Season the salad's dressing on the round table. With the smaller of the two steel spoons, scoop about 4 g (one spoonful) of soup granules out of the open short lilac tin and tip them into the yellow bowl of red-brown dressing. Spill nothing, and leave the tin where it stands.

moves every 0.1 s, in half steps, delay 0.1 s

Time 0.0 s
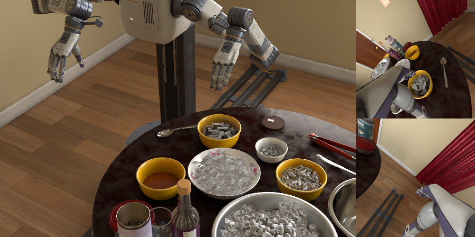C535 R397706623500600500447500415096t515488623i521606624m504606625r487607622l472604602e360674710 L529719626500600500553500585096t515512623i521394624m504394625r487393622l472396602e578731689

hold
B501500502
B503500507
B506500513
B509500521
B512500528
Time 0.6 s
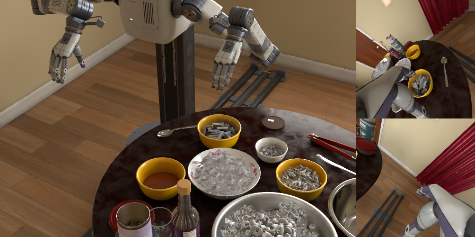C535 R398706621500600500448500414096t515488623i521606624m504606625r487607622l472604602e360674707 L531719627500600500552500586096t515512623i521394624m504394625r487393622l472396602e578731690

B515499535
B518499541
B522498547
B525497553
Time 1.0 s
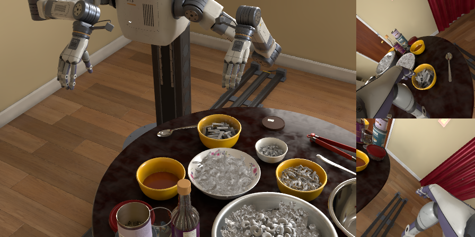C535 R410706608500600500458500409096t515488623i521606624m504606625r487607622l472604602e363674686 L541719628500600500542500591096t515512623i521394624m504394625r487393622l472396602e582731697

B528496559
B531494564
B535491569
B537489573
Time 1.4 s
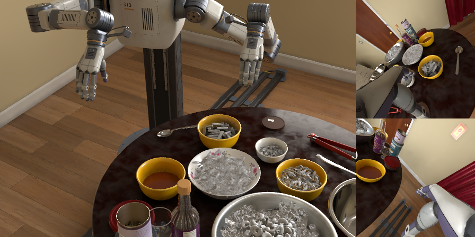C535 R430706590500600500475500403096t515488623i521606624m504606625r487607622l472604602e370674657 L555719633500600500525500597096t515512623i521394624m504394625r487393622l472396602e582731708

B539486576
B541483580
B543480583
B543477585
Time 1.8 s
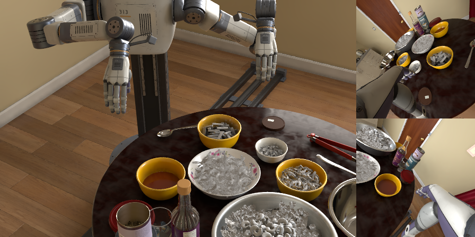C535 R455706572500600500497500400096t515488623i521606624m504606625r487607622l472604602e381674623 L568719642500600500503500600096t515512623i521394624m504394625r487393622l472396602e577731722

B542473586
B541469587
B540466588
B539464589
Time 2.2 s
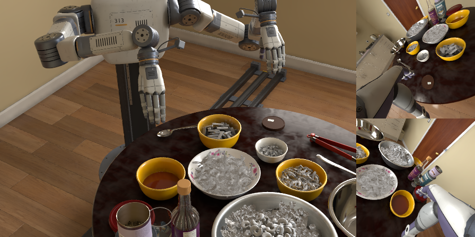C535 R482706560500600500522500402096t515488623i521606624m504606625r487607622l472604602e397674592 L574719656500600500478500598096t515512623i521394624m504394625r487393622l472396602e562731736

B536462589
B532461587
B528460585
B525460583
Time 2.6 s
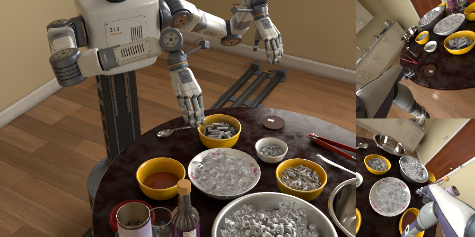C535 R507706557500600500546500411096t515488623i521606624m504606625r487607622l472604602e416674567 L571719673500600500454500589096t515512623i521394624m504394625r487393622l472396602e539731748

B522461580
B517463576
B514464573
B512466569
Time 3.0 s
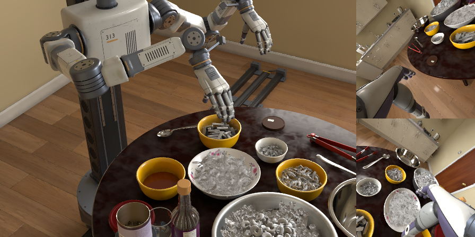C535 R523706562500600500563500422096t515488623i521606624m504606625r487607622l472604602e430674555 L563719688500600500437500578096t515512623i521394624m504394625r487393622l472396602e520731755

B509469563
B506472558
B504475553
B503478547
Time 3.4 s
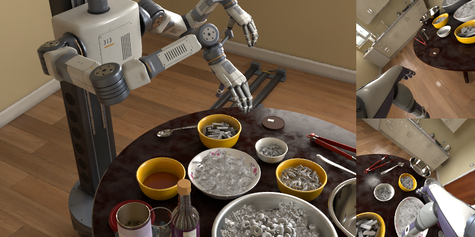C535 R535706572500600500576500435096t515488623i521606624m504606625r487607622l472604602e445674548 L551719703500600500424500565096t515512623i521394624m504394625r487393622l472396602e496731760

B502482541
B501485534
B500488527
B500491520
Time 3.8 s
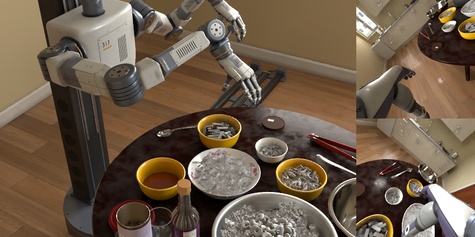C535 R541706581500600500584500445096t515488623i521606624m504606625r487607622l472604602e454674546 L541719714500600500416500555096t515512623i521394624m504394625r487393622l472396602e480731763

B500495513
B500498506
hold
hold
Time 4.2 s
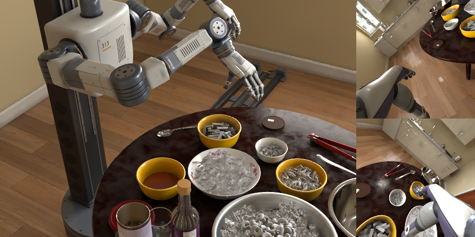C535 R543706585500600500586500449096t515488623i521606624m504606625r487607622l472604602e458674546 L537719717500600500414500551096t515512623i521394624m504394625r487393622l472396602e474731764

hold
hold
hold
Ri501500500m501500500r500484501l500495502
Ri502500500r500456492l502471507
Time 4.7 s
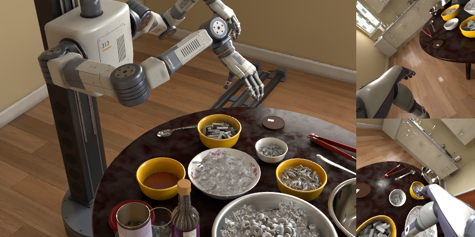C535 R543706585500600500586500449096t515488623i521606624m504606625r487606622l472604602e458674546 L537719717500600500414500551096t515512623i521394624m504394625r487393622l472396602e474731764

Rm502500500r502437465l506442492
Ri502500500r503450448l507440464
Rr503476456l505465455
Rr501496478l501492466
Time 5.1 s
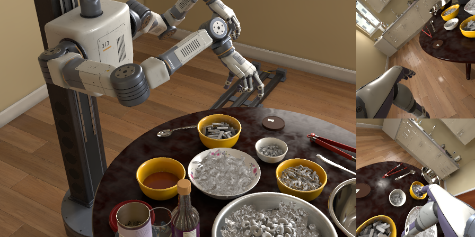C535 R543706585500600500586500449096t515488623i523605624m506606625r490540581l479540585e458674546 L537719717500600500414500551096t515512623i521394624m504394625r487393622l472396602e474731764

Rl500501488
Rt500503501i500496501m500496500r500501496l501500494
R500500500500504500500t500512501i500485501m500488500
R500500500500510500500m500488500l500500497
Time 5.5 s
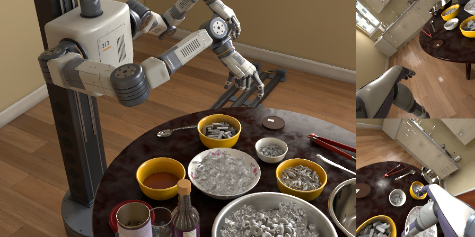C535 R543706585500600500586500449096t515489623i524603625m506604625r490540568l479539562e458674546 L537719717500600500414500551096t515512623i521394624m504394625r487393622l472396602e474731764

R499500502500524500500t500513500i500489500m500488500
R497502503500536500500t500511500i500490500m500488500
R495504505500548500500t500513500i500488500m500488500
R493506506500554498500t500514500i500489500m500488500
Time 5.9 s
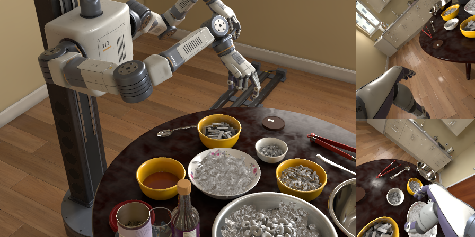C535 R543707585500600500571500430062t515507624i524584626m506586625r490540567l479539560e461673550 L537719717500600500414500551096t515512623i521394624m504394625r487393622l472396602e474731764

R490508511501556498500t500512500i500489500m500488500e522472540
R486512511502558500500t500510500i500488500m500488500e518458543
R482512512500558500500t500509500i500494500m500488500e517454547
R479514515500558500500t500508500i500494500m500495500e517464547
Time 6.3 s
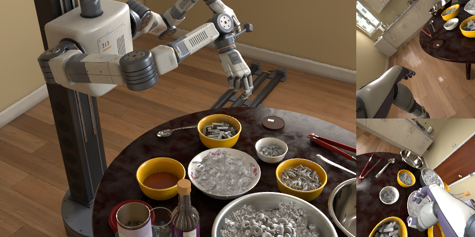C535 R540709587501600501538500407035t515521624i524570626m506571625r490540567l479539560e465666558 L537719717500600500414500551096t515512623i521394624m504394625r487393622l472396602e474731764

R477516518500558498500t500503500m500496500e517472547
R477518518500560498500t500503500e519490545
R476520520500560500500t500503499i500497499m500496499r500500499e520508541
R472524523500558500500t500502500i500499500m500499500e519510539
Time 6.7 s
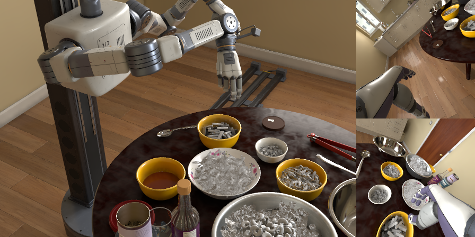C535 R535712591503600500497500400027t515526624i524567626m506567625r490540566l479539560e468663567 L537719717500600500414500551096t515512623i521394624m504394625r487393622l472396602e474731764

R471526523500558500500e513492540
R469526524500558498500i500501500e510480541
R469524526500558498500e507480539
R467526526500558500500e506488536
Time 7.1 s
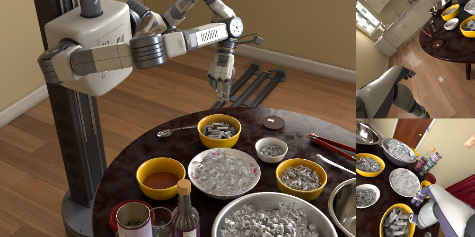C535 R529717596504600498458500409025t515526624i524567625m506567625r490540566l479539560e470661575 L537719717500600500414500551096t515512623i521394624m504394625r487393622l472396602e474731764

R467530526500560500500e507496529
R467530526500558500500e507504521
R466530529500558500500e507512511
R464532529500558500500
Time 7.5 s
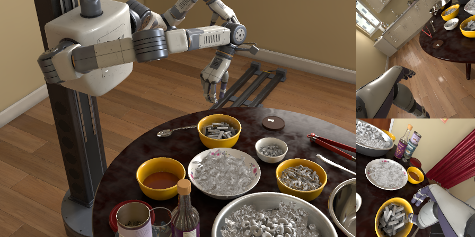C535 R523723600503600497428500430026t515526624i524567625m506567625r490540566l479539560e471661579 L537719717500600500414500551096t515512623i521394624m504394625r487393622l472396602e474731764

R466534529500560498500
R465536527500560500500e505542476
R465534527498558500500e503554469
R465534527498558500500e502562463
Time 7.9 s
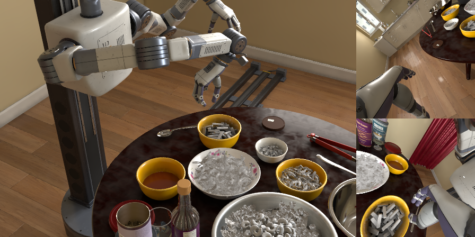C535 R515731607502600495405500470026t515526624i524567625m506567625r490540566l479539560e473669576 L537719717500600500414500551096t515512623i521394624m504394625r487393622l472396602e474731764

R467534526498558500500e494560458
R467536526500558500500e492550459
R467536526500558500500e488544458
R469536524498558500500
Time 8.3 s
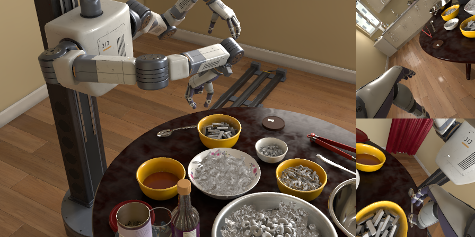C535 R508738612499600493401500511026t515526624i524567625m506567625r490540566l479539560e471680568 L537719717500600500414500551096t515512623i521394624m504394625r487393622l472396602e474731764

R471536523500560500500e481538453
R472536521500560500500e481538453
R474534520500558500500
R474534520499558502500
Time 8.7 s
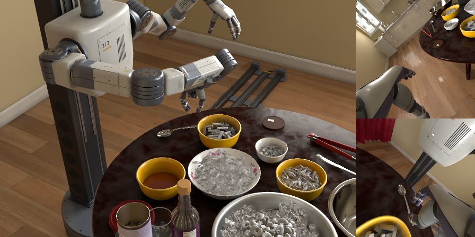C535 R502745617497600493413500550026t515526624i524567625m506567625r490540566l479539560e467687559 L537719717500600500414500551096t515512623i521394624m504394625r487393622l472396602e474731764

R475534518500560502500e473532455
R479536515500558500500e466532450
R482532512500556500500
R484530512500550500500
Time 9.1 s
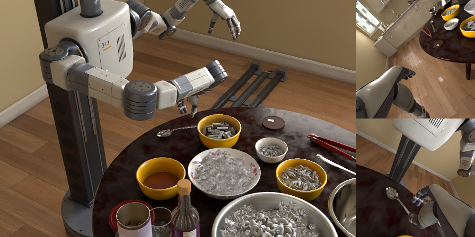C535 R497752620493600495440500580026t515526624i524567625m506567625r490540566l479539560e461692550 L537719717500600500414500551096t515512623i521394624m504394625r487393622l472396602e474731764

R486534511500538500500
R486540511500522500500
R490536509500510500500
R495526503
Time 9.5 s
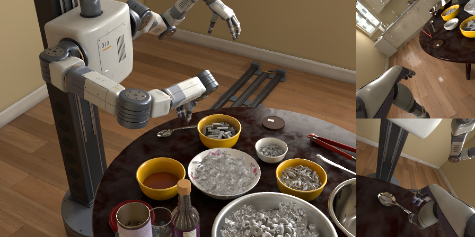C535 R495759623492600496457500590026t515526624i524567625m506567625r490540566l479539560e458695546 L537719717500600500414500551096t515512623i521394624m504394625r487393622l472396602e474731764

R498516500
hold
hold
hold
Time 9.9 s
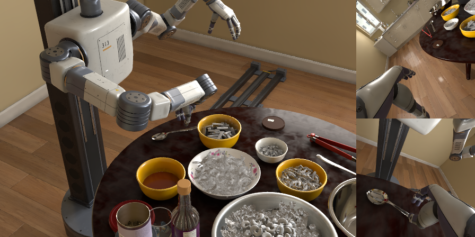C535 R494761623492600496457500590026t515526624i524567625m506567625r490540566l479539560e458697546 L537719717500600500414500551096t515512623i521394624m504394625r487393622l472396602e474731764

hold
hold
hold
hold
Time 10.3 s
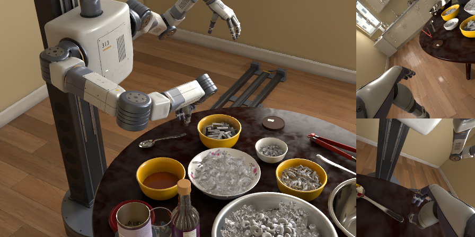C535 R494761623492600496457500590026t515526624i524567625m506567625r490540566l479539560e458696546 L537719717500600500414500551096t515512623i521394624m504394625r487393622l472396602e474731764

R489500488
R476500475
R457500457500502500500
R446500447
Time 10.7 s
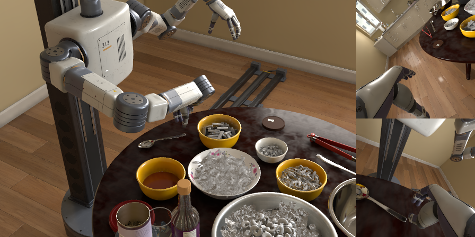C535 R491761619492600496457500590026t515526624i524567625m506567625r490540566l479539560e456696544 L537719717500600500414500551096t515512623i521394624m504394625r487393622l472396602e474731764

R446500445
R454500453
R468500467
R479500480
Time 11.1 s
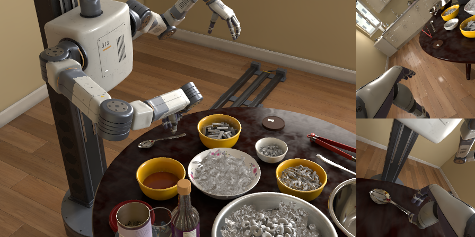C535 R480761608493600496458500591026t515526624i524567625m506567625r490540566l479539560e444695532 L537719717500600500414500551096t515512623i521394624m504394625r487393622l472396602e474731764

R489500490
hold
hold
hold
R500506500
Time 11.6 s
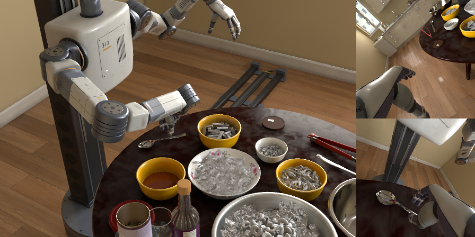C535 R479761607492600496458500591026t515526624i524567625m506567625r490540566l479539560e443695531 L537719717500600500414500551096t515512623i521394624m504394625r487393622l472396602e474731764

R500512498
R498522499
R497526497
R497530497
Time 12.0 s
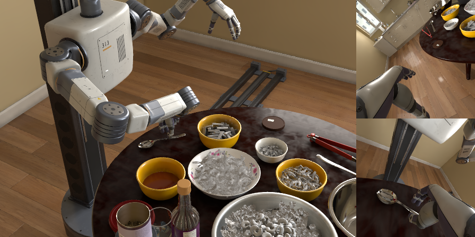C535 R479764607492600496457500590026t515526624i524567625m506567625r490540566l479539560e443696531 L537719717500600500414500551096t515512623i521394624m504394625r487393622l472396602e474731764

R498530499
R498522500
R500514500
hold
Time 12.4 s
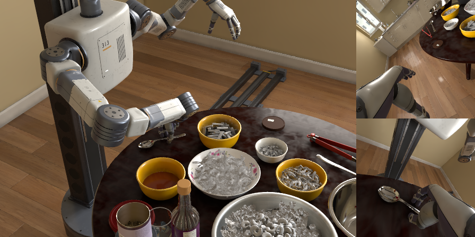C535 R478769607492600496457500590025t515526624i524567625m506566624r490540566l479539560e443699531 L537719717500600500414500551096t515512623i521394624m504394625r487393622l472396602e474731764

Rm500502501
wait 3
R501506498t500505500i500496500m500497501
R501502498
Ri500496500
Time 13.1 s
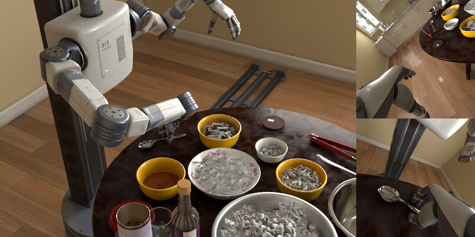C535 R478769607493600496457500590023t515528624i524566625m506566625r490540566l479539560e442699531 L537719717500600500414500551096t515512623i521394624m504394625r487393622l472396602e474731764

Rt500504500i500495500m500496500
Rt500504500m500496500
Rt500504500i500495500m500496500
Rt500504500i500495500m500496501
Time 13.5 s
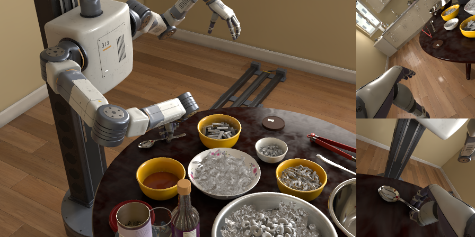C535 R479769606492600496457500590012t515534624i524560625m506562625r490540566l479539560e442699531 L537719717500600500414500551096t515512623i521394624m504394625r487393622l472396602e474731764

Rt500504500i500495500m500496501
Rt499504500i500495500m500496501
Rt499500500i500499500m500496500
Rt500501499i499498499m500499500
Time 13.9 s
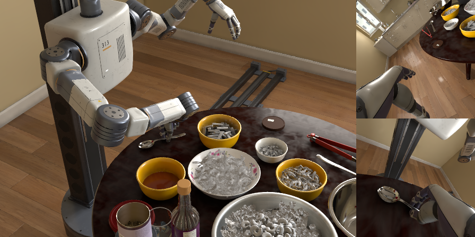C535 R478768607492600496457500590006t515536625i524556626m506558625r490540566l479539560e442699531 L537719717500600500414500551096t515512623i521394624m504394625r487393622l472396602e474731764

R501504496t501506498i499497499m500499499
Rt501512496i499495498m500498498r500500497l500500498
Rt501514496i499494498m500496498l501500497
Rt501512496
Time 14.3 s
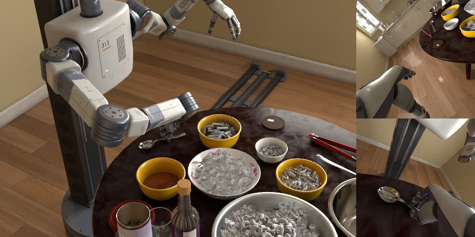C535 R479769606492600496457500590004t515538624i524555625m506558624r490540564l479539559e442699531 L537719717500600500414500551096t515512623i521394624m504394625r487393622l472396602e474731764

Rr500500497l501501497
Rm500498500
R499496502488500494500r500500497l500500498
R499492504476498485500t500493502i500502501m500499502r500500505l500499504
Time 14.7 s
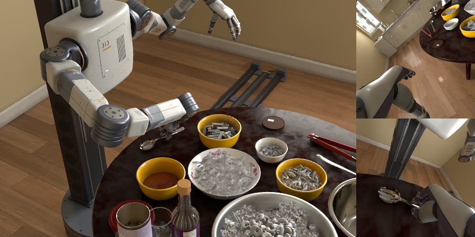C535 R479769606492600496458501591000t515544622i523553625m506554623r491540561l479540555e442699531 L537719717500600500414500551096t515512623i521394624m504394625r487393622l472396602e474731764

R499490504467498481500m500498502
R497492505467498481500m500497501
R497492505467500481500t500499501i500499500m500501500
R497492503467498481500t500506499i500496499m500499499r499500499l500500499
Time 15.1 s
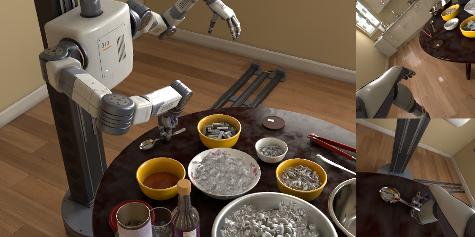C535 R479767606507595471459529586001t515538624i523555626m506552625r491540566l479539559e448688535 L537719717500600500414500551096t515512623i521394624m504394625r487393622l472396602e474731764

R499492502465498482500t501511497i499494498m499497498r500500497l500500497
R499492502465498482500t501511496l501500497
R499492504466498479500i499495498m500496498r500500497
R497494505467498481500r500500497l501501497e541458552
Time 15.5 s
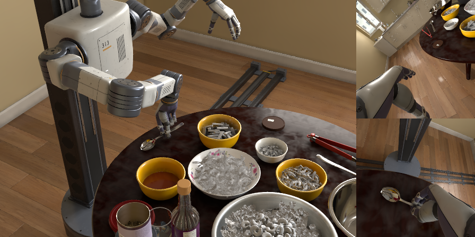C535 R479765606518586452463552577000t515543623i523552625m506552624r491540563l479539557e454681540 L537719717500600500414500551096t515512623i521394624m504394625r487393622l472396602e474731764

R497494503467498481500
R499494502467498481500r500500497e537486553
R499494502467498481500r500500497l500500498e534512548
R499494502467498481500l500500498e533520546
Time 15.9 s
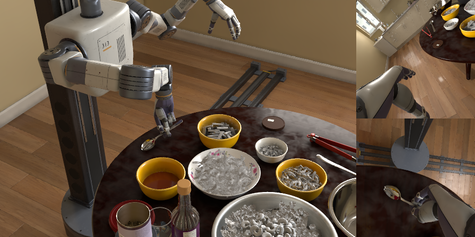C535 R479763606530569434470573562000t515544623i524551625m507551624r491540560l479540554e462675551 L537719717500600500414500551096t515512623i521394624m504394625r487393622l472396602e474731764

R499496502478500487500r500501497
Rl500501498
R500500500498500500500
Rr499501499
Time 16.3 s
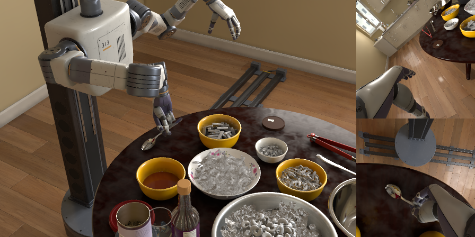C535 R479762606535557426476582552000t515543623i524551625m507551624r491541557l479540552e466678558 L537719717500600500414500551096t515512623i521394624m504394625r487393622l472396602e474731764

Rl500501499
R500500500t501505498i499498499m499499499l500501500
Rt500493501i500508501m500508501r500499502l500499501
Rt500479502i501520501m500515501r500499506l501499504
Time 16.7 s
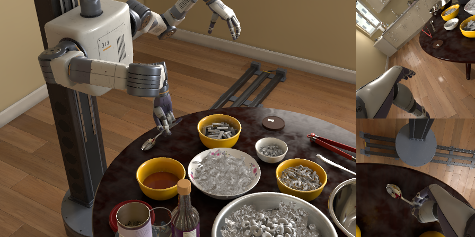C535 R479762606535557426476582552000t515543623i523553625m506553624r490541557l478541551e466678558 L537719717500600500414500551096t515512623i521394624m504394625r487393622l472396602e474731764

Rt500476502i502524501m500520501r500499505l501498507
Rt500479501i500518500m500518501
Rm500512500r500500502l500499504
Rr500500502
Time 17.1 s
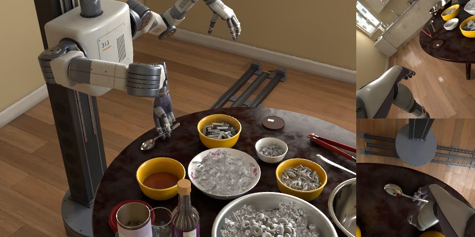C535 R479762605535557426476582552042t515518624i524576626m506575625r490540562l479539558e466678558 L537719717500600500414500551096t515512623i521394624m504394625r487393622l472396602e474731764

Rr500500502l500500502
Rr500500502
Rr500500502
Rr500500502
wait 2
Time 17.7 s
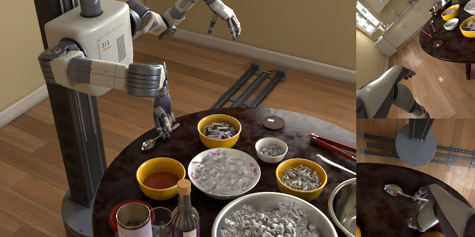C535 R479762605535557426476582552045t515517624i524577625m506577625r490540566l479539560e466678558 L537719717500600500414500551096t515512623i521394624m504394625r487393622l472396602e474731764

Rt500514500
Rt499517500
Rt501525495
Rt503525492
Rt504525491
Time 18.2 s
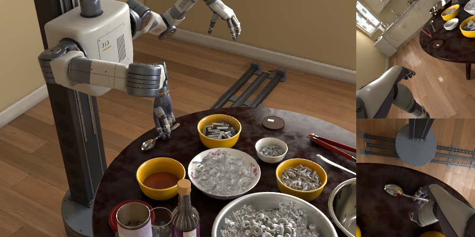C535 R479762605535557426476582552021t516541621i524577625m506577625r490540566l479539560e466678558 L537719717500600500414500551096t515512623i521394624m504394625r487393622l472396602e474731764

Rt504519493
Rt503516493
hold
hold
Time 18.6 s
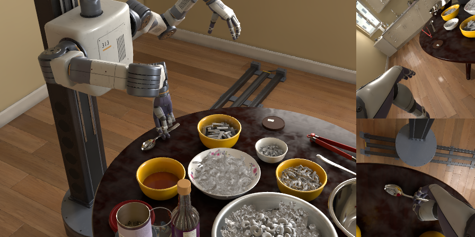C535 R479762605535557426476582552000t520562612i524577625m506577625r490540566l479539560e466678558 L537719717500600500414500551096t515512623i521394624m504394625r487393622l472396602e474731764

hold
hold
Ri498495501m497494502
hold
Ri499495501m498494501
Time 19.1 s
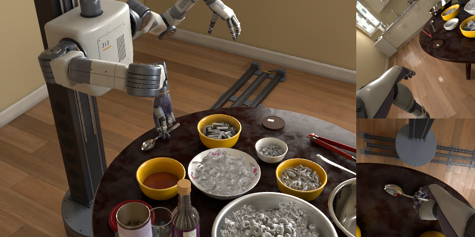C535 R479762605535557426476582552000t521564611i523575626m505574626r490540566l479539560e466678558 L537719717500600500414500551096t515512623i521394624m504394625r487393622l472396602e474731764

Ri499495501m500492499
Rt500501500i500495501m500491499
Ri499495501m500492499
Rt501503499i500494500m500492498
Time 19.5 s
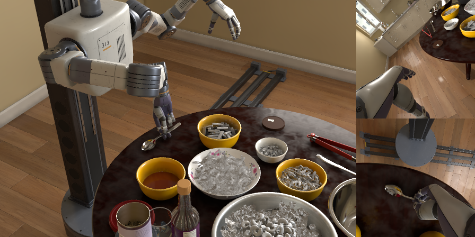C535 R479762605535557426476582552000t520563613i522572628m504566627r490540566l479539560e466678558 L537719717500600500414500551096t515512623i521394624m504394625r487393622l472396602e474731764

Rt501505498i499492499m500490497
Rt501507497
hold
hold
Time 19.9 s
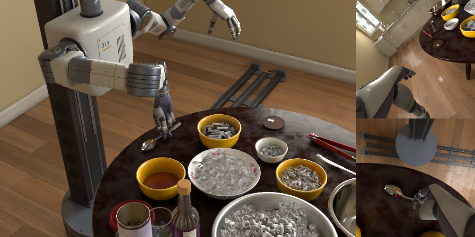C535 R479762606535557426476582552000t520562614i522570628m503563626r490540566l479539560e466677558 L537719717500600500414500551096t515512623i521394624m504394625r487393622l472396602e474731764

Rt501503496
Rt501504496
R500496500t501505495e497506495
R500486500t501507495e493508489
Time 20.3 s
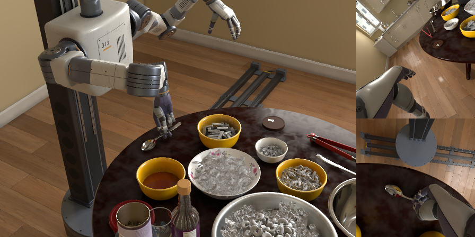C535 R479762606535557426476582552000t520561613i522569628m503562626r490540566l479539560e466678558 L537719717500600500414500551096t515512623i521394624m504394625r487393622l472396602e474731764

R500472500t501508495e492510483
R500458500m500495498e490498484
R498452500e491484488
R498450500
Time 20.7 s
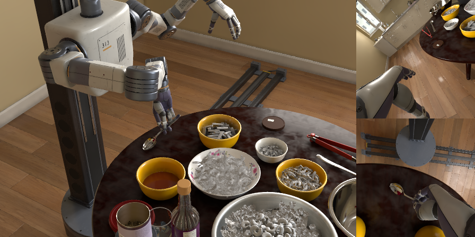C535 R479756605535558426476582552000t520562613i521571628m503558625r490540566l479539560e465678555 L537719717500600500414500551096t515512623i521394624m504394625r487393622l472396602e474731764

R502452500i500492499m500499500
R500470500
R500482500
Rt500507496
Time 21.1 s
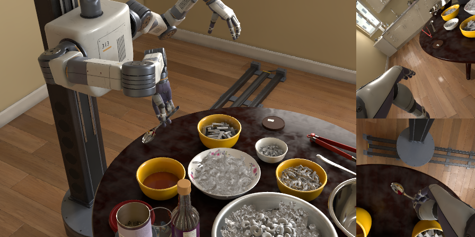C535 R479747606535557426476582552000t521562613i522572628m503559625r490540566l479539560e463674554 L537719717500600500414500551096t515512623i521394624m504394625r487393622l472396602e474731764

hold
R500500500
hold
R500498498
R499494486501500498500
R497486470503498495500
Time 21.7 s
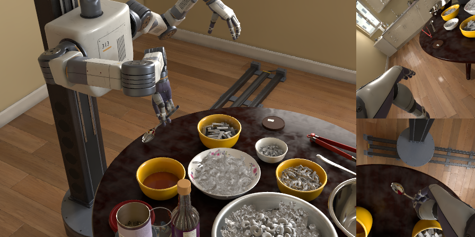C535 R479747605535557426476582552000t521563613i522572628m503559625r490540566l479539560e463673553 L537719717500600500414500551096t515512623i521394624m504394625r487393622l472396602e474731764

R495470442506498490500
R493456417507496488500
R492446403507496488500
R493444401508496490500e378468409
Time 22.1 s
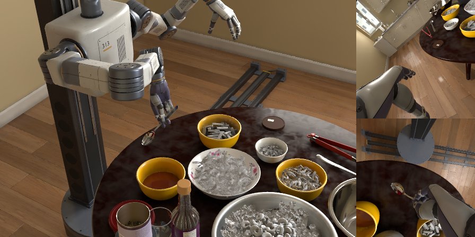C535 R478742595539558429480581555000t521563613i522572628m503559625r490540566l479539560e453670541 L537719717500600500414500551096t515512623i521394624m504394625r487393622l472396602e474731764

R494442405506498490500
R495442407506498490500
R495442407506498490500
R496440404506498490500
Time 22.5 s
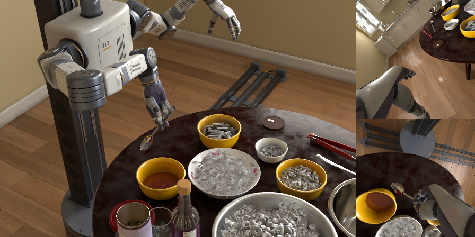C535 R477730576545558433484580559000t521563613i522572628m503559625r490540566l479539560e427665524 L537719717500600500414500551096t515512623i521394624m504394625r487393622l472396602e474731764

R495440407506498490500
R495440407504496491500
R497442406504496491500e395510490
R497442406504498493500e404510494
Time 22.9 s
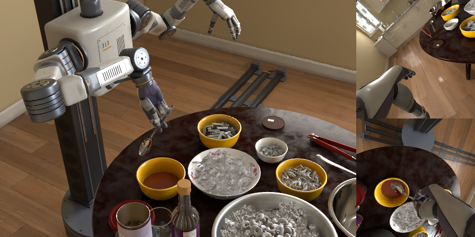C535 R477716554552558437489578562000t521563613i522572628m503559625r490540566l479539560e396667516 L537719717500600500414500551096t515512623i521394624m504394625r487393622l472396602e474731764

R497442406506498492500e420514500
R497440406504498491500e431516502
R496442404504498491500e446514505
R496442404504498493500e453514503
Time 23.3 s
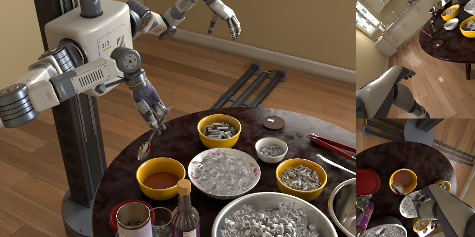C535 R476706537555558440492575565000t521563613i522572628m503559625r490540566l479539560e384670516 L537719717500600500414500551096t515512623i521394624m504394625r487393622l472396602e474731764

R494446405506498492500e464510504
R496446402506498490500
R496448402504498491500
R496450402504498491500
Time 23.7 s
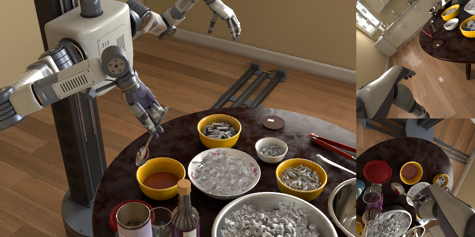C535 R476694518560557444495573569000t521563613i522572628m503559625r490540566l479539560e376672517 L537719717500600500414500551096t515512623i521394624m504394625r487393622l472396602e474731764

R493450401506498490500
R493452401506498490500
R495456399506496490500
R494460397508496490500
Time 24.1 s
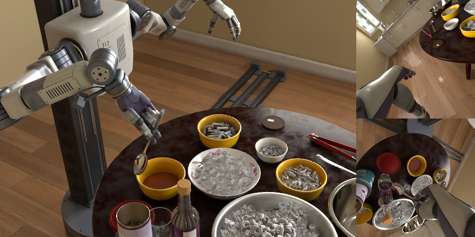C535 R474683495565555448499569572000t521563613i522572628m503559625r490540566l479539560e376672517 L537719717500600500414500551096t515512623i521394624m504394625r487393622l472396602e474731764

R494466397508496490500e528484498
R492472395508498490500e533482499
R493482409506498488500e534486496
R493492428506498490500e529492499
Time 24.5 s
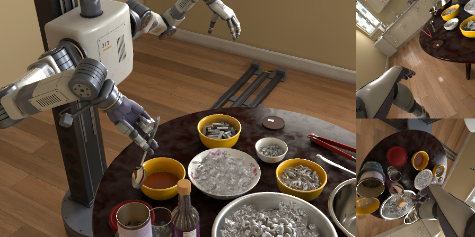C535 R474677477570554453501565576000t521563613i522572628m503559625r490540566l479539560e381669516 L537719717500600500414500551096t515512623i521394624m504394625r487393622l472396602e474731764

R494500450504500493500
R497500468503500495500
R497502486
R499500496
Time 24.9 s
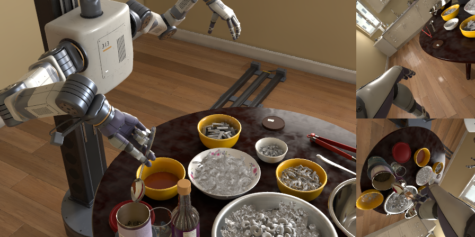C535 R473676465573552456503562578000t521563613i522572628m503559625r490540566l479539560e386668516 L537719717500600500414500551096t515512623i521394624m504394625r487393622l472396602e474731764

hold
hold
R500514498
R497530497501502498500
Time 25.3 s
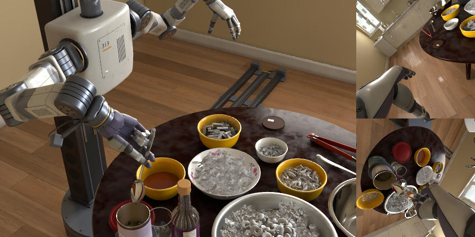C535 R473677465574551456504562578000t521563613i522572628m503559625r490540566l479539560e386668516 L537719717500600500414500551096t515512623i521394624m504394625r487393622l472396602e474731764

R497550495505502497500
R494560493509500494500
R490566482516500488500
R484566475523500484500
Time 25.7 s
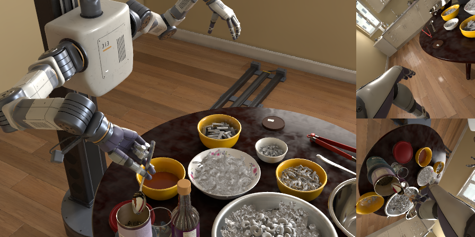C535 R472688463576551459507557582000t521563613i522572628m503559625r490540566l479539560e382674516 L537719717500600500414500551096t515512623i521394624m504394625r487393622l472396602e474731764

R486564477520500489500
R493558489507500496500
R503536505489500507500
R508518515477500514500
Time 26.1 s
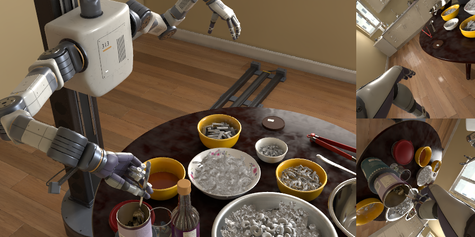C535 R470700460577551461509551585000t521563613i522572628m503559625r490540566l479539560e380679515 L537719717500600500414500551096t515512623i521394624m504394625r487393622l472396602e474731764

R505506511475500516500
R498504499482500512500
R491504486491500506500
R489502480
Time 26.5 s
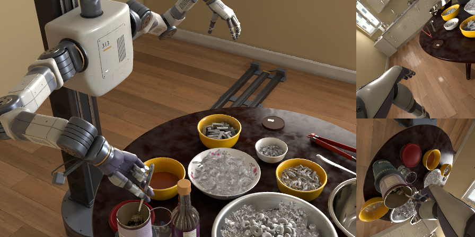C535 R470701461573551455504563578000t521563613i522572628m503559625r490540566l479539560e379678516 L537719717500600500414500551096t515512623i521394624m504394625r487393622l472396602e474731764

R487500480
R490498482
R490500484497500503500
R493500487493500504500
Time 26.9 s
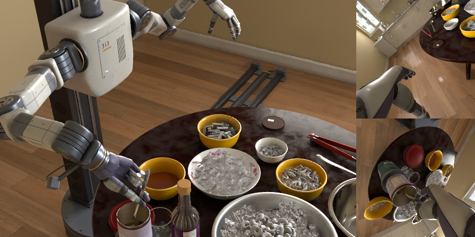C535 R468701457573551455504563578000t521563613i522572628m503559625r490540566l479539560e379678515 L537719717500600500414500551096t515512623i521394624m504394625r487393622l472396602e474731764

R500498502485500508500
R510494516478500513500
R517494527472500519500
R519498530468500520500
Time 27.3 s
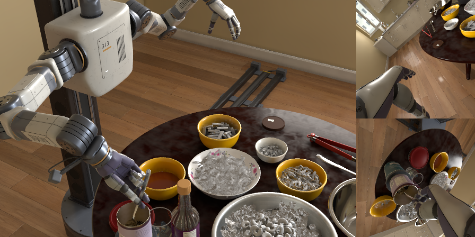C535 R469700457570550449499572570000t521563613i522572628m503559625r490540566l479539560e379677516 L537719717500600500414500551096t515512623i521394624m504394625r487393622l472396602e474731764

R517506531468500520500e494488501
R517510529468500520500
R517508531468500520500
R520506532468500520500
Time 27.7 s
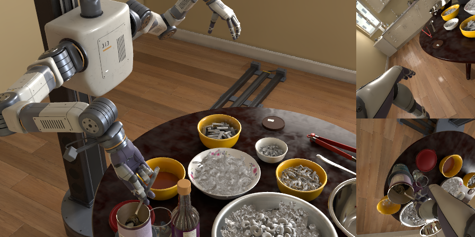C535 R472701463563546438488585551000t521563613i522572628m503559625r490540566l479539560e377676516 L537719717500600500414500551096t515512623i521394624m504394625r487393622l472396602e474731764

R519502530466500522500
R517502527466500522500
R514504523468500520500
R513510520468500520500
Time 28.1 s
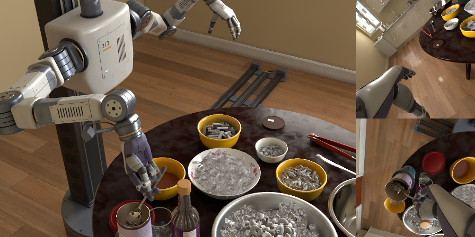C535 R476701469556538426474593527000t521563613i522572628m503559625r490540566l479539560e381674516 L537719717500600500414500551096t515512623i521394624m504394625r487393622l472396602e474731764

R510512516468500520500
R509510514468500520500
R507508513468502520500
R507508511466502520500e529488499
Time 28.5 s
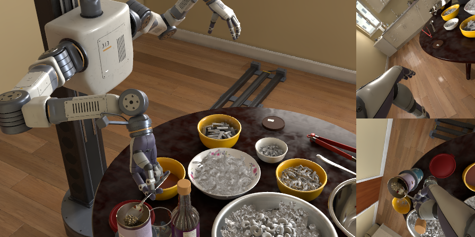C535 R477703472551527419461592506000t521563613i522572628m503559625r490540566l479539560e385674515 L537719717500600500414500551096t515512623i521394624m504394625r487393622l472396602e474731764

R506508509466500522500e529490499
R503506505468500520500
R501504504475500516500
R500500502480500513500
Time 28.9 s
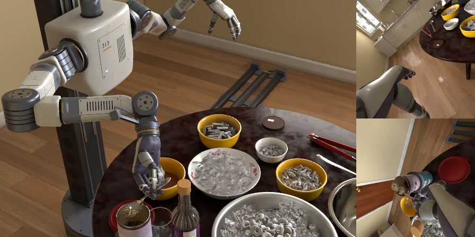C535 R478704473548515414449585486000t521563613i522572628m503559625r490540566l479539560e390672515 L537719717500600500414500551096t515512623i521394624m504394625r487393622l472396602e474731764

R500498500489500507500
hold
R500498500
hold
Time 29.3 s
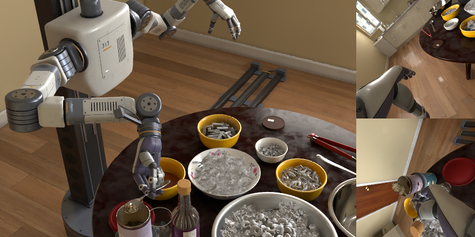C535 R478704473548512413446582482000t521563613i522572628m503559625r490540566l479539560e391672515 L537719717500600500414500551096t515512623i521394624m504394625r487393622l472396602e474731764

hold
hold
hold
hold
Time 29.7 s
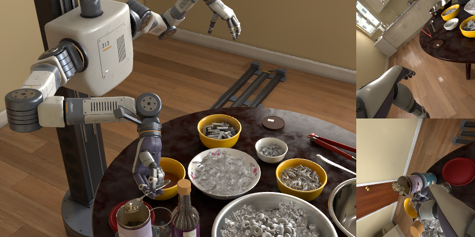C535 R478704473548512413447583482000t521563613i522572628m503559625r490540566l479539560e391672515 L537719717500600500414500551096t515512623i521394624m504394625r487393622l472396602e474731764

hold
hold
R501498504500500502500
R502498508503502503500
R505496513506502507500
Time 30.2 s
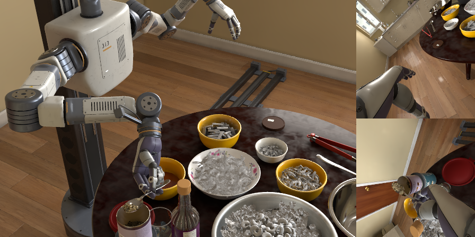C535 R478703474548513413446582483000t521563613i522572628m503559625r490540566l479539560e392672515 L537719717500600500414500551096t515512623i521394624m504394625r487393622l472396602e474731764

R507494523509504510500
R511494547509504510500
R514496571508504506500
R519502588507502503500
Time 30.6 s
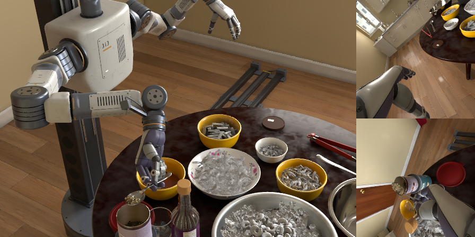C535 R480703482545521413440579489000t521563613i522572628m503559625r490540566l479539560e397670516 L537719717500600500414500551096t515512623i521394624m504394625r487393622l472396602e474731764

R518510592506502499500e541486507
R518518592503502497500
R517522590503502497500
R518528592504502499500e554490510
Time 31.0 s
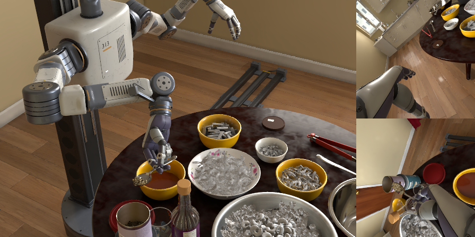C535 R483706502544523413441581492000t521563613i522572628m503559625r490540566l479539560e406668517 L537719717500600500414500551096t515512623i521394624m504394625r487393622l472396602e474731764

R517532589504502499500e558468519
R517534589503502497500e562458527
R516536587503502497500e565460530
R516538587e568480529
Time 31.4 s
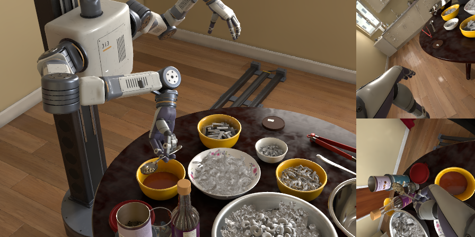C535 R486713520543525413443582495000t521563613i522572628m503559625r490540566l479539560e419661522 L537719717500600500414500551096t515512623i521394624m504394625r487393622l472396602e474731764

R516542585504500499500e572484535
R515548583504502499500e572490537
R515546581503502497500e573500538
R515550581504502499500
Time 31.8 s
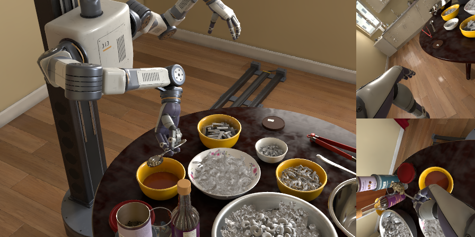C535 R489721535542526413443582497000t521563613i522572628m503559625r490540566l479539560e430659527 L537719717500600500414500551096t515512623i521394624m504394625r487393622l472396602e474731764

R514552579505500497500e569514541
R514558577503500493500e571508549
R511560573498500490500e569518550
R508554562497500488500e559532544
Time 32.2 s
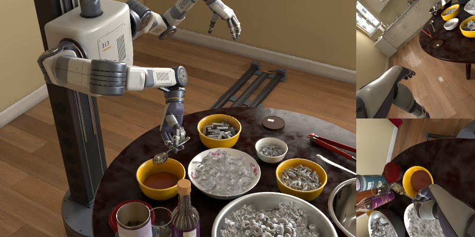C535 R492733553543525413447585498000t521563613i522572628m503559625r490540566l479539560e448663539 L537719717500600500414500551096t515512623i521394624m504394625r487393622l472396602e474731764

R507544546497500488500
R503532530498500490500
R500522518
R500510508500498498500
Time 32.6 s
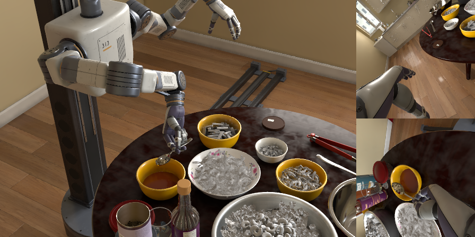C535 R493740560544520413453588496000t521563613i522572628m503559625r490540566l479539560e455668544 L537719717500600500414500551096t515512623i521394624m504394625r487393622l472396602e474731764

R500502502
hold
hold
hold
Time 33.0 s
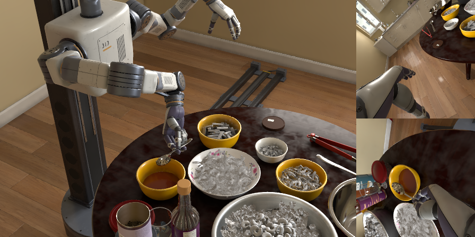C535 R493741560545520413453588496000t521563613i522572628m503559625r490540566l479539560e455669544 L537719717500600500414500551096t515512623i521394624m504394625r487393622l472396602e474731764

R500494500505500497500
R500488498512500491500
R500482498521500485500
R500480498528500481500
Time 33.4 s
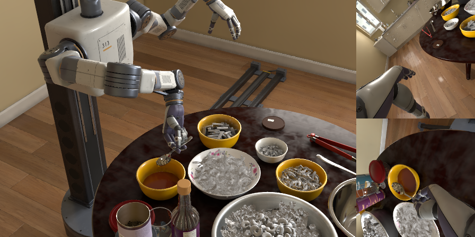C535 R493739560546524415458591503000t521563613i522572628m503559625r490540566l479539560e451667540 L537719717500600500414500551096t515512623i521394624m504394625r487393622l472396602e474731764

R497482497532500478500
R497484497532500478500
R497486495532500478500
R494486491530500479500
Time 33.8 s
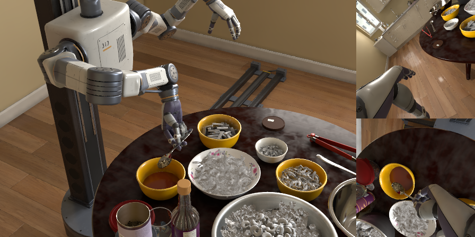C535 R493736560551536422472593524000t521563613i522572628m503559625r490540566l479539560e439666530 L537719717500600500414500551096t515512623i521394624m504394625r487393622l472396602e474731764

R493486487532500478500e422504457
R491484488532500478500e416504458
R488484484532500478500
R488484482530500479500
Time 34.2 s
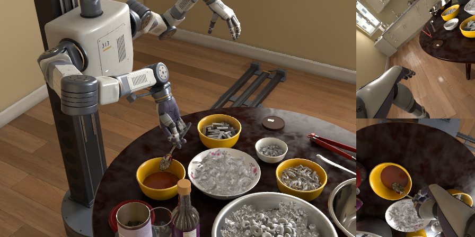C535 R491733558557544431486588545000t521563613i522572628m503559625r490540566l479539560e422668521 L537719717500600500414500551096t515512623i521394624m504394625r487393622l472396602e474731764

R487486480530500479500
R487486480532500478500
R484488477532500478500
R484488475532500478500
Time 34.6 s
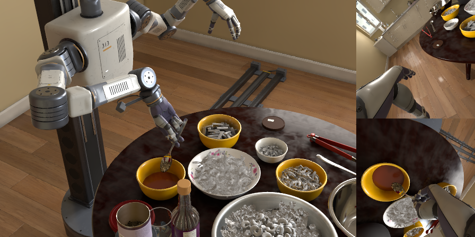C535 R489731555563549440497579561000t521563613i522572628m503559625r490540566l479539560e407672516 L537719717500600500414500551096t515512623i521394624m504394625r487393622l472396602e474731764

R482490475530500479500
R482490475530498479500
R481492474532498478500
R481494470532500478500
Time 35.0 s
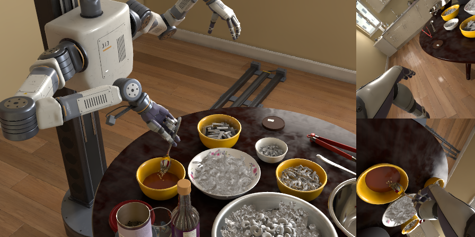C535 R486729550571551451508563577000t521563613i522572628m503559625r490540566l479539560e386678515 L537719717500600500414500551096t515512623i521394624m504394625r487393622l472396602e474731764

R481496470532500478500
R481498472530500479500
R484498477525500482500
R488500482518500488500
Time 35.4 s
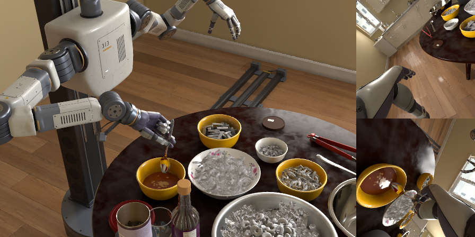C535 R482728544579549463517541590000t521563613i522572628m503559625r490540566l479539560e364685519 L537719717500600500414500551096t515512623i521394624m504394625r487393622l472396602e474731764

R494500491511500493500
hold
hold
R503496505497500503500
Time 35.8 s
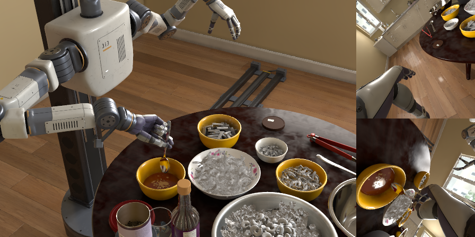C535 R481728543580549465518537591000t521563613i522572628m503559625r490540566l479539560e361685520 L537719717500600500414500551096t515512623i521394624m504394625r487393622l472396602e474731764

R507490511491500506500
R513480522480500513500
R520472526474500519500e567468480
R521466518472500519500e568460482
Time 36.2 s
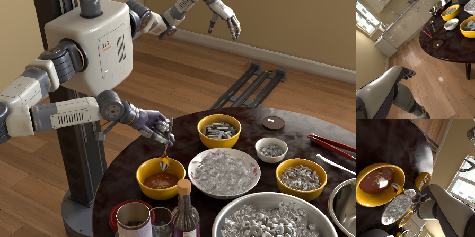C535 R483725546576550460514548586000t521563613i522572628m503559625r490540566l479539560e370682517 L537719717500600500414500551096t515512623i521394624m504394625r487393622l472396602e474731764

R514462497475500516500
R499456461484498510500
R489448427495496505500
R483442410499496502500
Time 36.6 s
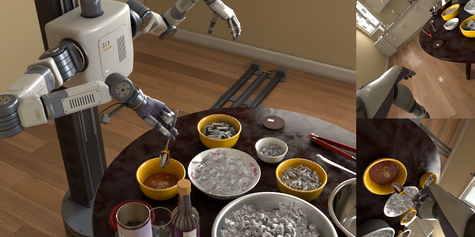C535 R484717542573551454509559580000t521563613i522572628m503559625r490540566l479539560e375678516 L537719717500600500414500551096t515512623i521394624m504394625r487393622l472396602e474731764

R483438410500496500500
R486436413498496500500
R486434413
R486434413498498500500
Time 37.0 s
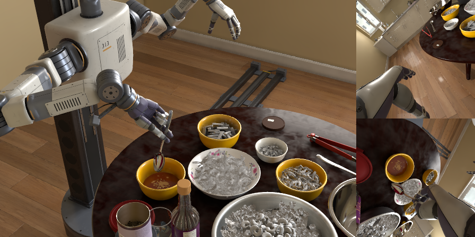C535 R481704524574551456506560580000t521563613i522572628m503559625r490540566l479539560e368678518 L537719717500600500414500551096t515512623i521394624m504394625r487393622l472396602e474731764

R483434411
R483436411498498500500
R485436411498498500500
R485438411498496500500e520476497
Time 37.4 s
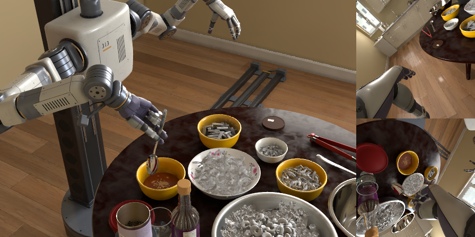C535 R478691506575551457505560580000t521563613i522572628m503559625r490540566l479539560e368677518 L537719717500600500414500551096t515512623i521394624m504394625r487393622l472396602e474731764

R485440409
R484444407498498500500
R484450405499498502500
R483458401499498502500
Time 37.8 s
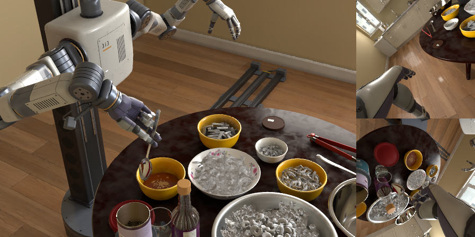C535 R475679487576551459502561580000t521563613i522572628m503559625r490540566l479539560e374672517 L537719717500600500414500551096t515512623i521394624m504394625r487393622l472396602e474731764

R483468399498498500500
R485486411498498500500
R488502431496498501500
R493510452
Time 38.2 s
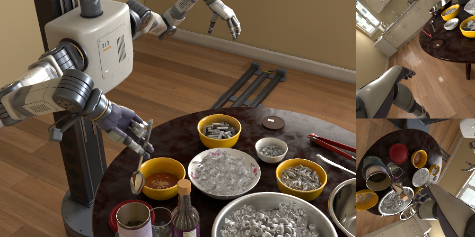C535 R472674467576551461500561579000t521563613i522572628m503559625r490540566l479539560e385667516 L537719717500600500414500551096t515512623i521394624m504394625r487393622l472396602e474731764

R496512472498500500500
R497508486
hold
R500500500
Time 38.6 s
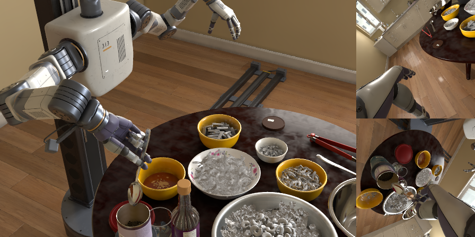C535 R471676463577551461499562579000t521563613i522572628m503559625r490540566l479539560e387667516 L537719717500600500414500551096t515512623i521394624m504394625r487393622l472396602e474731764

hold
hold
R500514500
R500530498502498500500
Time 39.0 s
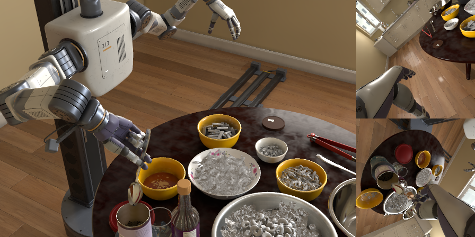C535 R471676463576551460500562579000t521563613i522572628m503559625r490540566l479539560e387667516 L537719717500600500414500551096t515512623i521394624m504394625r487393622l472396602e474731764

R497550497504498499500
R497562495
R497576495505500497500e478526495
R496582493507500496500e477526499
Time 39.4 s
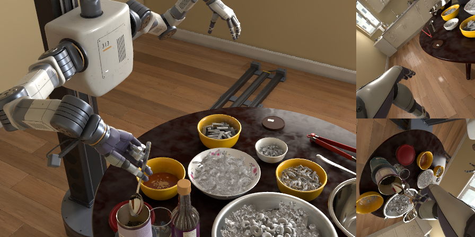C535 R471689462577551462500560580000t521563613i522572628m503559625r490540566l479539560e383673516 L537719717500600500414500551096t515512623i521394624m504394625r487393622l472396602e474731764

R497572497502500500500
R500556498495498503500
R497530497489498505500
R493512489489500505500
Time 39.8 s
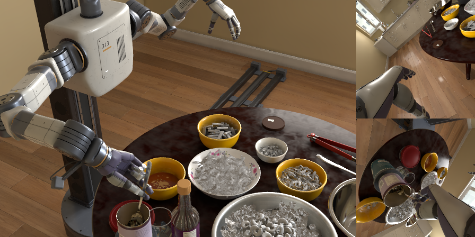C535 R470701461577551462498561579000t521563613i522572628m503559625r490540566l479539560e380676515 L537719717500600500414500551096t515512623i521394624m504394625r487393622l472396602e474731764

R490502482
R489500480499500502500
R489500480
R492498483497500503500
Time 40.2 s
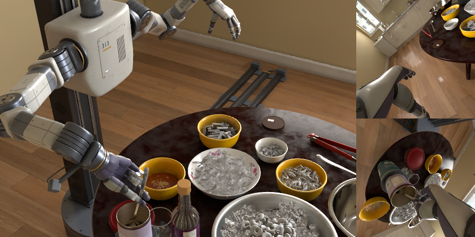C535 R468701457576551460497564577000t521563613i522572628m503559625r490540566l479539560e381676515 L537719717500600500414500551096t515512623i521394624m504394625r487393622l472396602e474731764

R500498498487500507500
R507496513478500511500
R512496526471500515500
R515496529467500516500
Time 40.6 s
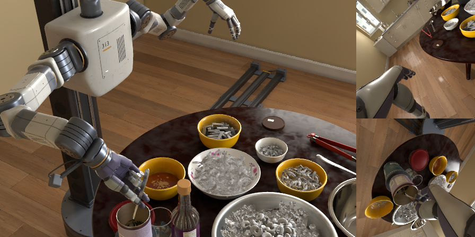C535 R469700458573551453493573568000t521563613i522572628m503559625r490540566l479539560e379675516 L537719717500600500414500551096t515512623i521394624m504394625r487393622l472396602e474731764

R518502533465500518500
R516508531465502518500
R516510533465500518500
R516508533465500518500
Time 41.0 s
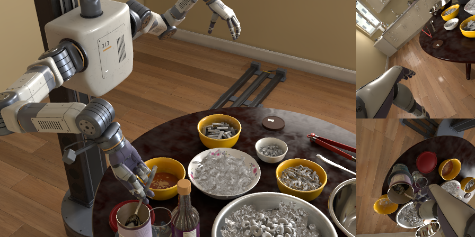C535 R471701464567547442484585551000t521563613i522572628m503559625r490540566l479539560e377675516 L537719717500600500414500551096t515512623i521394624m504394625r487393622l472396602e474731764

R517502531465500518500
R517502529465500518500
R514506525465500518500
R511510522465500518500e514490499
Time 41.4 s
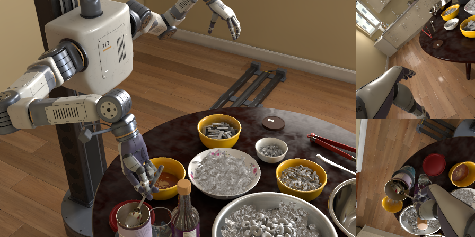C535 R475702470561538430471592525000t521563613i522572628m503559625r490540566l479539560e378674516 L537719717500600500414500551096t515512623i521394624m504394625r487393622l472396602e474731764

R508510519465500518500e514490499
R508508515465500518500e516492498
R507510513465500518500
R507510511465500518500
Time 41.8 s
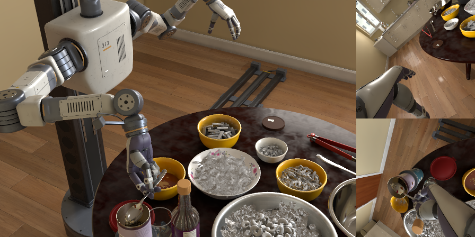C535 R476703473557527422460591502000t521563613i522572628m503559625r490540566l479539560e382673516 L537719717500600500414500551096t515512623i521394624m504394625r487393622l472396602e474731764

R504508509465500518500
R501506506467502518500
R501502504473502515500
R502500501480500511500
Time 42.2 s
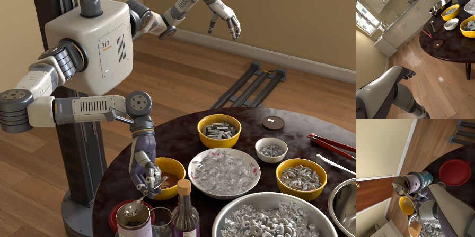C535 R477704474554516418450585484000t521563613i522572628m503559625r490540566l479539560e385673515 L537719717500600500414500551096t515512623i521394624m504394625r487393622l472396602e474731764

R500498500489500507500
hold
R500500500498500500500
hold
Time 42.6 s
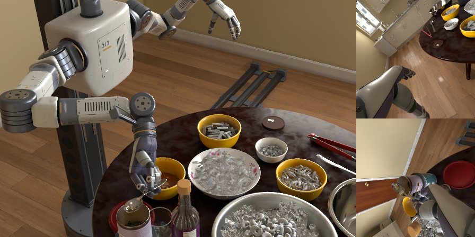C535 R477704474554512417447582478000t521563613i522572628m503559625r490540566l479539560e387673515 L537719717500600500414500551096t515512623i521394624m504394625r487393622l472396602e474731764

hold
hold
hold
hold
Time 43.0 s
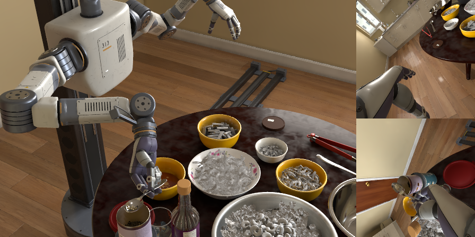C535 R477704474554512417447582477000t521563613i522572628m503559625r490540566l479539560e387673515 L537719717500600500414500551096t515512623i521394624m504394625r487393622l472396602e474731764

hold
R499496506
R501490514502502500500
R507486531504502499500
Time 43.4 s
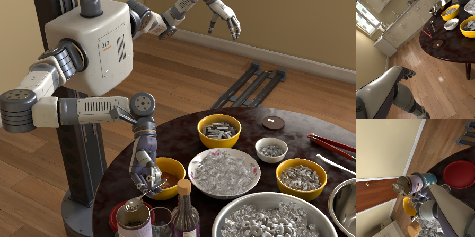C535 R477703475554512417447582478000t521563613i522572628m503559625r490540566l479539560e387673515 L537719717500600500414500551096t515512623i521394624m504394625r487393622l472396602e474731764

R512486551505502497500e517482502
R515494573505504497500
R518504586507504496500
R519520592507504496500
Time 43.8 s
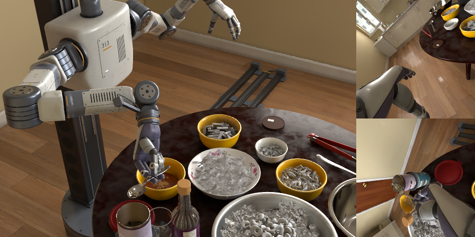C535 R479701486552514416448583482000t521563613i522572628m503559625r490540566l479539560e391670516 L537719717500600500414500551096t515512623i521394624m504394625r487393622l472396602e474731764

R519528592507504496500
R519536590505504497500
R519540588505502497500e559498507
R517546589505502497500e561500508
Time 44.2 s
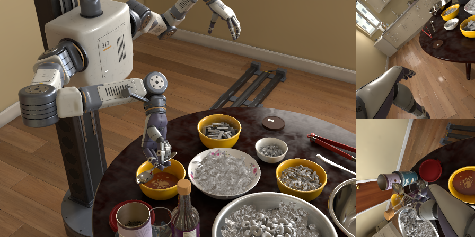C535 R483709507551517415450586488000t521563613i522572628m503559625r490540566l479539560e404670516 L537719717500600500414500551096t515512623i521394624m504394625r487393622l472396602e474731764

R516546585505504497500e564506510
R518548584505504497500e569508513
R518550584505502497500e575490523
R518550584505502497500e577474529
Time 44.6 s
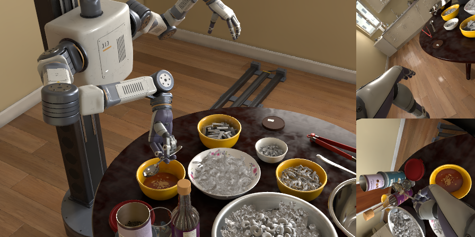C535 R486719525549519415452587492000t521563613i522572628m503559625r490540566l479539560e418670520 L537719717500600500414500551096t515512623i521394624m504394625r487393622l472396602e474731764

R515548583505502497500e578486533
R515550583508504498500e581494539
R515552583508504498500e579498541
R517548582507504496500e578510543
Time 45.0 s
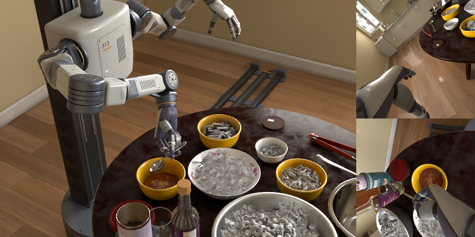C535 R489728540548521415454589496000t521563613i522572628m503559625r490540566l479539560e431668525 L537719717500600500414500551096t515512623i521394624m504394625r487393622l472396602e474731764

R517546582507502496500e575512548
R515536573507502496500e562500547
R512526559505502497500e548498538
R507514539503502497500
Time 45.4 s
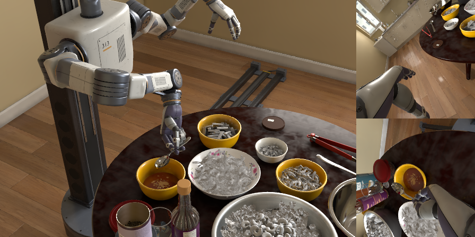C535 R492736556547524415456590501000t521563613i522572628m503559625r490540566l479539560e446669535 L537719717500600500414500551096t515512623i521394624m504394625r487393622l472396602e474731764

R504508524504502499500
R502502510
R503500503
hold
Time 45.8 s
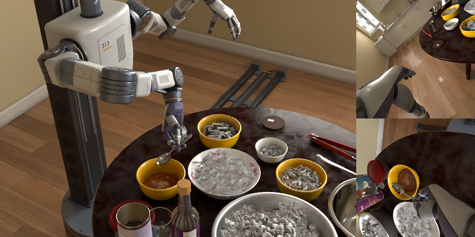C535 R493738560546525415457590503000t521563613i522572628m503559625r490540566l479539560e450670539 L537719717500600500414500551096t515512623i521394624m504394625r487393622l472396602e474731764

hold
hold
R500498500505500495500
R500496500512500491500
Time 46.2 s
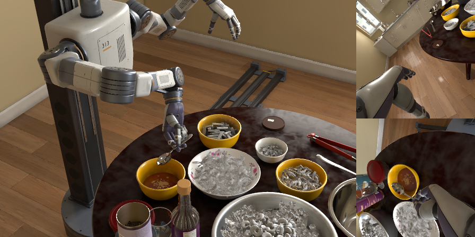C535 R493738560546525415457590504000t521563613i522572628m503559625r490540566l479539560e450670539 L537719717500600500414500551096t515512623i521394624m504394625r487393622l472396602e474731764

R498494500523500484500
R498492499528500481500
R497486495532500478500
R496484493532500478500
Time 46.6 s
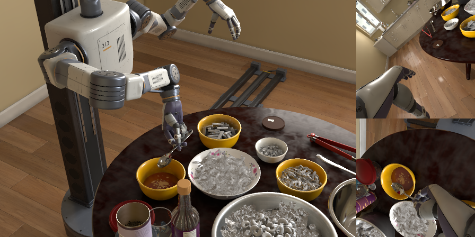C535 R493737560550535421469593521000t521563613i522572628m503559625r490540566l479539560e440670531 L537719717500600500414500551096t515512623i521394624m504394625r487393622l472396602e474731764

R493484489532500478500
R491484488532500478500
R488484484531500476500e408510456
R488484482531500476500e405510463
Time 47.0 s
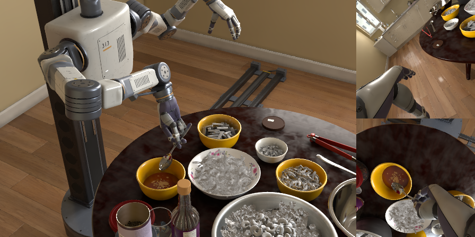C535 R491734558556544430484589543000t521563613i522572628m503559625r490540566l479539560e423671521 L537719717500600500414500551096t515512623i521394624m504394625r487393622l472396602e474731764

R487484480532500478500
R487484480532498478500
R485486479532500478500
R482488475532500478500
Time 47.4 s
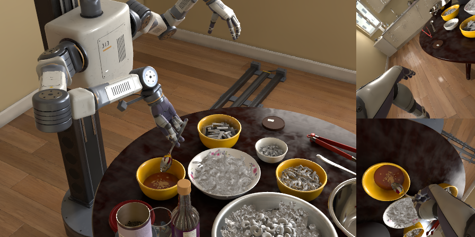C535 R489731554563549440497579562000t521563613i522572628m503559625r490540566l479539560e403676515 L537719717500600500414500551096t515512623i521394624m504394625r487393622l472396602e474731764

R481490474532500478500
R481490474532498478500
R481492474534498478500
R481494472534500478500
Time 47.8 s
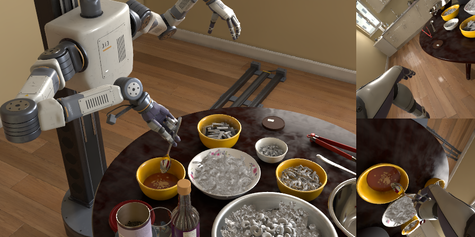C535 R485729550571552453507562578000t521563613i522572628m503559625r490540566l479539560e381681515 L537719717500600500414500551096t515512623i521394624m504394625r487393622l472396602e474731764

R481496470532500478500
R479496472530500479500
R484498475526500481500
R487498480519500485500
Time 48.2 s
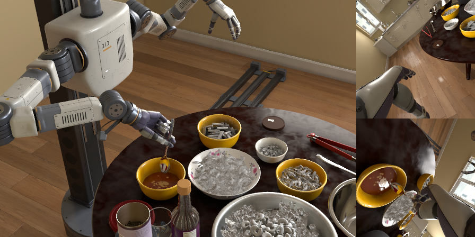C535 R482728544579550463515542589000t521563613i522572628m503559625r490540566l479539560e365685519 L537719717500600500414500551096t515512623i521394624m504394625r487393622l472396602e474731764

hold
hold
R502500500500500500500
R500500500
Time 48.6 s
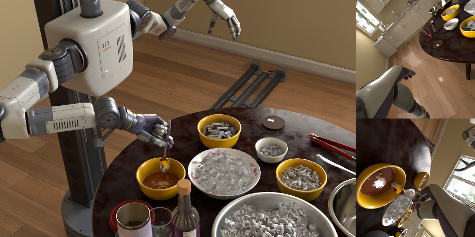C535 R481728543580548465516538591000t521563613i522572628m503559625r490540566l479539560e362686520 L537719717500600500414500551096t515512623i521394624m504394625r487393622l472396602e474731764

hold
hold
hold
hold
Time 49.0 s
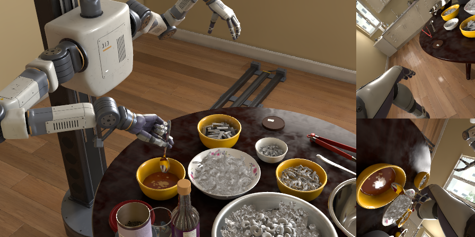C535 R481728543580548465517538591000t521563613i522572628m503559625r490540566l479539560e362686520 L537719717500600500414500551096t515512623i521394624m504394625r487393622l472396602e474731764

hold
hold
hold
hold
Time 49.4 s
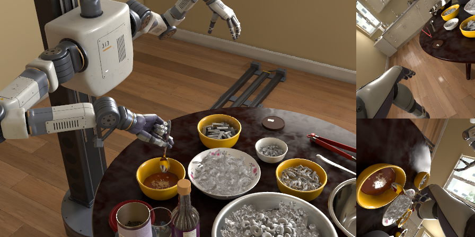C535 R481728543580548465517538591000t521563613i522572628m503559625r490540566l479539560e362686520 L537719717500600500414500551096t515512623i521394624m504394625r487393622l472396602e474731764

hold
R503496505497500503500
R507492511491500506500
R515482519482500512500
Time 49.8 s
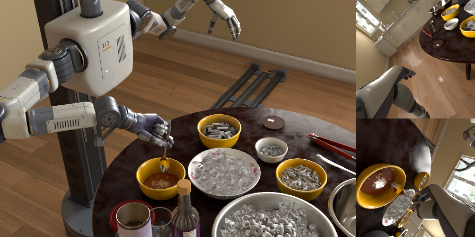C535 R482727544579549464516541590000t521563613i522572628m503559625r490540566l479539560e364686519 L537719717500600500414500551096t515512623i521394624m504394625r487393622l472396602e474731764

R519472528475500518500e565472481
R519464537472500519500
R514464542474502519500
R506474554476508520500
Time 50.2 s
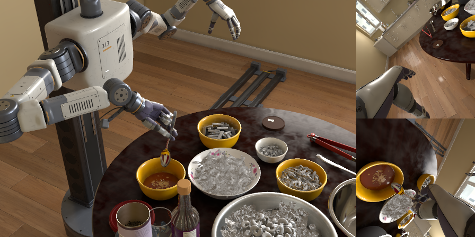C535 R485721550573551455510558581000t521563613i522572628m503559625r490540566l479539560e378680515 L537719717500600500414500551096t515512623i521394624m504394625r487393622l472396602e474731764

R503486565476512522500
R501500574477516524500
R500512580477518524500
R497526583477518524500e661448536
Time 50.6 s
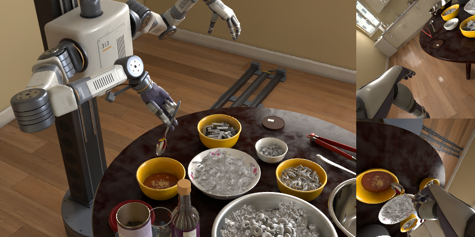C535 R484720562561553441507570571000t521563613i522572628m503559625r490540566l479539560e396673515 L537719717500600500414500551096t515512623i521394624m504394625r487393622l472396602e474731764

R495536583477516524500
R495544583479516525500
R495552583482516527500
R492562582482518527500
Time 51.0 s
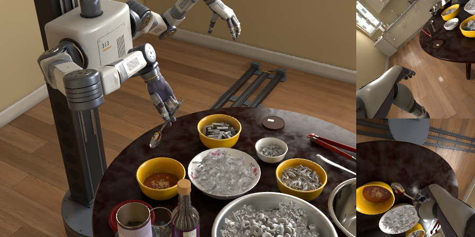C535 R483729580542551425501582557000t521563613i522572628m503559625r490540566l479539560e437664530 L537719717500600500414500551096t515512623i521394624m504394625r487393622l472396602e474731764

R494566579480516527500
R493570576482516527500e615532607
R494574571482516529500
R493576565486514526500
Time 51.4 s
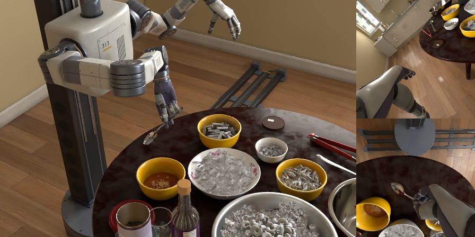C535 R481741593526547415492588546000t521563613i522572628m503559625r490540566l479539560e457669546 L537719717500600500414500551096t515512623i521394624m504394625r487393622l472396602e474731764

R491574558489512521500e557578575
R491562541493508512500e533584544
R491546525e512576516 Le500500498
R496526511e500556500
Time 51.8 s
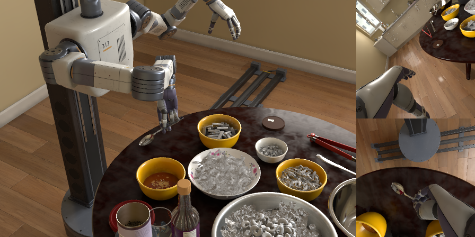C535 R479754604513542410484590540000t521563613i522572628m503559625r490540566l479539560e469683562 L537719717500600500414500551096t515512623i521394624m504394625r487393622l472396602e474731764

R499514502e497534497
R500506500e497518495
Re499504496
hold
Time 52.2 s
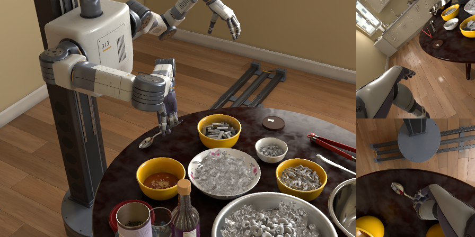C535 R478757604514542411484590540000t521563613i522572628m503559625r490540566l479539560e469691562 L537719717500600500414500551096t515512623i521394624m504394625r487393622l472396602e474731764

hold
hold
Rt500503498i500496500m500499500
Rt500501500i500499500m500499500
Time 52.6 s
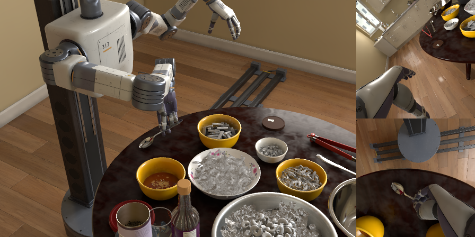C535 R478757604514543411484590540000t521563613i522572628m503559625r490540566l479539560e469691562 L537719717500600500414500551096t515512623i521394624m504394625r487393622l472396602e475731764

Rt500498501i500502500m500502500
Rt500496501i499503499m499504500
Rt498481505i499507498m500511499
Rt496459509i500513497m501523499
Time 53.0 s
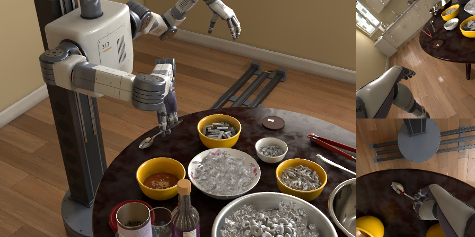C535 R478757604514543411484590540000t521560614i521575628m502562626r490540566l479539560e469691562 L537719717500600500414500551096t515512623i521394624m504394625r487393622l472396602e475731764

Rt496461509i502508498m503517500
Rt496472505i502502499m503509500
Rt498487502i502497500
Rt499494501i501497500
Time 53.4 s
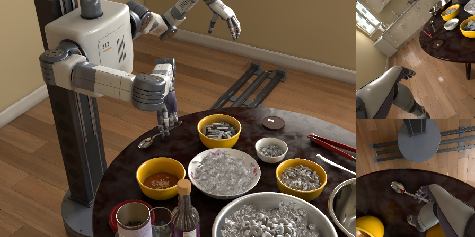C535 R478757604514543411484590540048t516519624i523583626m505579625r490540566l479539560e469691562 L537719717500600500414500551096t515512623i521394624m504394625r487393622l472396602e475731764

Rt499496500m501500500
hold
R500500498509498502500i500498500
R501502496522496505500
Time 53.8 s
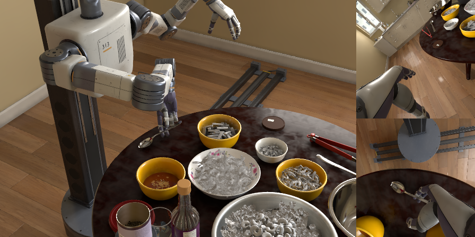C535 R478757604514544411483589542051t515515624i523582626m506579625r490540566l479539560e468691561 L537719717500600500414500551096t515512623i521394624m504394625r487393622l472396602e475731764

R500504492532494507500
R502506489537492508500
R502508489537492508500
R502508491535492508500
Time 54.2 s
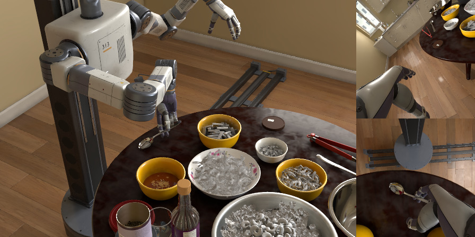C535 R478759603515562423477578559050t515515624i523581626m506579625r490540566l479539560e463692552 L537719717500600500414500551096t515512623i521394624m504394625r487393622l472396602e475731764

R500508492535492508500
R502508491537492508500
R502510491537494508500
R502512491537494508500
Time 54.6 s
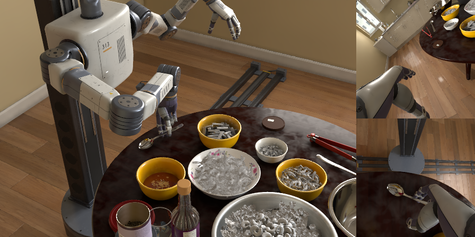C535 R479762602514582445469557576050t515515624i523581626m506579625r490540566l479539560e451698538 L537719717500600500414500551096t515512623i521394624m504394625r487393622l472396602e475731764

R503512493537492508500i500499500
R503512493537492508500
R503512493535492508500
R502512491535494508500
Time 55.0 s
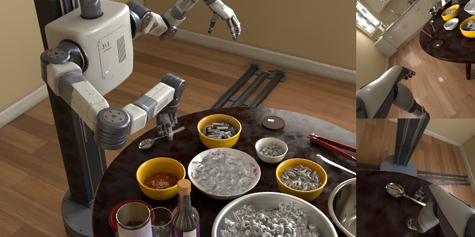C535 R479764602511594468462534586050t515515624i523580626m506580625r490540566l479539560e441704531 L537719717500600500414500551096t515512623i521394624m504394625r487393622l472396602e475731764

R498508500529494508500
R493500512
R492486518504498501500
R495470514
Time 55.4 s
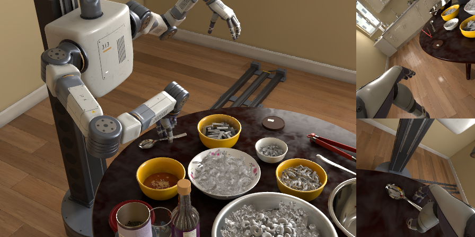C535 R478765603509598481458521588050t515515624i523580626m506579625r490540566l479539560e437707529 L537719717500600500414500551096t515512623i521394624m504394625r487393622l472396602e475731764

R499452504
R500436500
R500420498
R500410500e507444496
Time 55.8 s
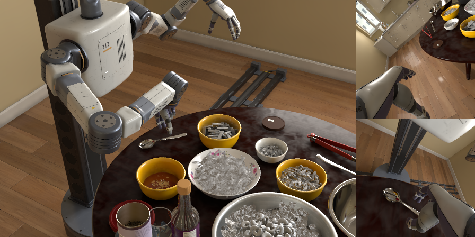C535 R478755604509598481458521588050t515515624i523580626m506579625r490540566l479539560e438703529 L537719717500600500414500551096t515512623i521394624m504394625r487393622l472396602e475731764

R500412500e508444498
R500424502e506458499
R500448500
hold
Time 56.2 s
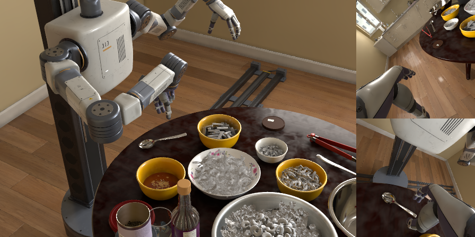C535 R478737605509598481458521588050t515515624i523580626m506579625r490540566l479539560e440692528 L537719717500600500414500551096t515512623i521394624m504394625r487393622l472396602e474731764

hold
R500500500
hold
hold
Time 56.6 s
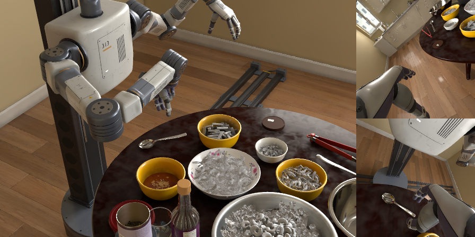C535 R478736604509598481458521588050t515515624i523580626m506579625r490540566l479539560e440692528 L537719717500600500414500551096t515512623i521394624m504394625r487393622l472396602e474731764

hold
hold
hold
hold
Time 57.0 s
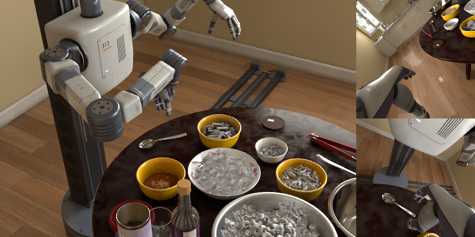C535 R478736604509598481458521588050t515515624i523580626m506579625r490540566l479539560e440691528 L537719717500600500414500551096t515512623i521394624m504394625r487393622l472396602e474731764

hold
hold
hold
hold
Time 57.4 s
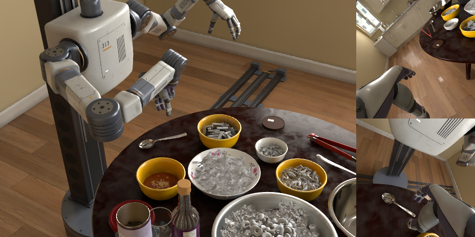C535 R478736604509598481458521588050t515515624i523580626m506579625r490540566l479539560e440691528 L537719717500600500414500551096t515512623i521394624m504394625r487393622l472396602e474731764

hold
hold
hold
hold
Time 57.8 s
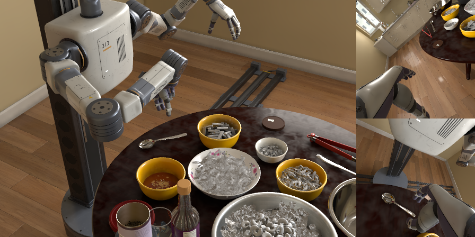C535 R478736604509598481458521588050t515515624i523580626m506579625r490540566l479539560e440691528 L537719717500600500414500551096t515512623i521394624m504394625r487393622l472396602e474731764

done
